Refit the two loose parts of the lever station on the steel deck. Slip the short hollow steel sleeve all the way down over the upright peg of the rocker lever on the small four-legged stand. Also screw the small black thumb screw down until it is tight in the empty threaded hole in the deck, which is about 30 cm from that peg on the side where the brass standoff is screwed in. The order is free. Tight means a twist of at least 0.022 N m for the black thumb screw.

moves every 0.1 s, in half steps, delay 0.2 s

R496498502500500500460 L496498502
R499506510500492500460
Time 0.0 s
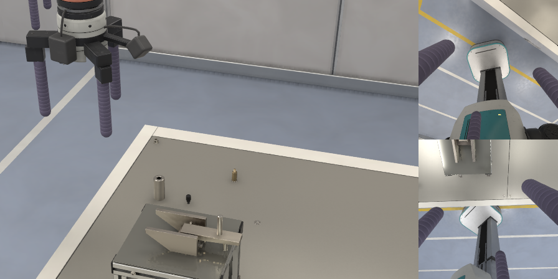C532 R458632480500600500548500413116e369562523 L411636588500600500549500413116e331573646

R506518526500480500460
R515532543500464500460e508502505
R520546560500446500460e510502503
R523554570500434500473e510502497
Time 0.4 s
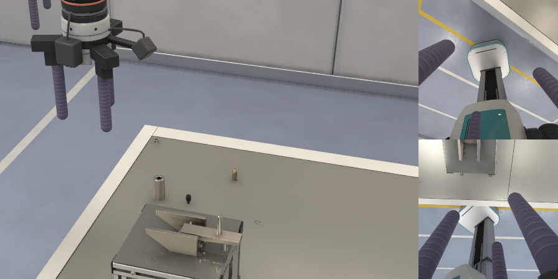C532 R461638487500600500566500425045e369562523 L411636588500600500549500413116e331573647

R523554570500426498500e513502489
R521552568500424498500e517502483
R522548564502422498500e522502475 L496498498
R520546562502422500500
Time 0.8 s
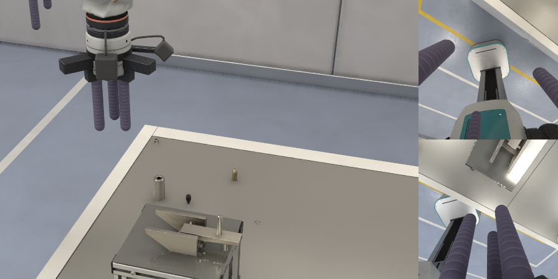C532 R467651502500600500596500472032e372563521 L411636589500600500549500413116e331573646

R520546560500424500500
R520544558500424498500
R518542555502422498500
R516542555502422498500e540514473
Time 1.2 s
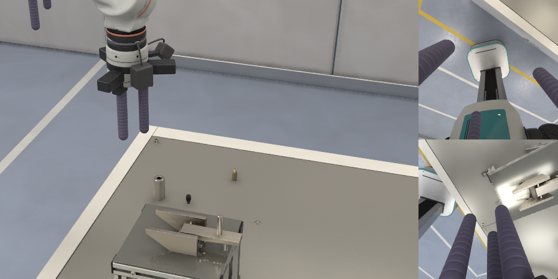C532 R471660514499600499597501524032e378564514 L411636588500600500549500413116e331573646

R518542555500424498500
R518540555500424498500
R518540553500422500500
R518540553500422500500e553524484
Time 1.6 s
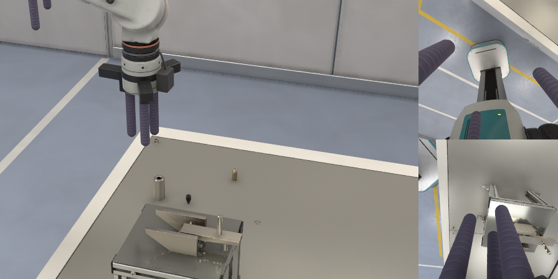C532 R476671527500600500560500580032e387567508 L411636588500600500549500413116e331573646

R518542555502422498500e553526492
R516542555502424498500
R516544555500424498500
R518544557500424500500
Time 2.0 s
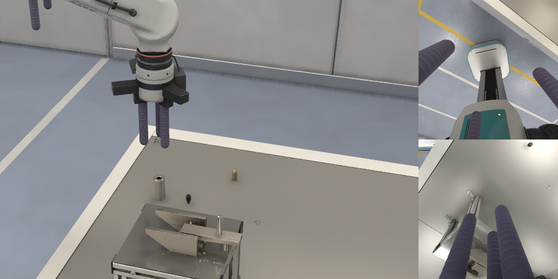C532 R481681540500600500504500600032e398573505 L411636588500600500549500413116e331573646

R520544558502422500500e560540508
R520548560502422498500
R522550562500422498500
R522554564500422498500
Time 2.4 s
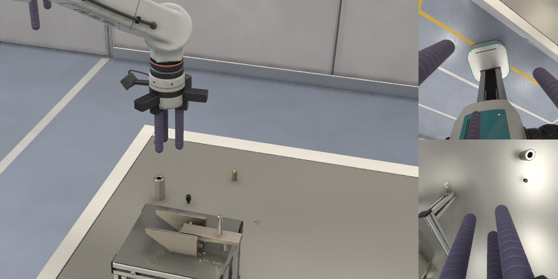C532 R485691551500600500453500589032e410581506 L411636588500600500549500413116e331573646

R521560566502422498500e558558532 L496498502
R523570566502426500500e557564542
R523578568500432498500
R518580557500452498500
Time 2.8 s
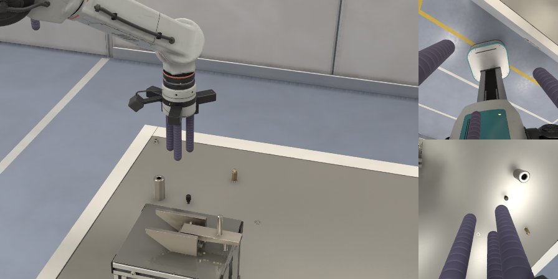C532 R492707567499600500409500541032e422593513 L411636588500600500549500413116e331573646

R511576541502480498500
R506562524502496498500
R501546510
R498526504
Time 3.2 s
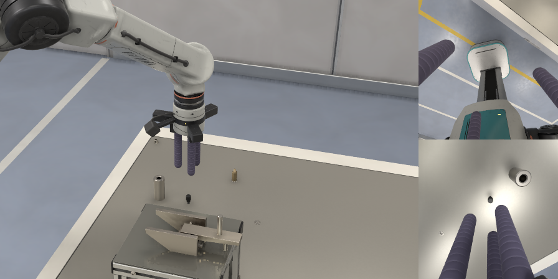C532 R495722575500600500404500526032e431605520 L411636589500600500549500413116e331573646

R496508500
R496500500
hold
hold
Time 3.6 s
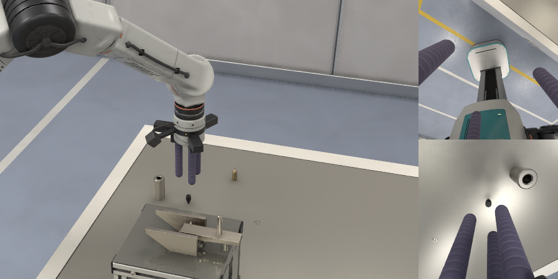C532 R495725575500600500404500527032e432607520 L411636588500600500549500413116e331573646

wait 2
R496494500
hold
R496496502
hold
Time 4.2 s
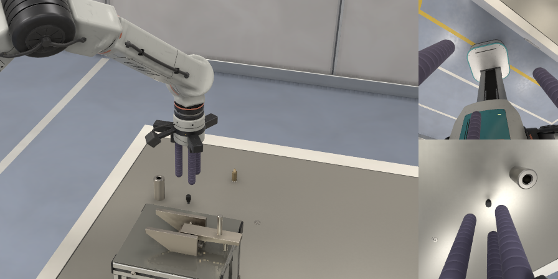C532 R495725575500600500404500527032e432607520 L411636588500600500549500413116e331573646

hold
R496518500e507514515
R496542500e513526519
R498554500
R500554502
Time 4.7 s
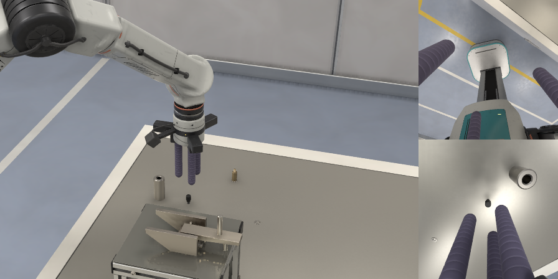C532 R494728575500600500404500527032e433609522 L411636588500600500549500413116e331573646

R498546500
R496532500
R496514500
hold
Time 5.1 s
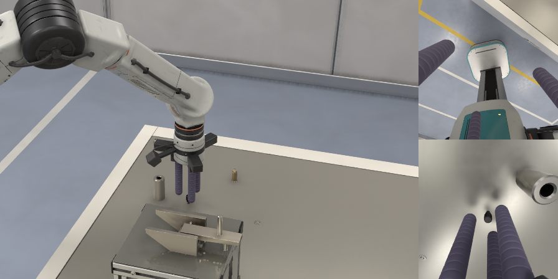C532 R495740575500600500404500527032e436616524 L411636588500600500549500413116e331573646

hold
hold
R498498502500500500468
hold
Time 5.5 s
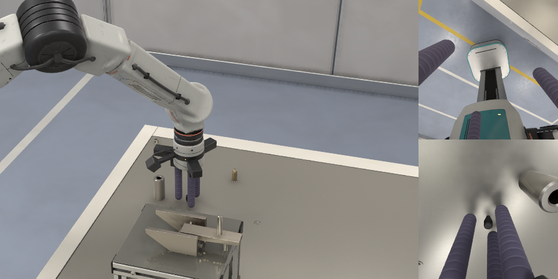C532 R495741575500600500404500527032e436616524 L411636588500600500549500413116e331573646

hold
hold
hold
hold
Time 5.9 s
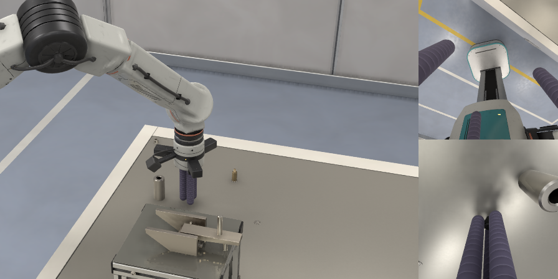C532 R495741575500600500404500527010e436616524 L411636588500600500549500413116e331573646

R498494500
R498482500
R498468500500498500500
R506450496500484500500
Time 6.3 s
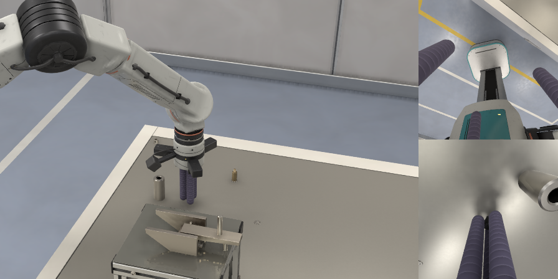C532 R495739575500600500404500527010e436615523 L411636588500600500549500413116e331573646

R517442491500466500500
R535452482500448500500e510518467
R550472477500436500500e525550456
R554488474500434500500e529568454
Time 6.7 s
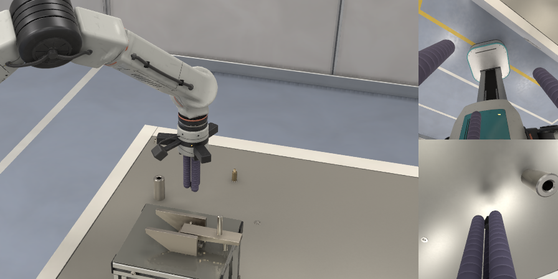C532 R499729573500600500400500503010e435614517 L410636588500600500549500413116e331573646

R554494474500436500500e525570464
R548496475500438498500e522566475
R546496479500440498500e517564487
R544496479498442498500e514556503
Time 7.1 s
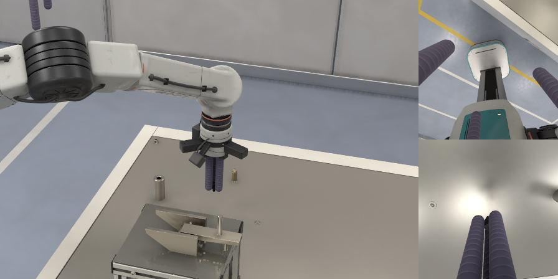C532 R513728567500600501414500450010e441627508 L411636588500600500549500413116e331573646

R546498479498444498500
R548496479500446498500
R546500479500452500500
R546508479500464500500
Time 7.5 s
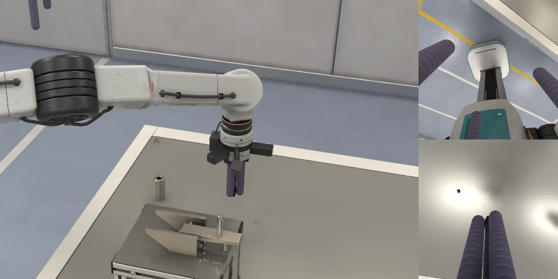C532 R523728562500600500438500422010e443636510 L411636588500600500549500413116e330573646

R541514481500474498500
R529518486500486498500
R513520493
R502520496
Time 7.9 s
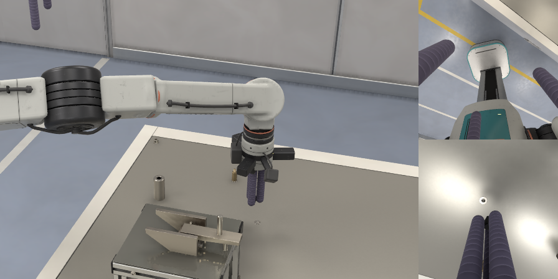C532 R532731558499600500455500411010e444646518 L411636588500600500549500413116e330573646

R498514498
R496508500
hold
hold
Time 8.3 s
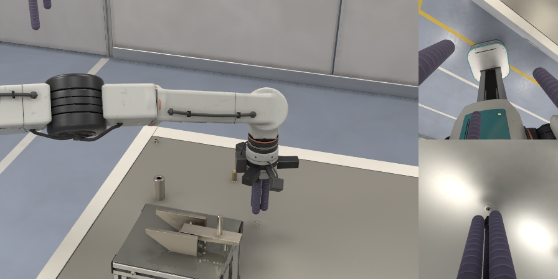C532 R533735558500600500455500411010e444649520 L411636588500600500549500413116e330573646

hold
hold
hold
R492494499
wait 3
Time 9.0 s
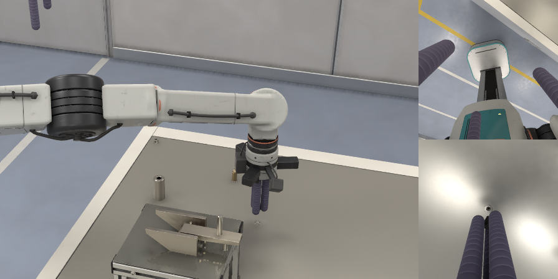C532 R533735558500600500455500411010e444649520 L411636588500600500549500413116e330573646

R496510500
R496522498
R496522498
R496514500
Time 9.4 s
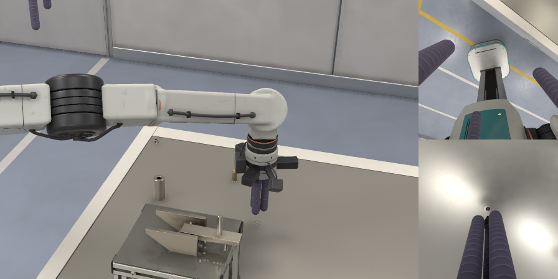C532 R533737557500600500455500411010e444651520 L411636588500600500549500413116e330573646

R494508502
R492506501
R494506500
R494506500500502498500
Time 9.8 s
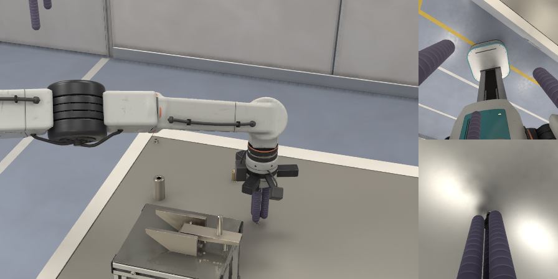C532 R533741557500600500455500411010e444653521 L411636588500600500549500413116e330573646

R494502502500514500500
R494500500500532500500
R494500500500554500500
R494500500500572500500
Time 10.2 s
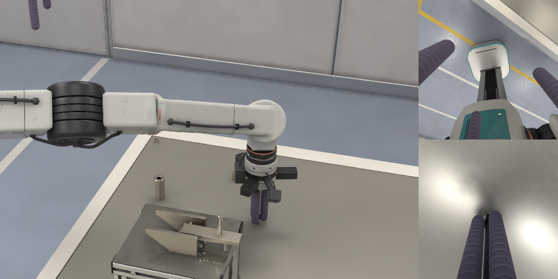C532 R533741557500600500448500415010e444653521 L411636588500600500549500413116e331573646

R494500500500580500500
R494500500500582500500
R494500500500582500500
R494500500500582500500
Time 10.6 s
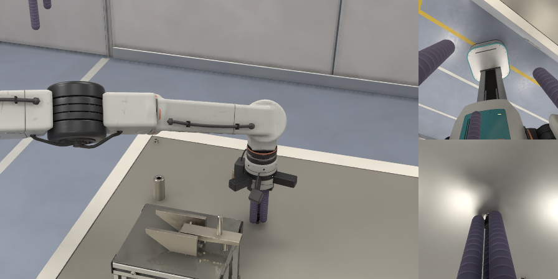C532 R533741557500600500411500454010e444653521 L411636588500600500549500413116e331573646

R494500502500582500500
R494500502500582500500
R494500502500582500500
R494500500500582500500
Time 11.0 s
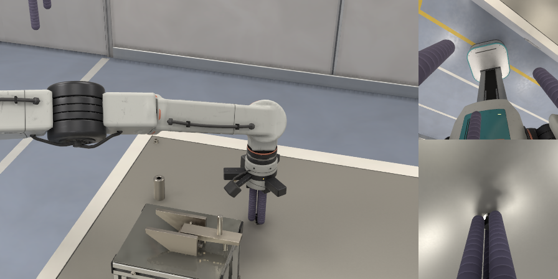C532 R533741557500600500402500522010e444653522 L411636588500600500549500413116e331573646

R494500500500582500500
R494500500500582500500
R494500500500582500500
R494500502500582500500e497504516
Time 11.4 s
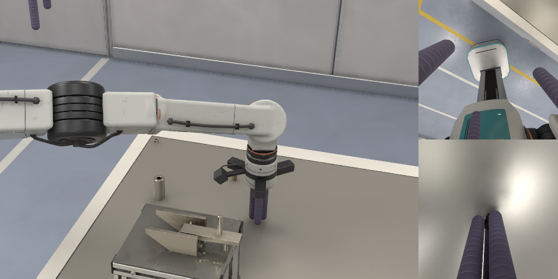C532 R533741557500600500434500575010e444654522 L411636588500600500549500413116e331573646

R494500502500582500500
R494500502500582500500
R494500500500582500500
R494500500500582500500
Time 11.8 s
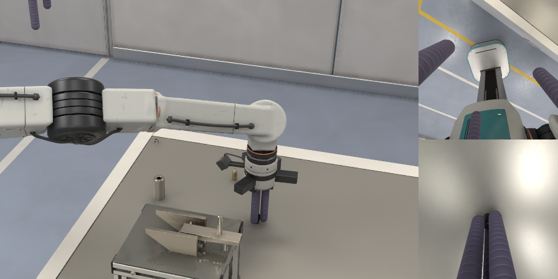C532 R533741557500600500490500599010e444653523 L411636588500600500549500413116e331573646

R494500500500582500500
R494500502500582500500
R494500502502580500500
R494500502502580500500
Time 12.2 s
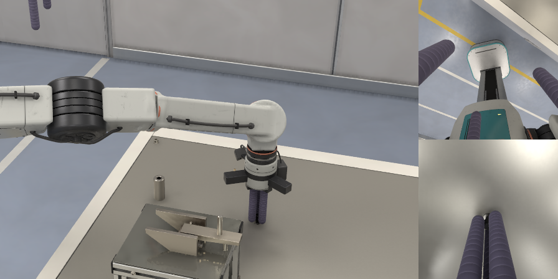C532 R533741557500600500550500587010e444652523 L411636588500600500549500413116e331573646

R494500502500582500500
R494500502500582500500
R494500502500582500500e499506516
R494500502500582500500
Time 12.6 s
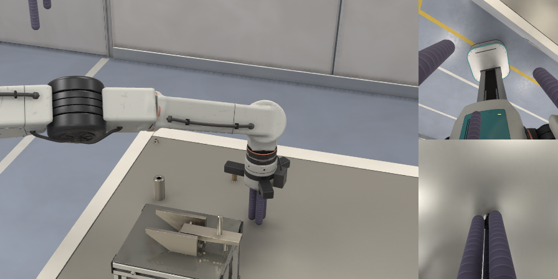C532 R533742557500600500587500548010e444652522 L411636588500600500549500413116e331573646

R494500502500582500500
R494500502502582500500
R494500502502582500500
R494500502500580500500e497508520 Le506504500
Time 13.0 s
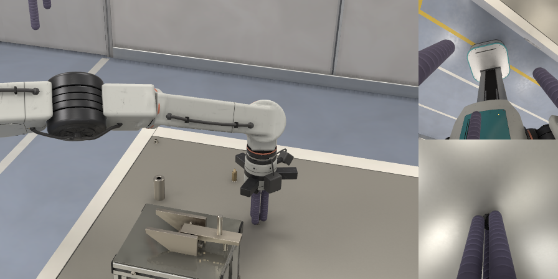C532 R533742557500600500598500480010e443651523 L411636588500600500549500413116e331573646

R494500502500580500500e496504528 Le506504498
R494500502500582500500
R494500502500582500500e497508520 Le504502498
R494498500502582500500
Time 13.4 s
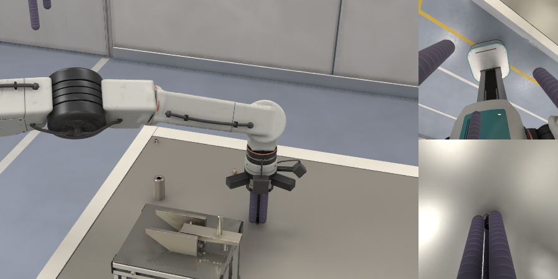C532 R533742557500600500574500433010e443650526 L411636588500600500549500413116e331573646

R494498500500576500500
R494494502500548500500
R494490502
R494486502
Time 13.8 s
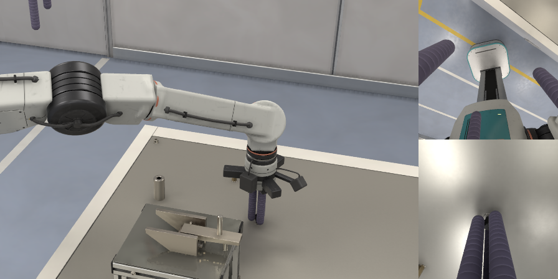C532 R533742557500600500524500403010e443649527 L411636588500600500549500413116e330573646

R494484502
hold
hold
R494482500500500500515
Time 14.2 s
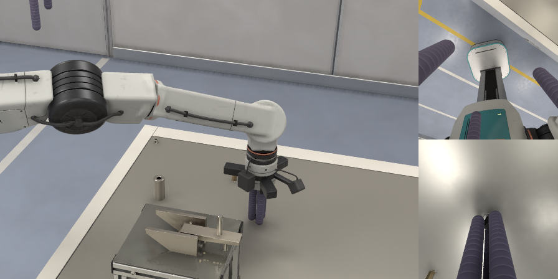C532 R533742557500600500523500403010e443648527 L411636588500600500549500413116e330573646

R494484500500496500500
R494486500500484498500
R492496499500470498500
R492508497500446500500
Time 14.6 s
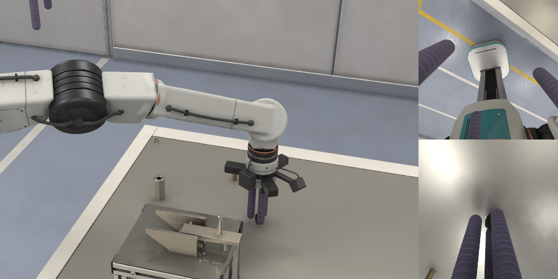C532 R533739558501600500531500405025e443647527 L410636588500600500549500413116e330573646

R494506498500424502500e503536492
R496500498498418500500
R496498496498418500500e503528488
R494496502500418500500
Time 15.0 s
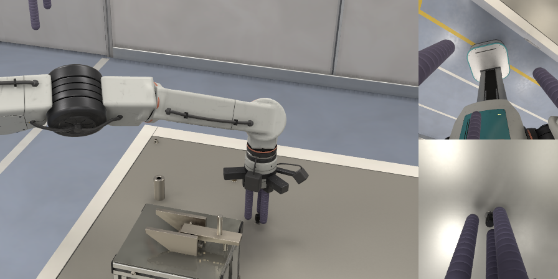C532 R533741557500600500577500436025e443650524 L411636588500600500549500413116e330573646

R494496498500420500500
R494496500500420498500
R494496500500422498500
R494498500500422500500
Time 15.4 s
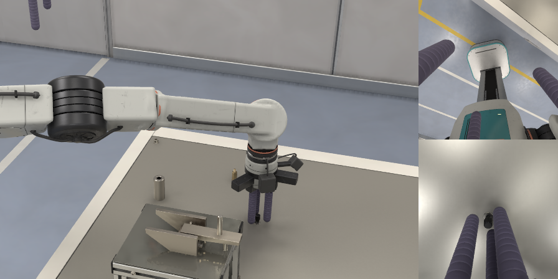C532 R533741557500600500600500492025e444651522 L411636588500600500549500413116e330573646

R494498500500420500500
R494496502500420500500
R494496500498420500500
R494496500498422500500
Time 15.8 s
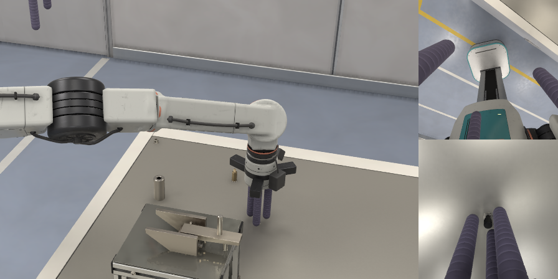C532 R533741557500600500586500550025e444652522 L411636588500600500549500413116e330573646

R494496500500422500500
R494498500500420498500
R494498500500420498500
R494496500500422500500
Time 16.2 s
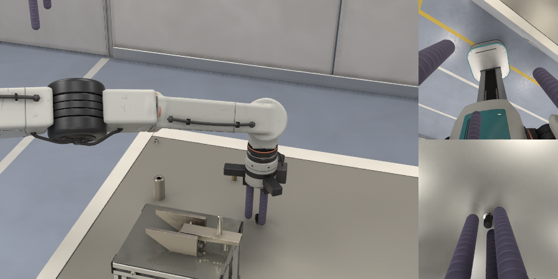C532 R533741557500600500549500587025e444652521 L411636589500600500549500413116e330573646

R494496500500422500500
R494496500500420500500
R494496500500420500500
R494496502500420500500
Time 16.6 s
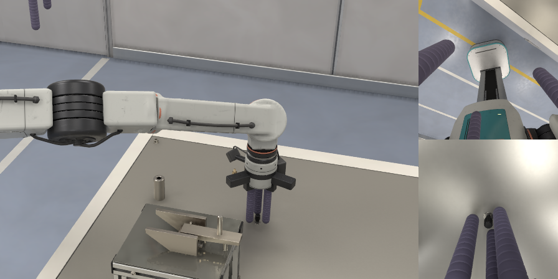C532 R533741557500600500482500598025e444653521 L411636588500600500549500413116e330573646

R494498500500422498500
R494498500500422498500
R496496500500420500500
R496496500500420500500
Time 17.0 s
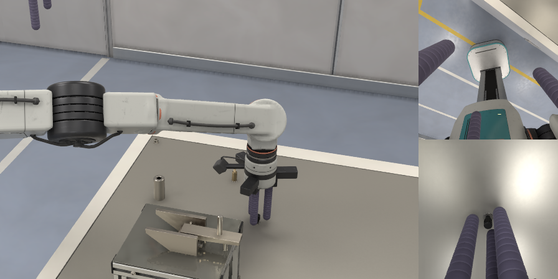C532 R533741557500600500429500571025e444653520 L411636588500600500549500413116e330573646

R494496500500420500500
R494496500500422498500
R494496500500422498500
R494496500500420500500
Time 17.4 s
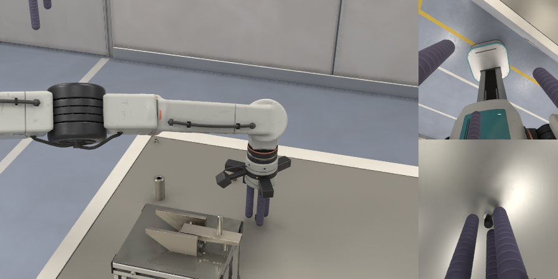C532 R533741557500600500402500518025e444653520 L411636588500600500549500413116e330573646

R496496500500420500500
R494496502500420500500
R494496500500422498500
R494496500500422498500
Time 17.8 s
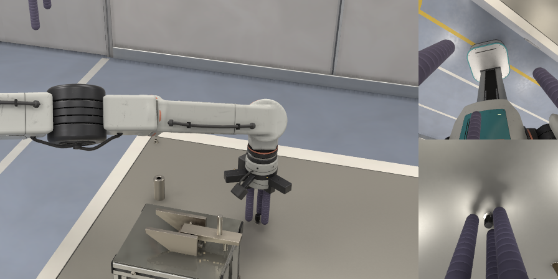C532 R533741557500600500409500457025e444654521 L411636588500600500549500413116e330573646

R494496498498422500500
R494496500498420500500
R494498502500422500500
R496496500500448500500
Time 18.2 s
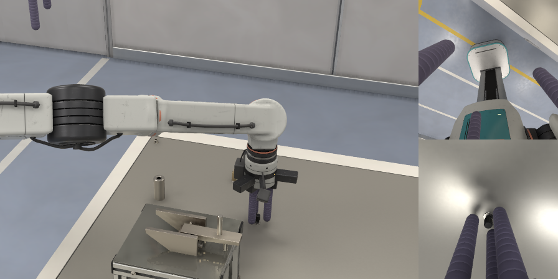C532 R533741557500600500450500413025e444654520 L411636588500600500549500413116e330573646

R494496500500480500500
R494496500
hold
R494498500500502500475
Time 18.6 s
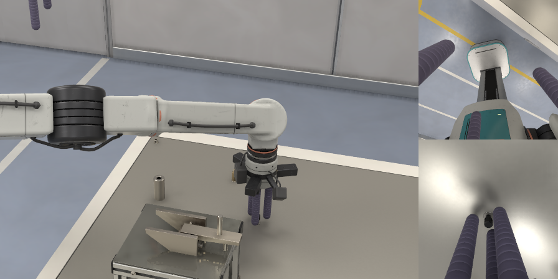C532 R533741557500600500465500406025e444654520 L411636588500600500549500413116e330573646

hold
R494496500500504498500
R494496500500510498500
R494496500500516500500
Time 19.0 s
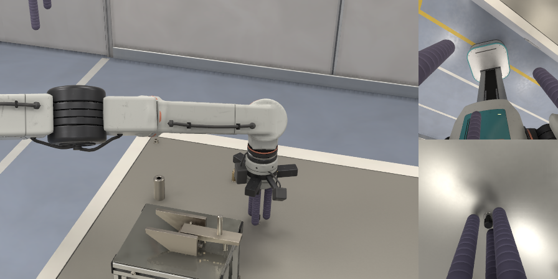C532 R533741557500600500463500407010e444654520 L411636588500600500549500413116e330573646

R496496500500540500500
R494496500500566500500
R494496500500578500500
R494496500500580500500
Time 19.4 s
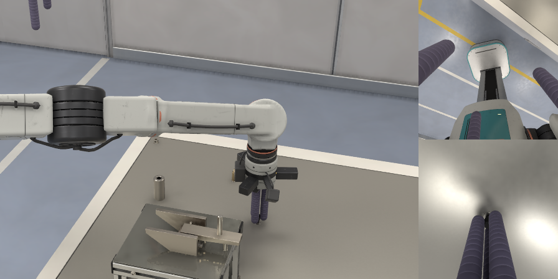C532 R533741557500600500431500428010e444654520 L411636588500600500549500413116e330573646

R494496500500580500500
R494496500500582500500e499502518
R494496500500582500500
R494494500498580500500
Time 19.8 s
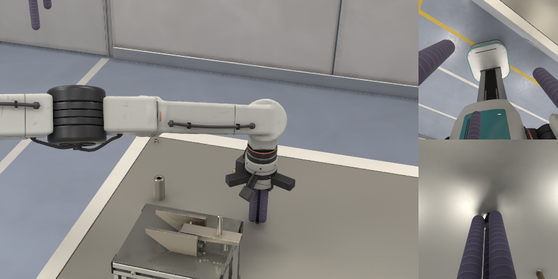C532 R533741557500600501403500474010e444653521 L411636588500600500549500413116e330573646

R494494500500580500500
R494494500500580500500
R494494500500582500500
R494494500500582498500
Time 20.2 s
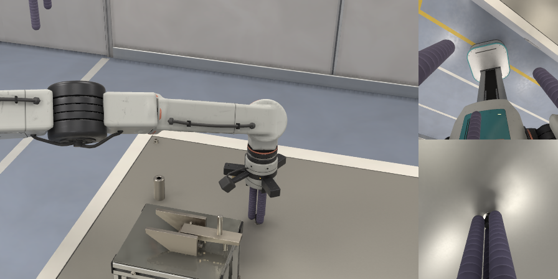C532 R533741557500600500406499535010e444653521 L411636588500600500549500413116e330573646

R494494500500580500500
R494494500500580500500
R494494500498582500500
R494494500500580500500
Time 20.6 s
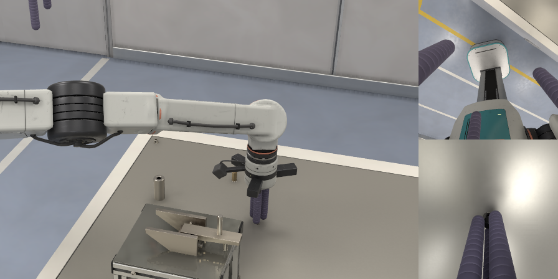C532 R533741557500600500451500587010e444652521 L411636588500600500549500413116e330573646

R494494500500580500500
R494494500500582500500
R494494500500582500500
R494494500500580500500
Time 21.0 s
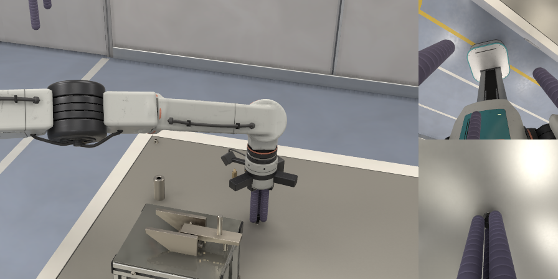C532 R533741557500600500512500599010e444653521 L411636588500600500549500413116e330573646

R494494500500580500500
R494494500500582500500
R494494500500582500500
R494494500500580500500
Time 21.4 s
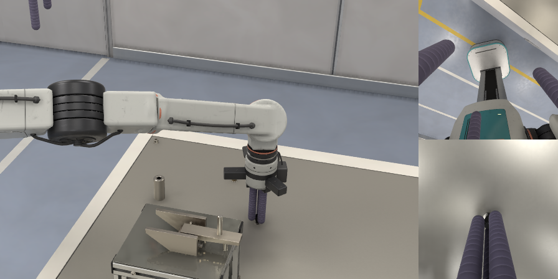C532 R533741557500600500561500579010e444653521 L411636588500600500549500413116e330573646

R494494500500580500500
R494494500500580500500
R494494500500582500500
R494494500500582500500
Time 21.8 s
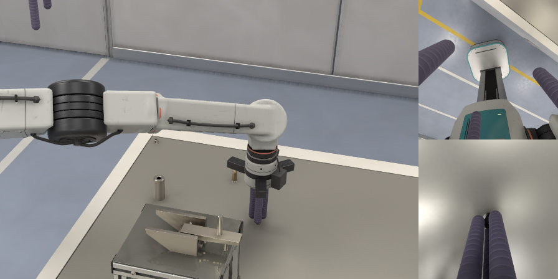C532 R533741557500600500596500529010e444653521 L411636588500600500549500413116e330573646

R494494500500580500500
R494494500500580498500
R494494500500582498500
R494494500500582500500
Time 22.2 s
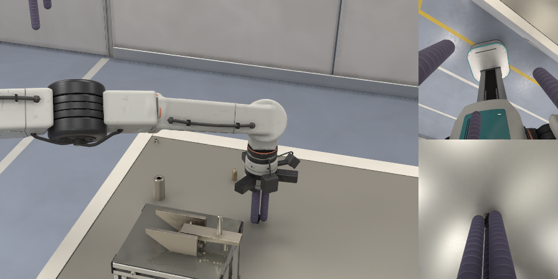C532 R533741557500600500595500468010e444652521 L411636588500600500549500413116e330573646

R494494500500580500500e498508522 Le508504501
R494494502500580500500e498500524
R494494502500582500500e496498528 Le508502501
R494494500500584500500e496496530 Le508506501
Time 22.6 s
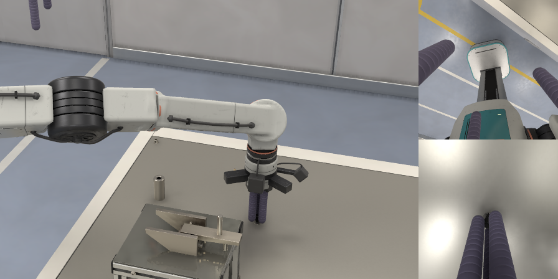C532 R533741557500600500558500418010e444651523 L411636588500600500549500413116e330573646

R494494500500566500500
R496494500498530500500
hold
R496494500500500498500
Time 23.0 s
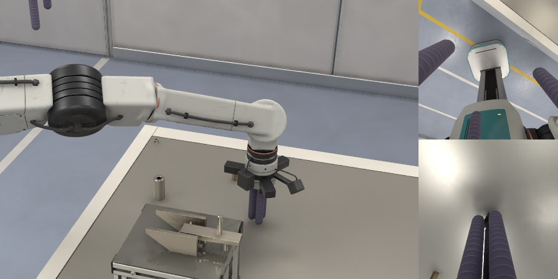C532 R533741557499600500515500401010e443650526 L411636588500600500549500413116e331573647

hold
hold
R494494500500498498515
R494494500500494498500
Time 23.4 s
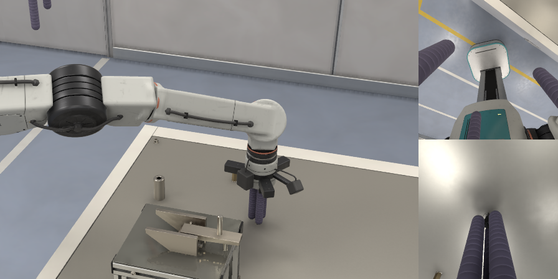C532 R533741557500600500515500401010e443650526 L411636588500600500549500413116e331573646

R494496500500484500500
R494500500500470500500
R494500500500448500500
R494498498500430500500
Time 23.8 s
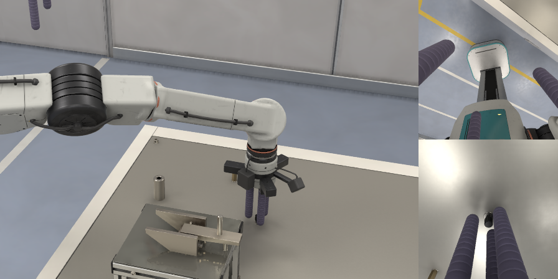C532 R533741558500600500533500406025e443649526 L411636588500600500549500413116e331573646

R494496498500422500500
R494496500500418500500e500522494
R494496500500416500500e503528488
R494498498500418500500
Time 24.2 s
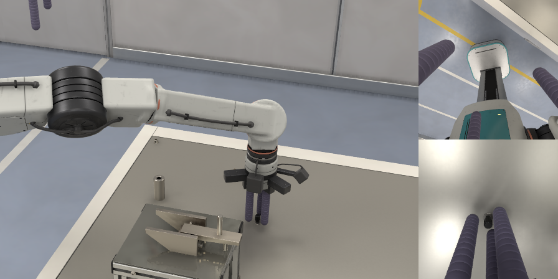C532 R533741557500600500581500441025e443650524 L411636588500600500549500413116e331573646

R494498500500420500500
R494494502500420498500
R494496502500420498500
R494496500498420500500
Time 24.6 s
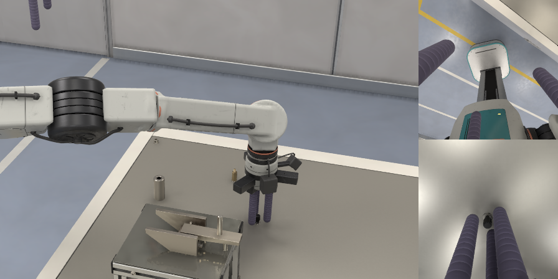C532 R533741557500600501600500500025e444652522 L411636588500600500549500413116e330573646

R494496500498418500500
R496496500500418500500
R494496500500420500500
R494498500500420498500
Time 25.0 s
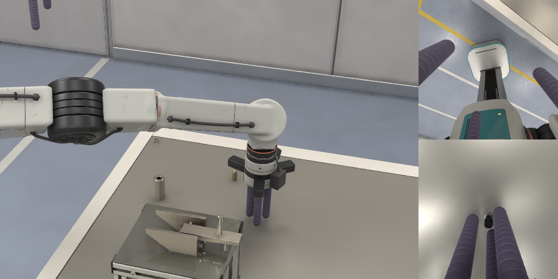C532 R533741557500600500586500552025e444653522 L411636588500600500549500413116e330573646

R494496498500420498500
R494496500500420500500
R496496502500420500500
R494498502500420500500
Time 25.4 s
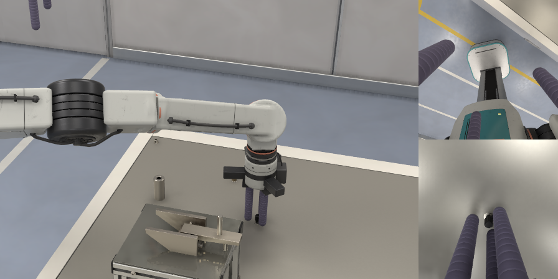C532 R533741557500600500533500594025e444652521 L411636588500600500549500413116e330573646

R494498500500420500500
R494496500500420498500
R494496500500420498500
R494496500500420500500
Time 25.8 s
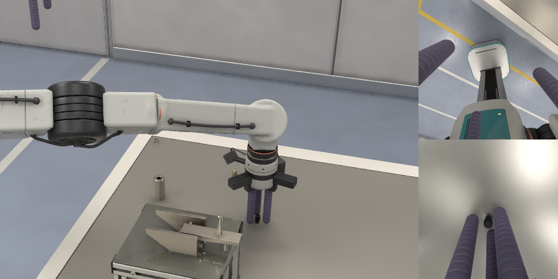C532 R533741557500600501472500596025e444653521 L411636588500600500549500413116e330573646

R494496500498420500500
R496496500498420498500
R496496500500420500500
R494496500500420500500
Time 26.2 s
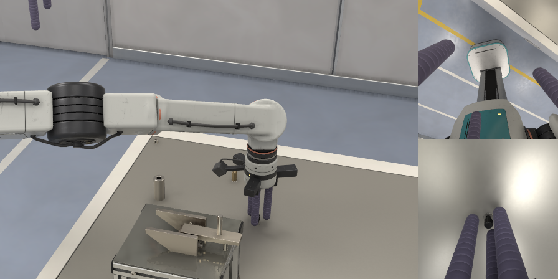C532 R533741557500600500422500562025e444653521 L411636588500600500549500413116e330573646

R494498500500418500500
R494496500500420500500
R494496500500420500500
R494496500500420498500
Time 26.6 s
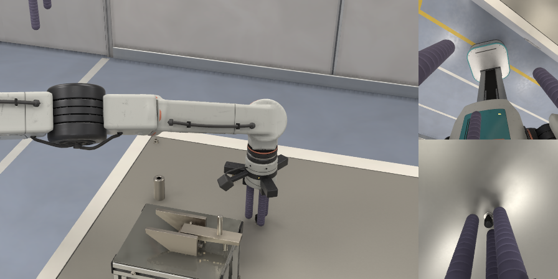C532 R533741557500600500400500505025e444654521 L411636588500600500549500413116e330573646

R494496500500420500500
R494496500500420500500
R494496500500420500500
R494496500500418500500
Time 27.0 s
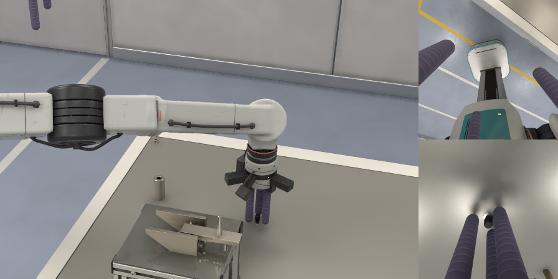C532 R533741557500600500412500453025e444654520 L411636588500600500549500413116e330573646

R494496500500420500500
R494498500500422498500
R494498500500444498500
R496496500500476500500
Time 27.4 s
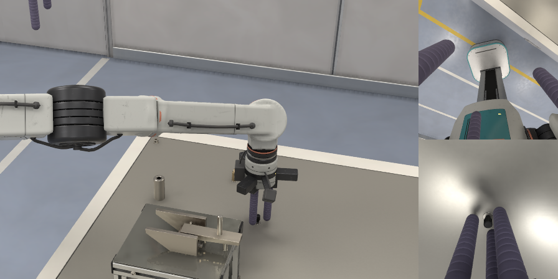C532 R533741557500600500460500408025e444654519 L411636588500600500549500413116e330573646

hold
hold
R494496500500504500475
R494496500500506500500
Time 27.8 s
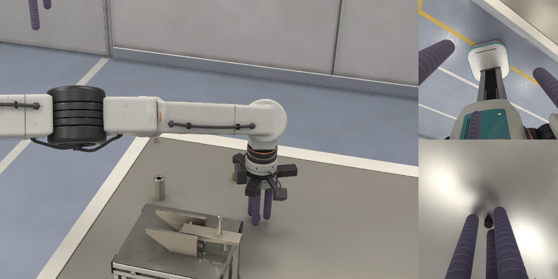C532 R533741557500600500465500406025e444654520 L411636588500600500549500413116e330573646

R494496500500510500500
R494496500500520500500
R494496500500544500500
R494496500500568498500
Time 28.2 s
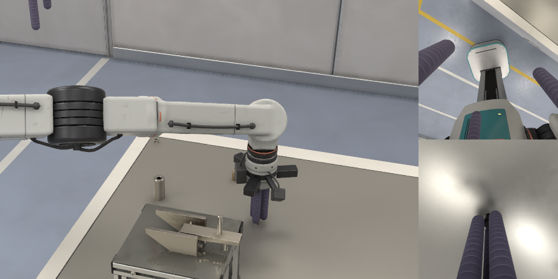C532 R533741557500600500452500412010e444654520 L411636588500600500549500413116e330573646

R494496500500580498500
R494496500500582500500
R494496500500582500500e498506522 Le506502500
R494496500500580500500
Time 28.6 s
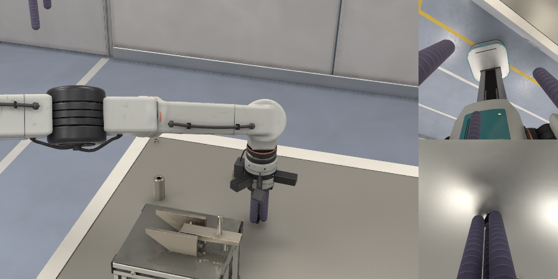C532 R533741557500600500415500448010e444654520 L411636588500600500549500413116e330573646

R494496500500580500500
R494496500500580500500
R494496500500582500500
R494496500500582500500
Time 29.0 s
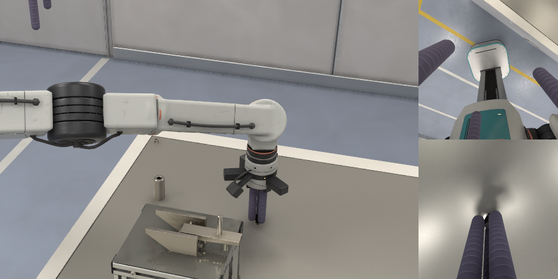C532 R533741557500600500401500515010e444653520 L411636588500600500549500413116e330573646

R494496500500582500500
R494496500500580500500
R494496500500580500500
R494496500500582500500
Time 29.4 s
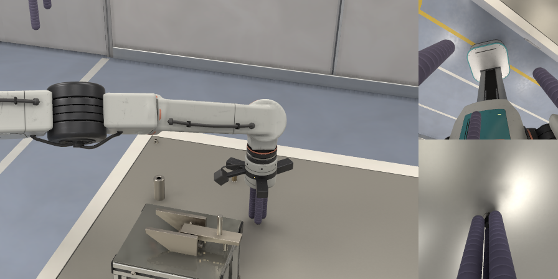C532 R533741557500600500423500564010e444653520 L411636588500600500549500413116e330573646

R494496500500582500500
R494496500500580500500
R494496500500580500500
R494496500500580500500
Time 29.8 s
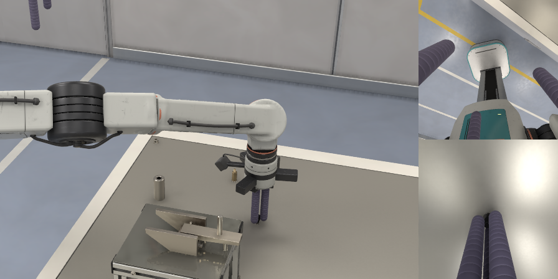C532 R533741557500600500475500597010e444653521 L411636588500600500549500413116e330573646

R494496500500582500500
R494496500500582500500
R494496500500580500500
R494496500500580500500
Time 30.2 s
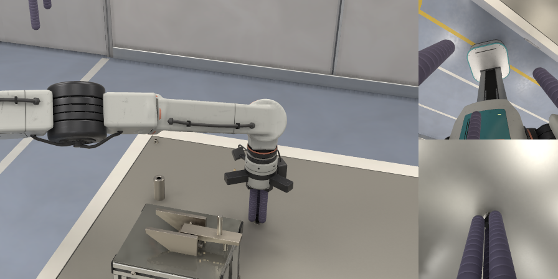C532 R533741557500600500537500593010e444653521 L411636588500600500549500413116e330573646

R494496500500582498500
R494496500500582498500
R494496500500580500500
R494496500500580500500
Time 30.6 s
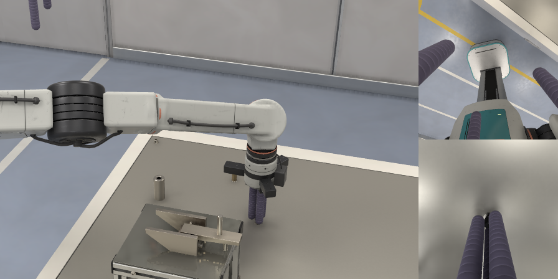C532 R533741557500600500584500554010e444653521 L411636588500600500549500413116e330573646

R494496500500580500500
R494496500502580500500e499504516 Le506502500
R494496500500582500500
R494496500500582500500
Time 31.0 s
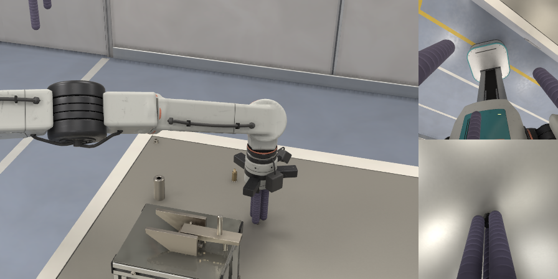C532 R533741557500600501599500488010e444652521 L411636588500600500549500413116e330573646

R494496500500582500500
R494496500500580500500
R494496500500580500500
R494496500500580500500
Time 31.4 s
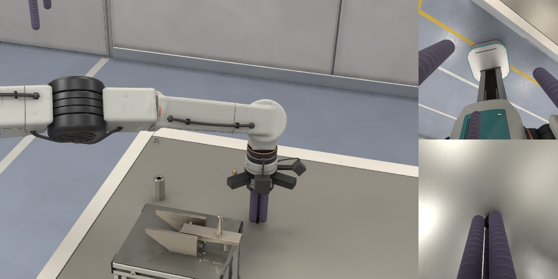C532 R533741557500600500578500438010e444652522 L411636588500600500549500413116e330573646

R494496500500582500500e496500524 Le506504500
R494496500500584500500e496492530 Le506504500
R494496500498562500500
R494496500498524500500
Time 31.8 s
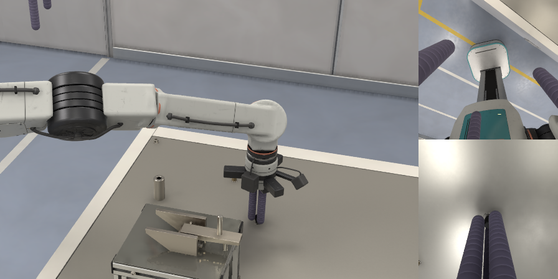C532 R533741557500600501527501404010e443650525 L411636588500600500549500413116e330573646

hold
hold
R494496500500500500515
R494496500500496500500
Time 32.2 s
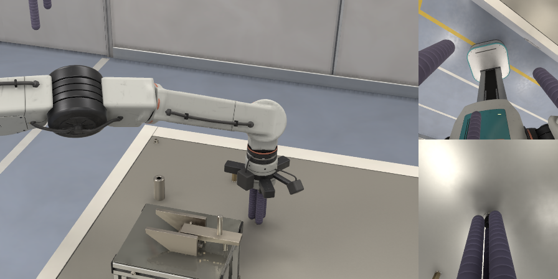C532 R533741557500600500516500401010e443650525 L411636588500600500549500413116e331573646

R494496500500484498500
R494498500500470498500
R494498500500450500500
R494498500500430500500
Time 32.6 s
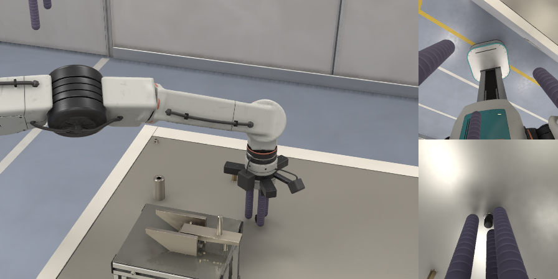C532 R533741557500600500528500404025e443649525 L411636588500600500549500413116e330573646

R494496500498420500500e502524496
R494496500498420500500
R496498496500420500500
R494496500500420500500
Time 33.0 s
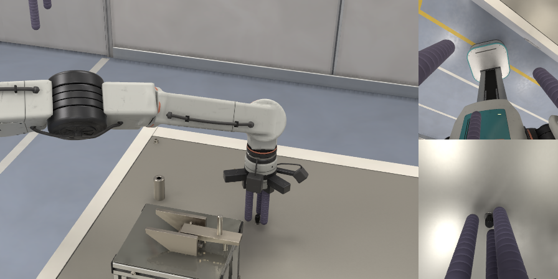C532 R533741557500600500576500435025e444651523 L411636588500600500549500413116e330573646

R494496502500420498500
R494496502500420498500
R494496500500420500500
R496496498500420500500
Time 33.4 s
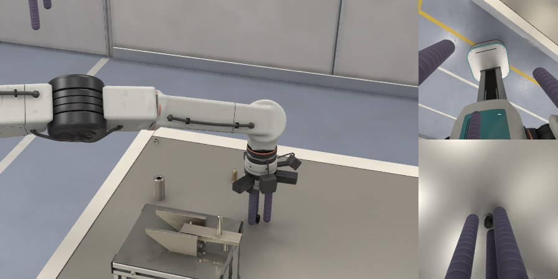C532 R533741557500600500600500491025e444651522 L411636588500600500549500413116e330573646

R496496500500420500500
R494496500500420500500
R492496499500420500500
R494496500498420498500
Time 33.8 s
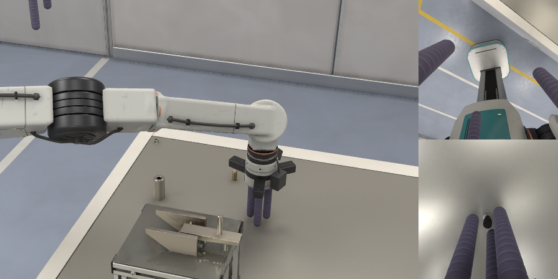C532 R533741557500600501587500550025e444652522 L411636588500600500549500413116e330573646

R494498500500418498500
R494496500500418500500
R496496500500420500500
R494496502500420500500
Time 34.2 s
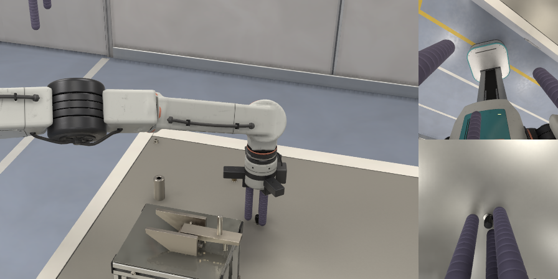C532 R533741557500600500541500591025e444652521 L411636588500600500549500413116e330573646

R494498500500420500500
R494496500500420498500
R494498500500420498500
R494496498500420498500
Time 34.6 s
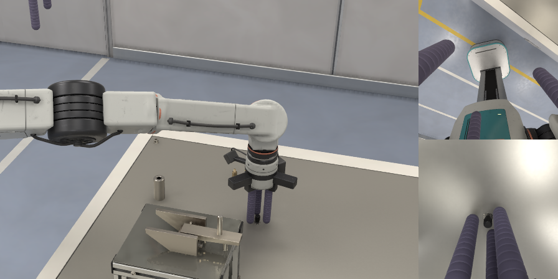C532 R533741557500600501473500596025e444653521 L411636588500600500549500413116e330573646

R494498500498420500500
R496496502498420500500
R494496502500420500500
R494496500500420500500
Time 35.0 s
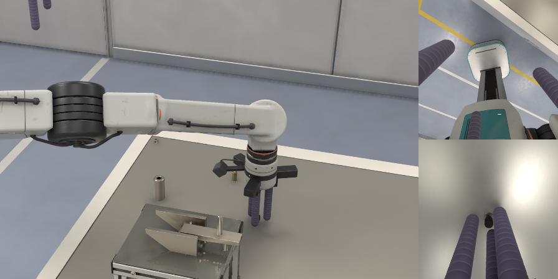C532 R533741557500600500427500569025e444654522 L411636588500600500549500413116e330573646

R494496498500420498500
R494496500500420500500
R496494500500420500500
R494498502500420500500
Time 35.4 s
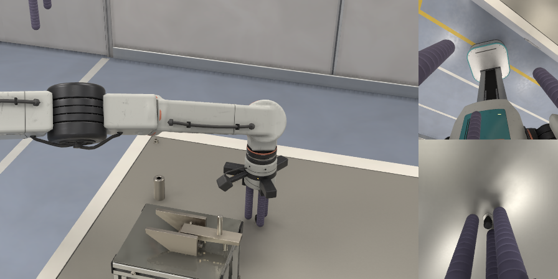C532 R533741557500600500401500514025e444654521 L411636588500600500549500413116e330573646

R494496500500420500500
R494496500500418500500
R494496500500420498500
R494496500500420498500
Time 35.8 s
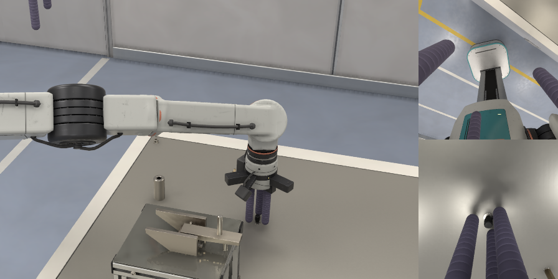C532 R533741557500600500415500447025e444654521 L411636588500600500549500413116e330573646

R494496500500420500500
R494496500500420500500
R494498500500440500500
R496496500500474500500
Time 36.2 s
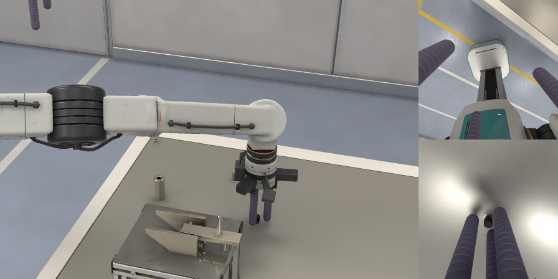C532 R533741557500600500454500411025e444654520 L411636588500600500549500413116e330573646

R494496500
hold
R494496500500502500475
hold
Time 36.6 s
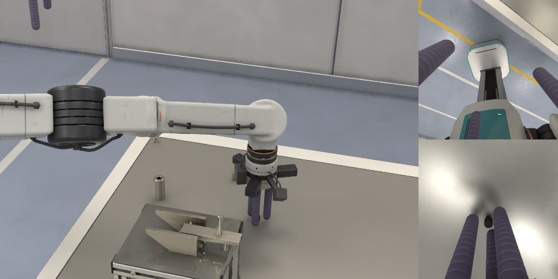C532 R533741557500600500465500406025e444654520 L411636588500600500549500413116e330573646

R494498500500502500500
R494498500500508500500
R494498500500514498500
R494498500500534498500
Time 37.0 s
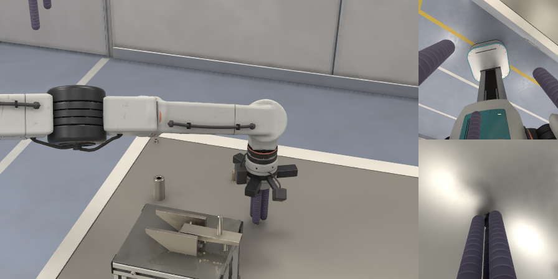C532 R533741557500600500462500407010e444654521 L411636588500600500549500413116e330573646

R494498500500562500500
R494498500500578502500
R494498500500580500500
R494498500500580500500
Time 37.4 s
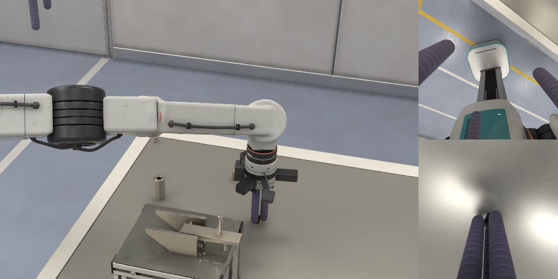C532 R533741557500600500428500431010e444654520 L411636588500600500549500413116e330573646

R494498500500580500500e499504520 Le506504502
R494498500500582500500
R494498500498582500500
R494498500498580500500
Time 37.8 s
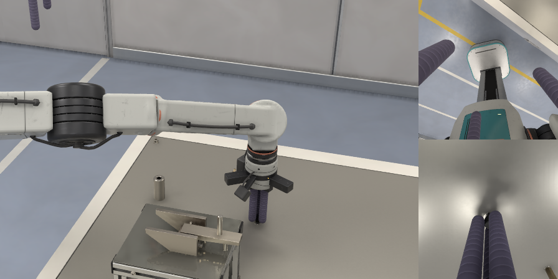C532 R533741557500600501401500486010e444653521 L411636588500600500549500413116e331573646

R494498500500580500500
R494498500500580500500
R494498500500582500500
R494498500500582500500
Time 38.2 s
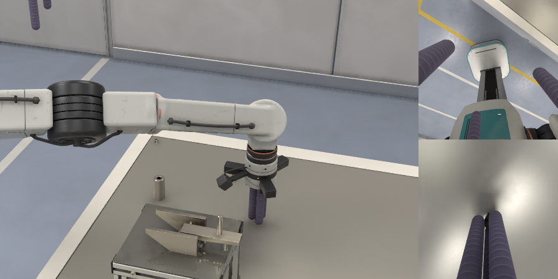C532 R533741557500600500411500546010e444653521 L411636588500600500549500413116e331573646

R494498500500580500500
R494498500500580500500
R494498500500580500500
R494496500500582500500
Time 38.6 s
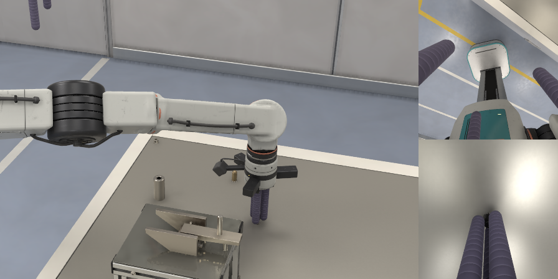C532 R533741557500600500462500592010e444653521 L411636588500600500549500413116e331573646

R494496500500582500500
R494496500500580500500
R494496500500580500500
R494496500500582500500
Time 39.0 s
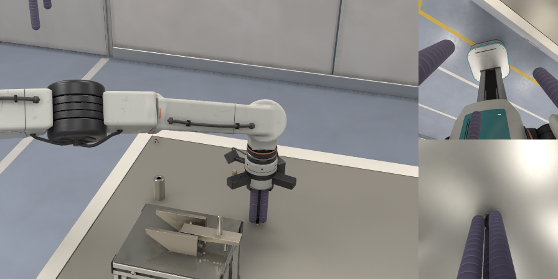C532 R533741557500600500515500599010e444653521 L411636588500600500549500413116e331573646

R494496500500582500500
R494496500500580500500
R496496500500580500500
R496496500500582500500
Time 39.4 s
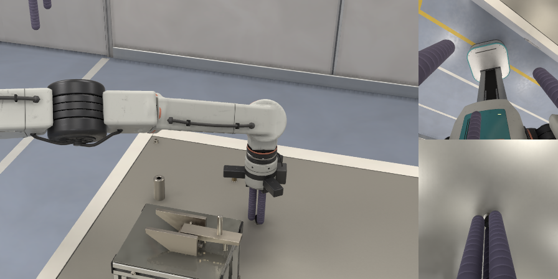C532 R533741557500600500575500566010e444653521 L411636588500600500549500413116e331573646

R496496500500582498500
R496496500502582498500
R496496500502580500500
R494496500500580500500
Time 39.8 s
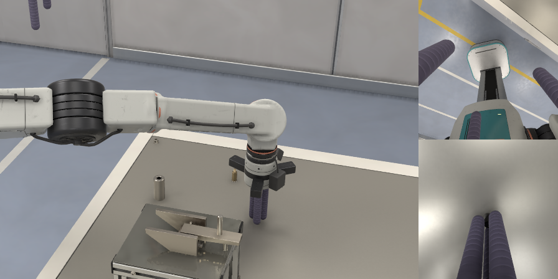C532 R533741557500600500599500517010e444653521 L411636588500600500549500413116e331573646

R494496500500582500500
R494496500500582500500
R494496500500580500500e499506518 Le506504502
R494496500500580500500
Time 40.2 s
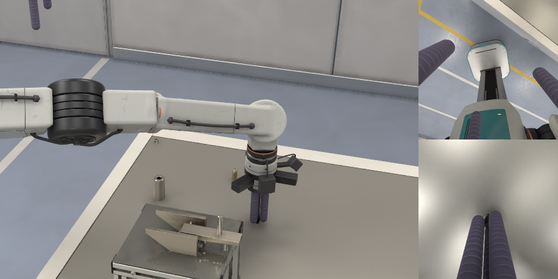C532 R533741557500600500590500456010e444653522 L411636588500600500549500413116e331573646

R494496500500582500500e496502522 Le510504501
R494496500500582500500e496498528 Le510504501
R494496500498582500500e496498530 Le508504501
R494496500498570500500e496502528 Le506504500
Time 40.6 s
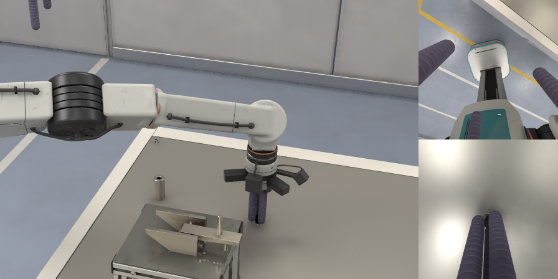C532 R533741557500600501540501408010e443650524 L411636588500600500549500413116e331574647

R494496500500538500500
hold
hold
R494496500500498500515
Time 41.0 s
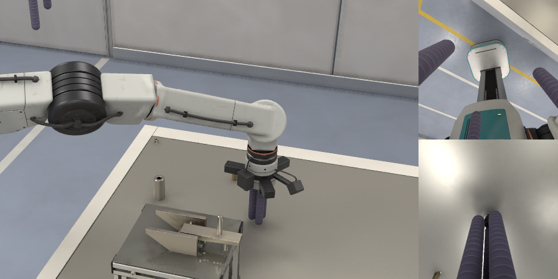C532 R533741557500600500516501401010e443649527 L411636588500600500549500413116e331574647

R494496500500496500500
R494496500498486500500
R494498500498470500500
R494498500500446498500
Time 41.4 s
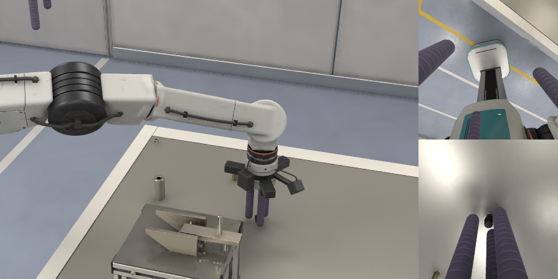C532 R533741557500600500521500402025e443649527 L411636588500600500549500413116e331574647

R494498500500424498500e503518486 Le506504502
R494496500500416500500e505530484
R494498496500416500500e503532488 Le508504501
R496496498500420500500 Le502500494
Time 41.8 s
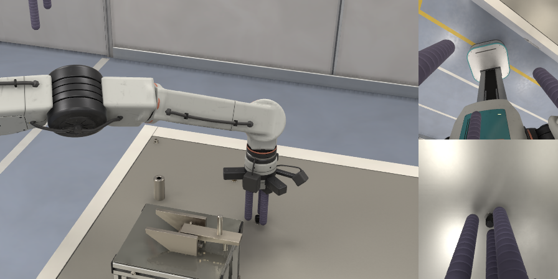C532 R533741558500600500567500426025e443651524 L411636588500600500549500413116e331574647

R494496500500420500500
R494494502500420498500
R494496502500420498500
R494496500500420500500
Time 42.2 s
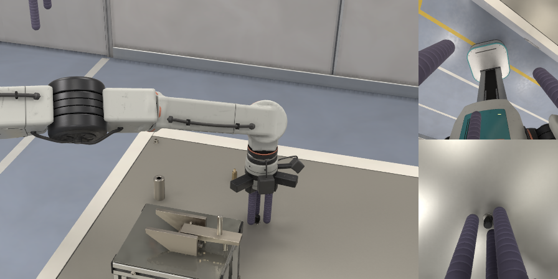C532 R533741557500600500598500479025e444652522 L411636588500600500549500413116e330573646

R494496498498420500500
R494498500498420500500
R494498502500420500500
R494496500500420500500
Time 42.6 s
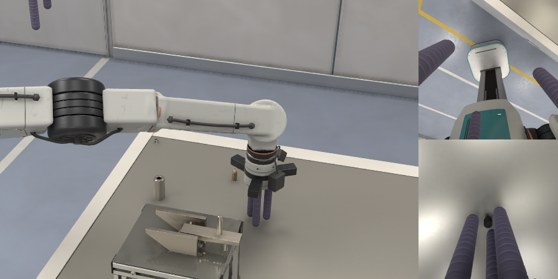C532 R533741557500600500589500546025e444653522 L411636588500600500549500413116e330573646

R494496498500420500500
R494496500500420500500
R494496500500420498500
R494496500500420498500
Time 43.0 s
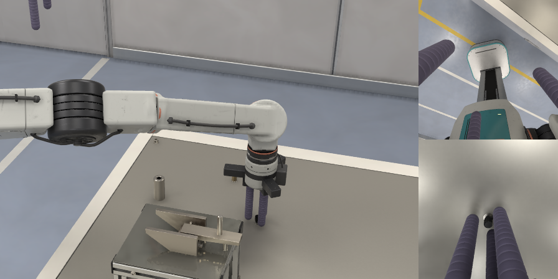C532 R533741557500600500546500589025e444653522 L411636588500600500549500413116e330573646

R494496500500420500500
R494498502500420500500
R496498502500420500500
R496496500500420500500
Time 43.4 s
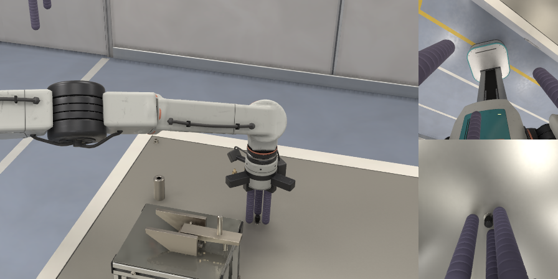C532 R533741557500600500486500599025e444653521 L411636588500600500549500413116e330573646

R494496500500420498500
R494496498500420498500
R494496500500420500500
R494496502500420500500
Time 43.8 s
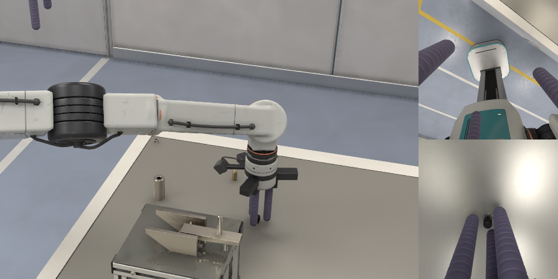C532 R533741557500600500431500573025e444653521 L411636588500600500549500413116e330573646

R494496502500420498500
R494496500500420498500
R494496498500420500500
R496496498500422500500
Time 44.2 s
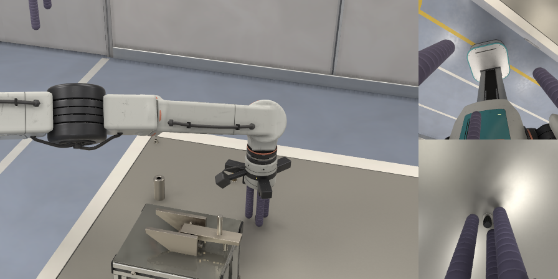C532 R533741557500600500402500519025e444653520 L411636588500600500549500413116e330573646

R496496500500420500500
R494496502500420500500
R494498500500420498500
R494498500500420498500
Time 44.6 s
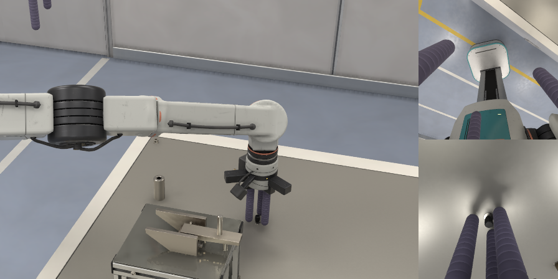C532 R533741557500600501406500467025e444655521 L411636588500600500549500413116e330573646

R494496498498420500500
R494496500498420500500
R494496502500422500500
R494496500500448500500
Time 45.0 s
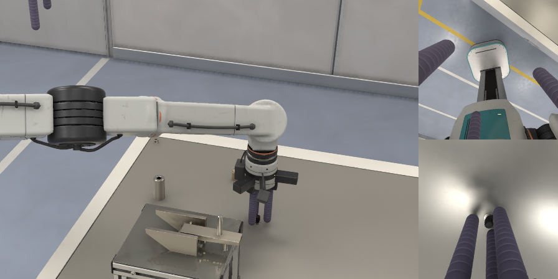C532 R533741557500600500443500418025e444655521 L411636588500600500549500413116e330573646

R494498500500480500500
hold
R494496500
R494496500500502498475
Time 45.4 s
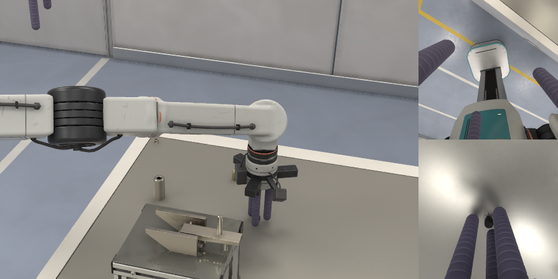C532 R533741557500600500464500407025e444655521 L411636588500600500549500413116e330573646

hold
R494496500500504500500
R494496500500510500500
R494496500500516500500
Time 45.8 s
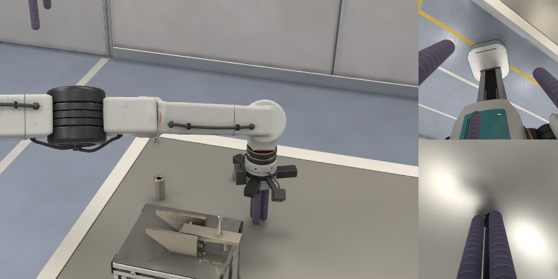C532 R533741557500600500462500408010e444655520 L411636588500600500549500413116e330573646

R494496500500538500500
R494496500500566500500
R494496500500578500500
R494496500500580500500
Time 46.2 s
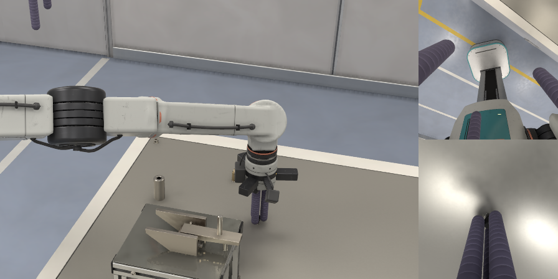C532 R533741557500600500436500423010e444654520 L411636588500600500549500413116e330573646

R494496500500580500500
R494496500500582500500
R494496502500582500500
R494496502500582500500
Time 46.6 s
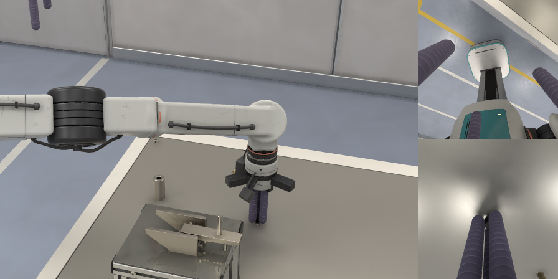C532 R533741557500600500403500475010e444655520 L411636588500600500549500413116e330573646

R494496500500580500500e497502514
R494496500500580498500
R494496500500580500500
R496496500500580500500
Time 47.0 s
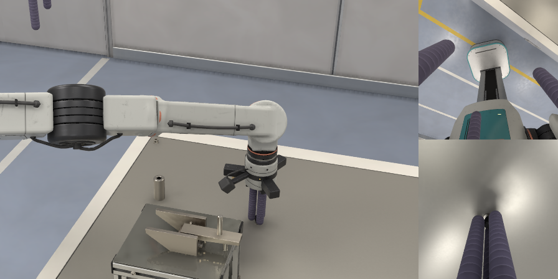C532 R533741557500600500410500543010e444653520 L411636588500600500549500413116e330573646

R496496500500582500500
R496494502500582500500
R496494500500580500500
R496494500500580500500
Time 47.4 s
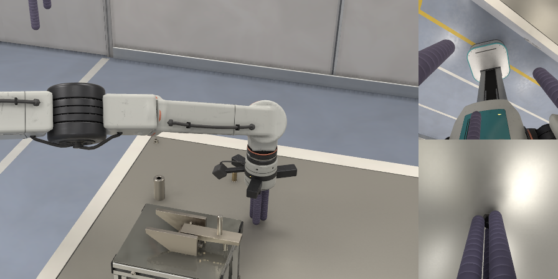C532 R533742557500600500446500584010e444654521 L411636588500600500549500413116e330573646

R496494500500582500500
R496494500498582498500
R496494500498580498500
R496494500500580500500
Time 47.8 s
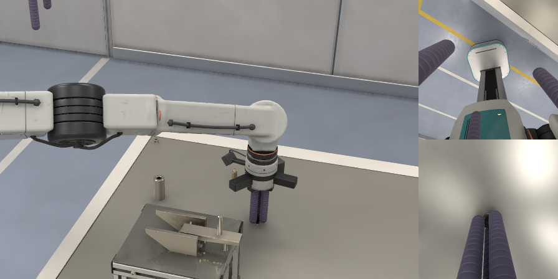C532 R533742557500600500512500599010e444654521 L411636588500600500549500413116e331573646

R496494500500580500500
R496494500500582498500
R496494500500582498500
R496494500500580500500
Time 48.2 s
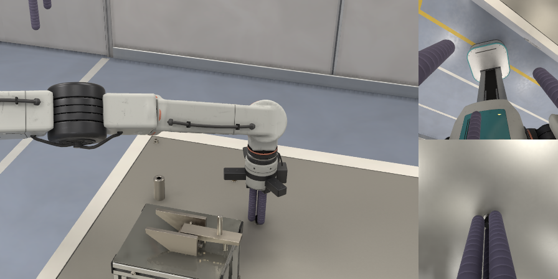C532 R533742557500600500568500573010e444653521 L411636588500600500549500413116e331573646

R494494500500580500500
R494494500500582498500
R496494500500582500500
R496494500500580500500
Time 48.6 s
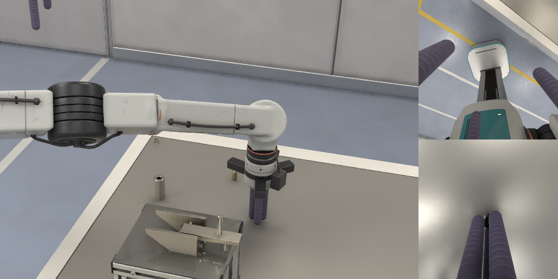C532 R533742557500600500598500520010e444653521 L411636588500600500549500413116e330573646

R496494500500580498500
R494494500500580498500e499500512 Le506504500
R494494500500582500500
R494494500500582500500
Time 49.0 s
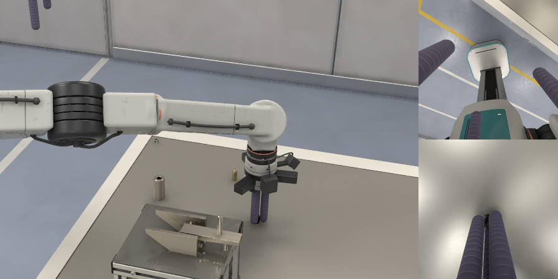C532 R533742557500600500591500459010e444653522 L411636588500600500549500413116e330573646

R494494500500580500500
R494494500500580500500
R494494500500582498500
R494494500500582498500e497496520 Le508504501
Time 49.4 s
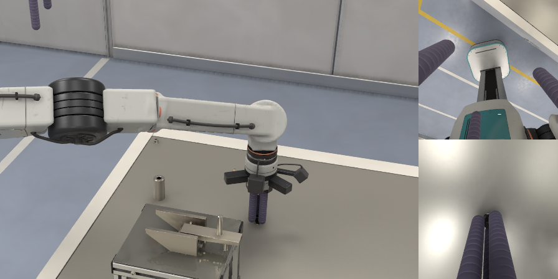C532 R533742557500600500557500418010e444653523 L411636588500600500549500413116e330573646

R494494500500566500500
R494494500500534500500
hold
hold
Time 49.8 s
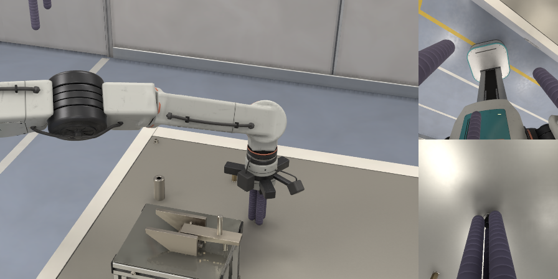C532 R533742557500600500515500401010e443651524 L411636589500600500549500413116e331573646

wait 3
R494492500
hold
hold
R494492500500500500515
R494492500500496500500
R494492500500486498500
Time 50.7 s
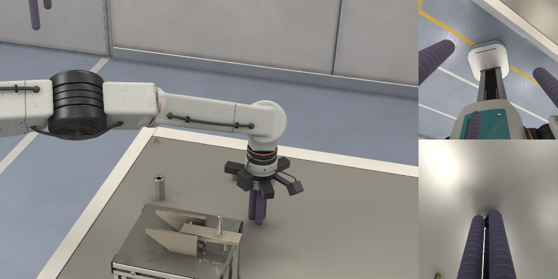C532 R533742557500600500515500401010e443651524 L411636588500600500549500413116e330573646

R494492500500472498500
R492498499500448500500
R494498500500428500500
R494498500498420500500
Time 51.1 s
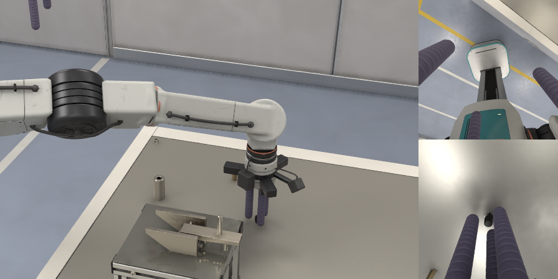C532 R533741557501600500531500405025e443650523 L410636588500600500549500413116e331573646

R494498500498420500500
R494496502500420500500
R494496500500418500500
R494498500500418500500
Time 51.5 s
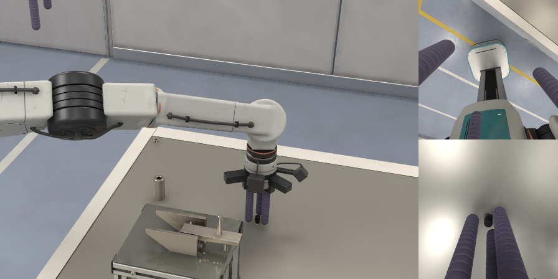C532 R533741557500600500584500446025e444651523 L411636588500600500549500413116e331573646

R494498500500420500500
R494496500500420500500
R494496500500420498500
R494496500500420498500
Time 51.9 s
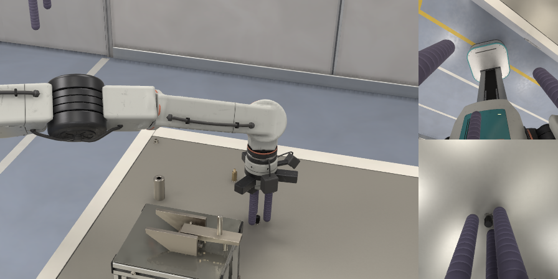C532 R533741557500600500600500505025e444652523 L411636588500600500549500413116e331573646

R494496500500418500500
R494496500498418500500
R496496500498420500500
R496496500500420500500
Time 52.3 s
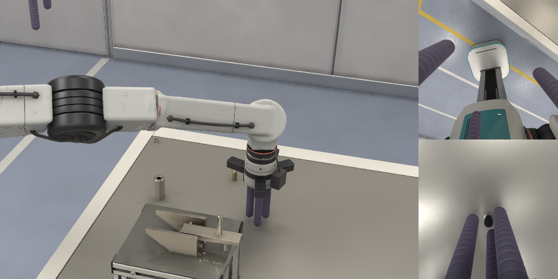C532 R533741557500600500582500557025e444652522 L411636588500600500549500413116e331573646

R494498500500420500500
R494496498500420498500
R494496500500420498500
R494496500500420500500
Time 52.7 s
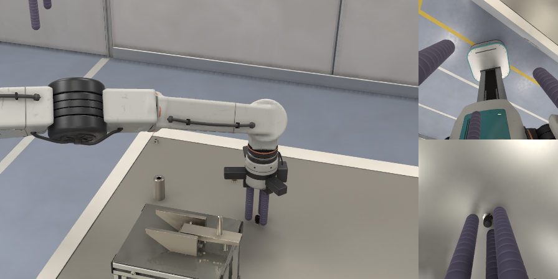C532 R533741557500600500534500594025e444652522 L411636588500600500549500413116e331573646

R494498500500418500500
R494496502500418500500
R494496500500420500500
R494496500500420500500
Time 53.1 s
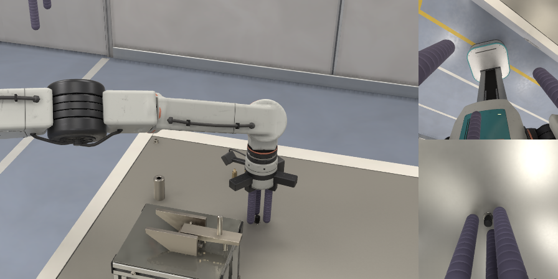C532 R533741557500600500466500594025e444653521 L411636588500600500549500413116e331573646

R494496498500418498500
R494496500500418498500
R494496500500420500500
R494498500500420500500
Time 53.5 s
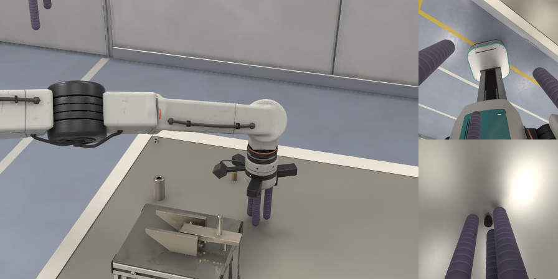C532 R533741557500600500422500562025e444653520 L411636588500600500549500413116e331573646

R494498502500420498500
R494496502500420498500
R496494500500420500500
R496496498498422500500
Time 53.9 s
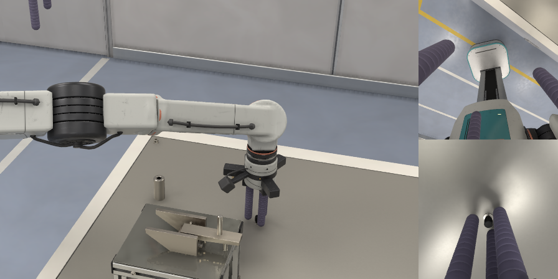C532 R533741557500600500400500498025e444653520 L411636588500600500549500413116e331573646

R494498500498446500500
R494496500500478500500
R494496500
hold
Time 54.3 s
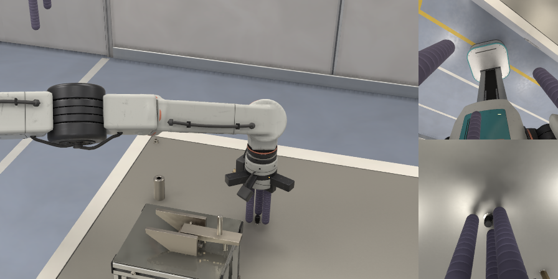C532 R533741557500600500409500459025e444654521 L411636588500600500549500413116e331573646

hold
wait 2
R494498500
hold
hold
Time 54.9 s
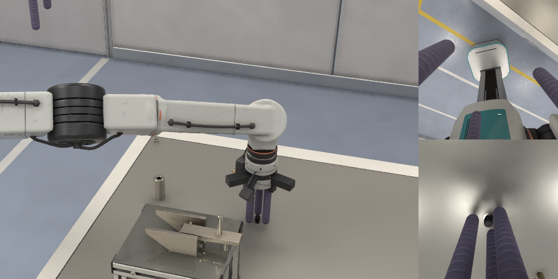C532 R533741557500600500409500459025e444654521 L411636588500600500549500413116e331573646

hold
R494496500500502500475
R496496500500506500500
R494498502500510500500
R494498500500520498500
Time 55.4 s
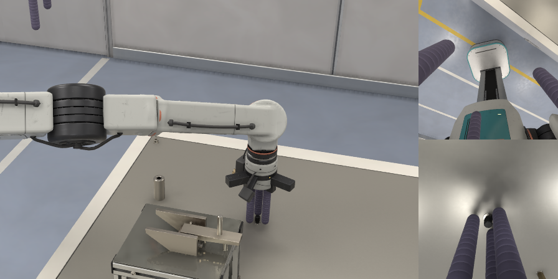C532 R533741557500600500408500461010e444654521 L411636588500600500549500413116e331573646

R494498500500544498500
R494498500500568500500
R494498500500580500500
R494498500500580500500
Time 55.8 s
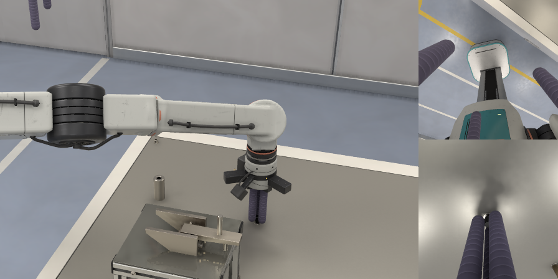C532 R533741557500600500400500501010e444654520 L411636588500600500549500413116e331573646

R494498500500580500500
R494498500500580500500
R494498500500580500500
R494498500500580500500
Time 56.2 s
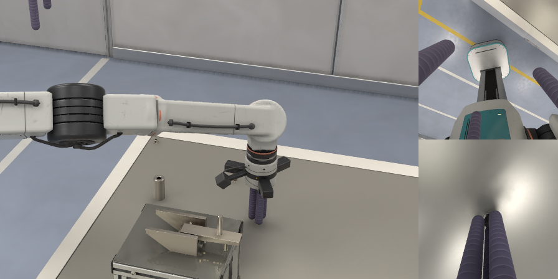C532 R533741557500600500415500552010e444653520 L411636588500600500549500413116e331573646

R494498500500580500500
R494498500500582500500
R494498500500580500500
R494498500500580500500
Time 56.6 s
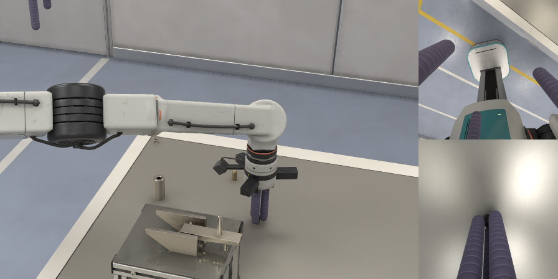C532 R533741557500600500461500592010e444654521 L411636588500600500549500413116e331573646

R494498500500580500500
R494496500500580500500e499504516
R494496500500580500500
R494496502500580500500
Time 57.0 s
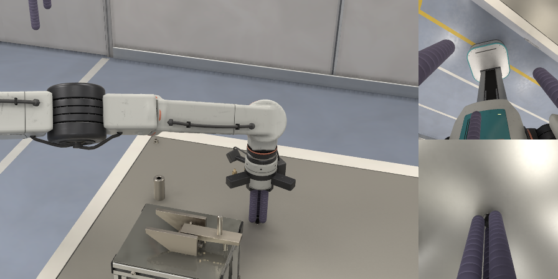C532 R533741557500600500522500598010e444653521 L411636588500600500549500413116e331573646

R494496500500582500500
R494496500500582500500
R494496500500580500500
R494496500500580500500
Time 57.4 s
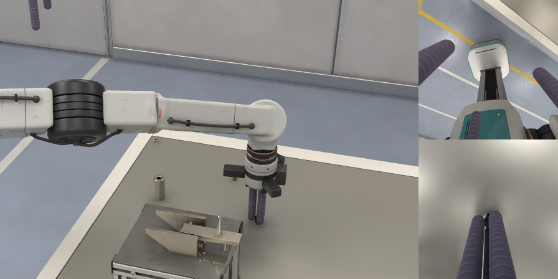C532 R533741557500600500579500561010e444653522 L411636588500600500549500413116e331573647

R494496500500582500500
R494496500500566500500
R494496500500532498500
R494496500500510498500
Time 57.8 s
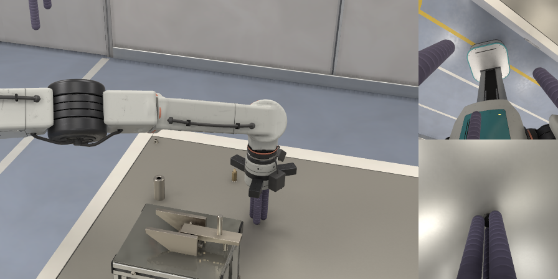C532 R533741557500600500599500516010e444653522 L411636588500600500549500413116e331573647

hold
hold
R494496500500532500500
R494496500500564500500
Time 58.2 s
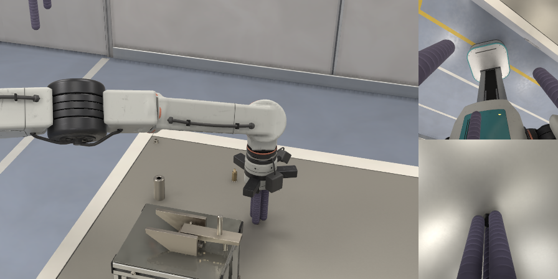C532 R533741557500600500599500512010e444652521 L411636588500600500549500413116e331573647

R494496500500574500500
R494496500500570500500
R494496500500544500500
R494496500500516500500
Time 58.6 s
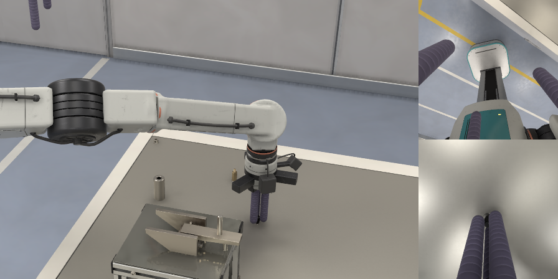C532 R533741557500600500592500461010e444652522 L411636588500600500549500413116e331573647

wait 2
R494496500500500500540
R494496500500500500540
R494496500500500498540
R494496500500500498540
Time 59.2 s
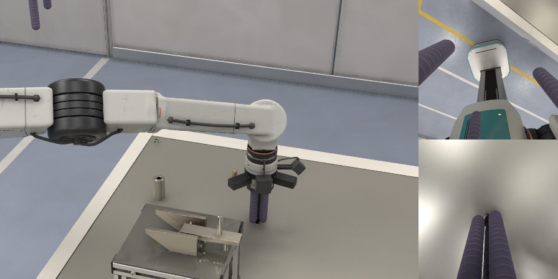C532 R533741557500600500589500455010e444653522 L411636588500600500549500413116e331573647

R494496500500500500523
hold
R494488502
R492470499
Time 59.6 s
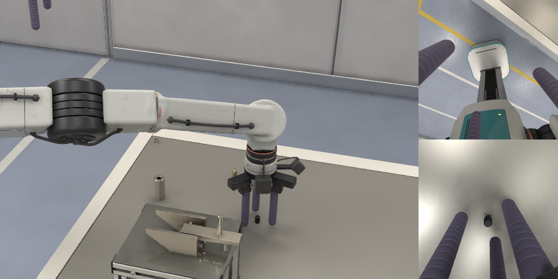C532 R533741557500600500589500455054e444652522 L411636588500600500549500413116e331573647

R484452503
R467444510500498500500e498442478
R457444513
R446456520500494500500
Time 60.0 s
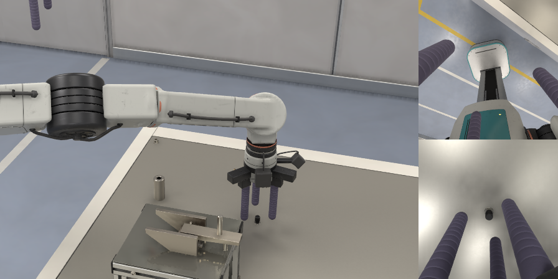C532 R530733558500600500590500456054e444643517 L411636588500600500549500413116e331573647

R436472524500492500500
R432480525500490500500
R422480531500488502500
R407480536500486502500
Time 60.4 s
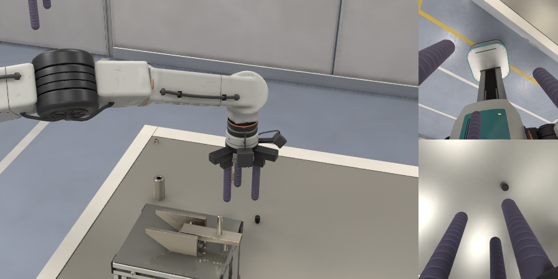C532 R517726563501600500592499461054e441630508 L411636588500600500549500413116e331573646

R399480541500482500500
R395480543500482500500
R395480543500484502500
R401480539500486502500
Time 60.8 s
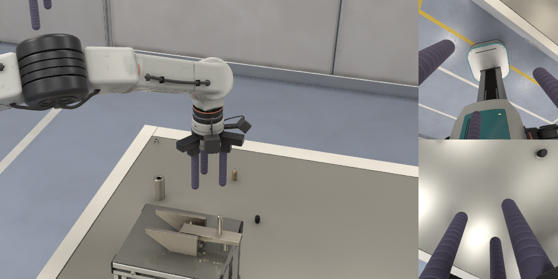C532 R499723571501600500596499471054e438620501 L411636588500600500549500413116e331573646

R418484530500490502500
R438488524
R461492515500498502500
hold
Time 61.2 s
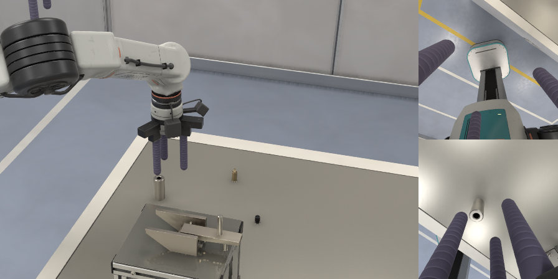C532 R478719579501600500598499480054e435615499 L411636588500600500549500413116e331573646

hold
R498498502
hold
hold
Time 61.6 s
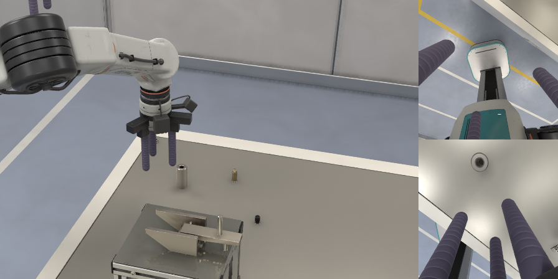C532 R477719580500600500598500480054e435615500 L411636588500600500549500413116e331573646

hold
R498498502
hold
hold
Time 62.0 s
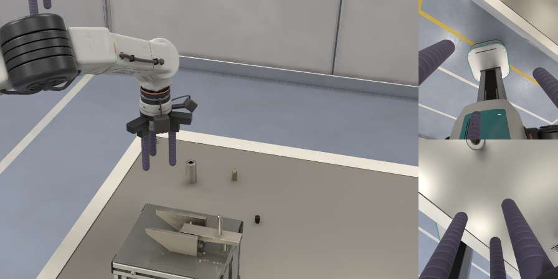C532 R477719580500600500598500480054e435615500 L411636588500600500549500413116e331573646

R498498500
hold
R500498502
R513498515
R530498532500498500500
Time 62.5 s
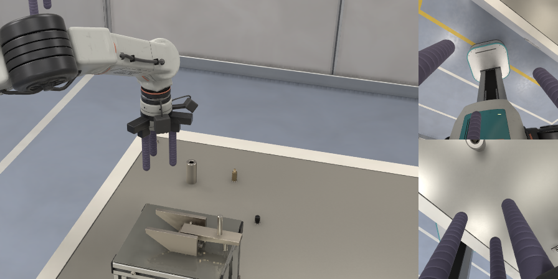C532 R477719580500600500598500480054e435615500 L411636588500600500549500413116e331573646

R549498548
R560502558500496498500
R562516560500496498500
R555536550
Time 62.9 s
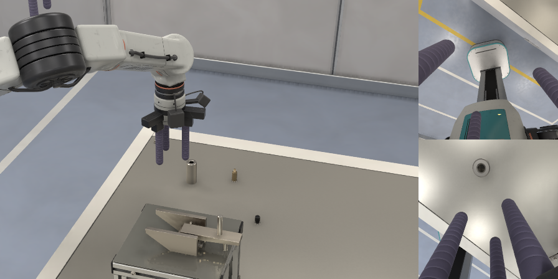C532 R489720591500600500599500483054e438619512 L411636589500600500549500413116e331573646

R532552530
R509560509
R500552498
R500536498
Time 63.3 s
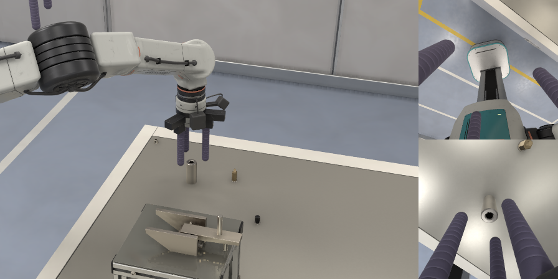C532 R495732597500600500599500483054e440629524 L411636589500600500549500413116e331573646

R498518500
hold
hold
R498496500
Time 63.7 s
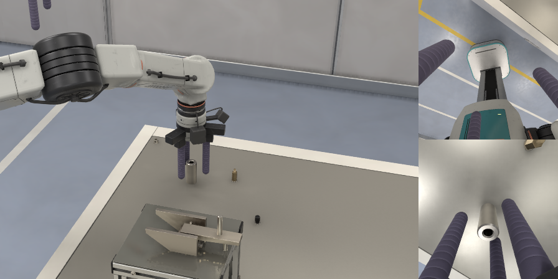C532 R496736597500600500599500483054e441632524 L411636588500600500549500413116e331573646

R498496500500498500460
hold
hold
hold
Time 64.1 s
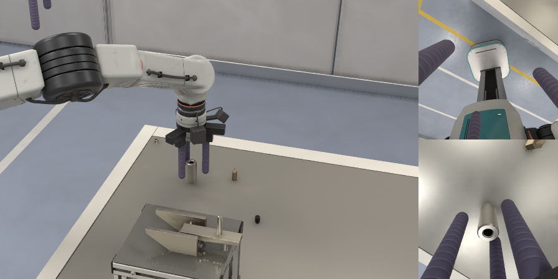C532 R496736597500600500599500484030e441632524 L411636588500600500549500413116e331573646

R496496500
R496480500
R498458498
R499434490
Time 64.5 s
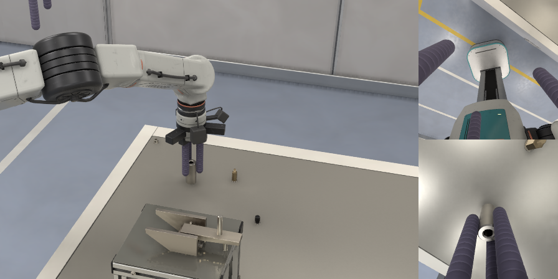C532 R496735597500600500599500484024e441632524 L411636588500600500549500413116e331573646

R500416478500502500500
R501408460500506500500e488450471
R504410444498512500500
R505414430498514500500
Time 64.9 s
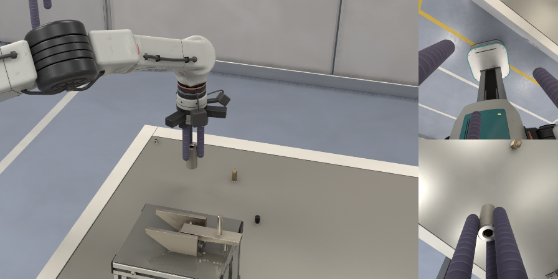C532 R496718592500600500598500482024e439622517 L411636588500600500549500413116e331573646

R506422420500516500500
R508430416500518502500
R508434410498520502500
R508436410498522500500
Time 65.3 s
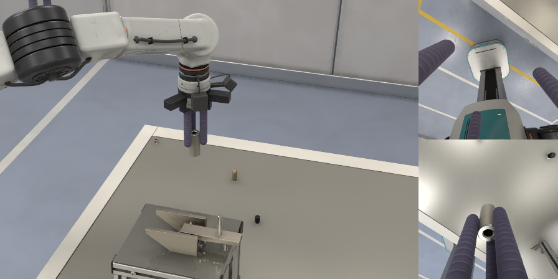C532 R499700572500600501595500468024e434612503 L411636588500600500549500413116e331573646

R506438410498522500500
R506438410498522500500
R508436408500524500500
R508436408498524500500
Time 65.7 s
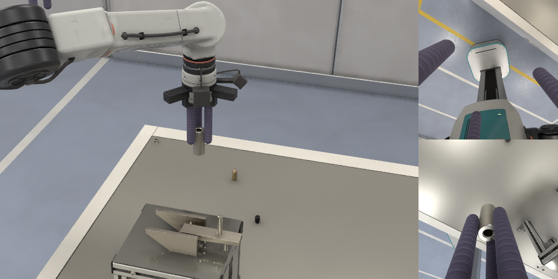C532 R500688555501600500589500455024e429607488 L411636588500600500549500413116e331573646

R508438408498522502500
R508438408498522502500
R509440406498522500500
R509442404498522500500
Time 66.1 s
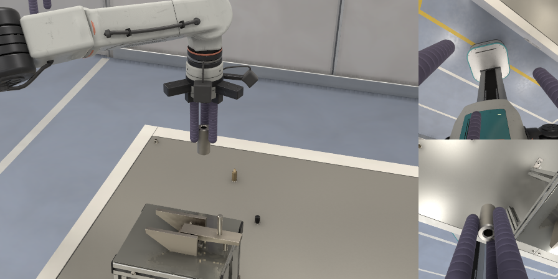C532 R503675535500600501580500440024e422604477 L411636588500600500549500413116e331573647

R509448402498520500500
R509456398498518500500
R509466396498516500500
R511478395498514500500e487502479
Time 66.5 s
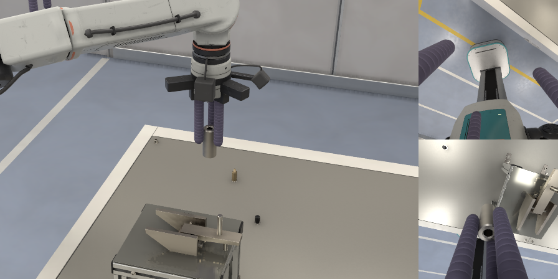C532 R506664510500600501569500428024e417603469 L411636588500600500549500413116e331573647

R511492397498510500500e489506479
R508506414498506500500
R504518436
R500526466
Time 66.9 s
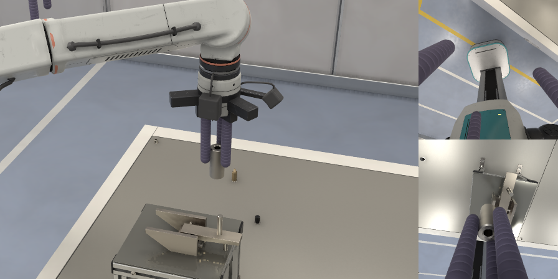C532 R508664490500600500564500423024e413604462 L411636588500600500549500413116e331573647

R497526490
R496514500
hold
hold
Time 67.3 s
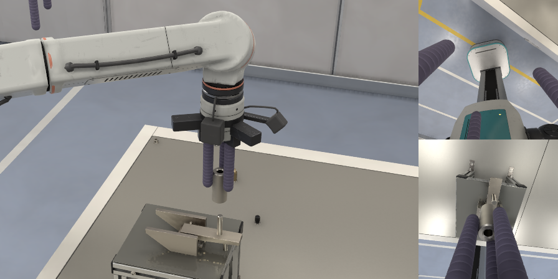C532 R509669487500600500564500423024e413607459 L411636588500600500549500413116e331573647

hold
hold
R498500494
R499506486
R497510486
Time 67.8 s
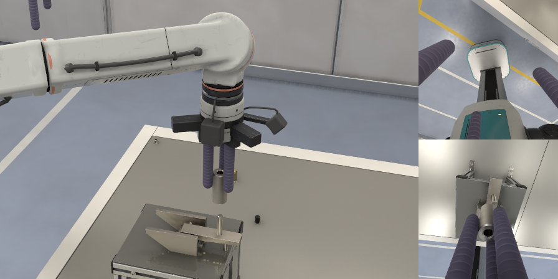C532 R509669486500600500564500423024e413607459 L411636588500600500549500413116e331573647

R497512490
R496508496
R496504500
R496500502
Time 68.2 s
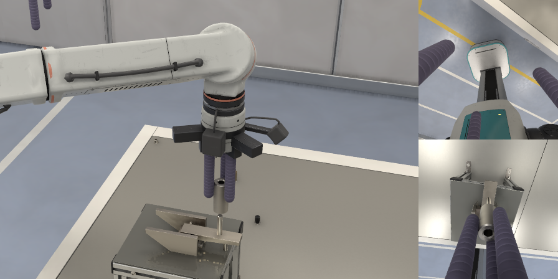C532 R509673484500600500564500423024e413609458 L411636588500600500549500413116e331573647

hold
hold
R496500500
R496502500
R496504502502500500500
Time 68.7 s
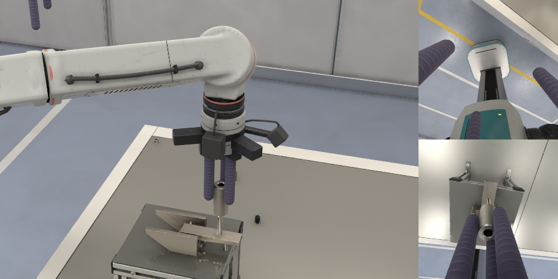C532 R509673484500600500564500423024e413610458 L411636588500600500549500413116e331573647

R496504502
R494506502
R494508502
R496504500
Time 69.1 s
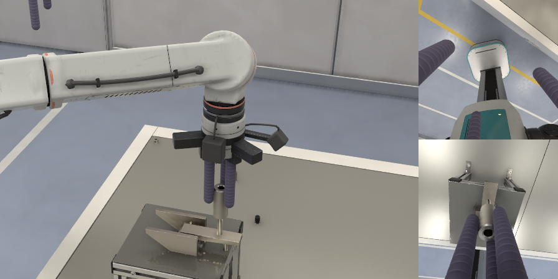C532 R509675484500600501564501423024e413611457 L411636588500600500549500413116e331573647

hold
hold
hold
R496506502
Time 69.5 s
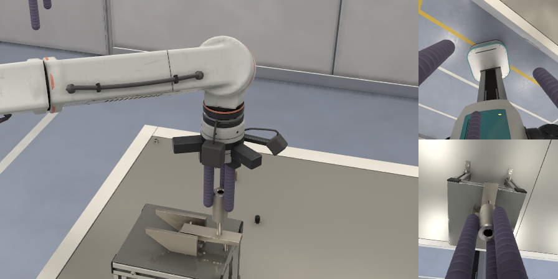C532 R509676484500600501564501423024e414611456 L411636588500600500549500413116e331573647

R496520502498500498500
R496526502
R496524502
R496520500
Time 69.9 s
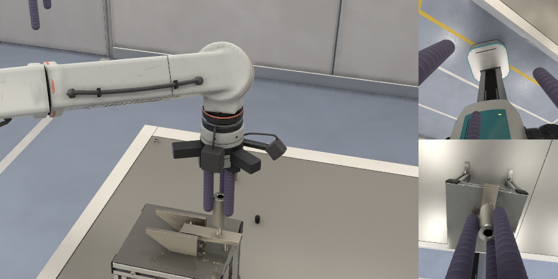C532 R509681484501600500564499423024e414613455 L411636588500600500549500413116e331573647

R496514500
R496506502
hold
hold
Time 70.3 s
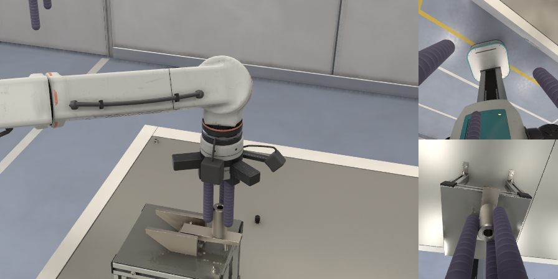C532 R509685484501600500564500423024e414615455 L411636588500600500549500413116e331573647

hold
R496498502500500500524
hold
hold
hold
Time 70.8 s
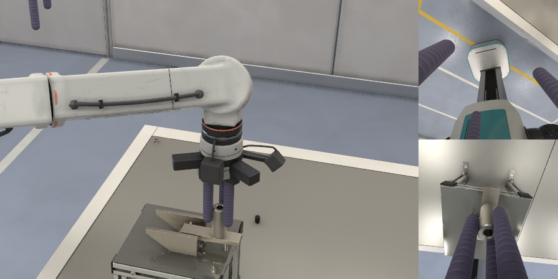C532 R509685484500600500564500423048e414615455 L411636588500600500549500413116e331573647

R496494500
R496482500
R496468500
R496452502
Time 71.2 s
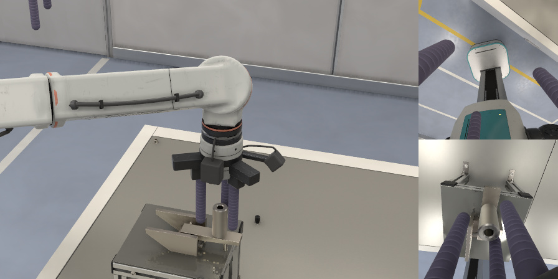C532 R509684484500600500564500423048e414614455 L411636588500600500549500413116e331573647

R496440502
R496434502
R496436502
R496448500
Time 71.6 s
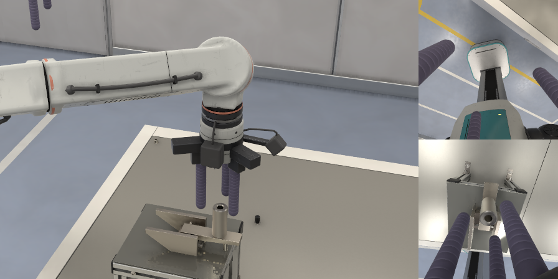C532 R509672484501600500564499423048e413609457 L411636588500600500549500413116e331573647

R496462500
R496480500
R498492500
hold
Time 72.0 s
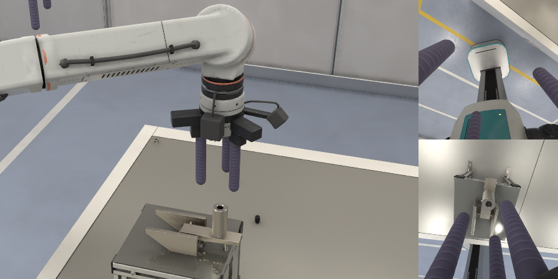C532 R509664484501600500564499423048e412606460 L411636588500600500549500413116e331573647

hold
hold
hold
hold
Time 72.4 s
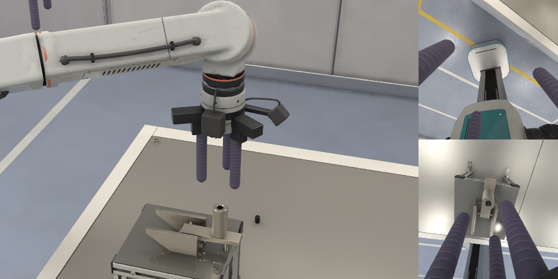C532 R509664484500600500564500423048e413606460 L411636588500600500549500413116e331573647

hold
hold
hold
hold
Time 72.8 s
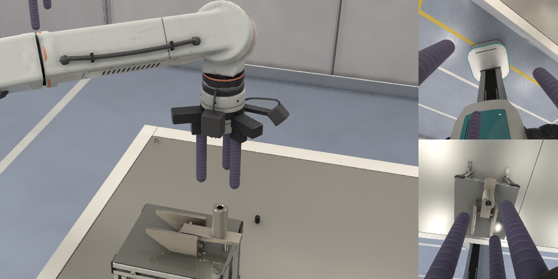C532 R509663484501600500564499423048e413606460 L411636588500600500549500413116e331573647

hold
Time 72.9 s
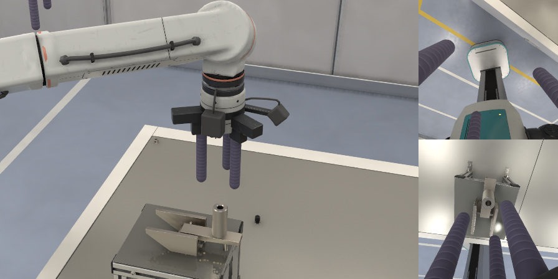C532 R509664484501600500564499423048e413606460 L411636588500600500549500413116e331573647

hold
R496496502
done
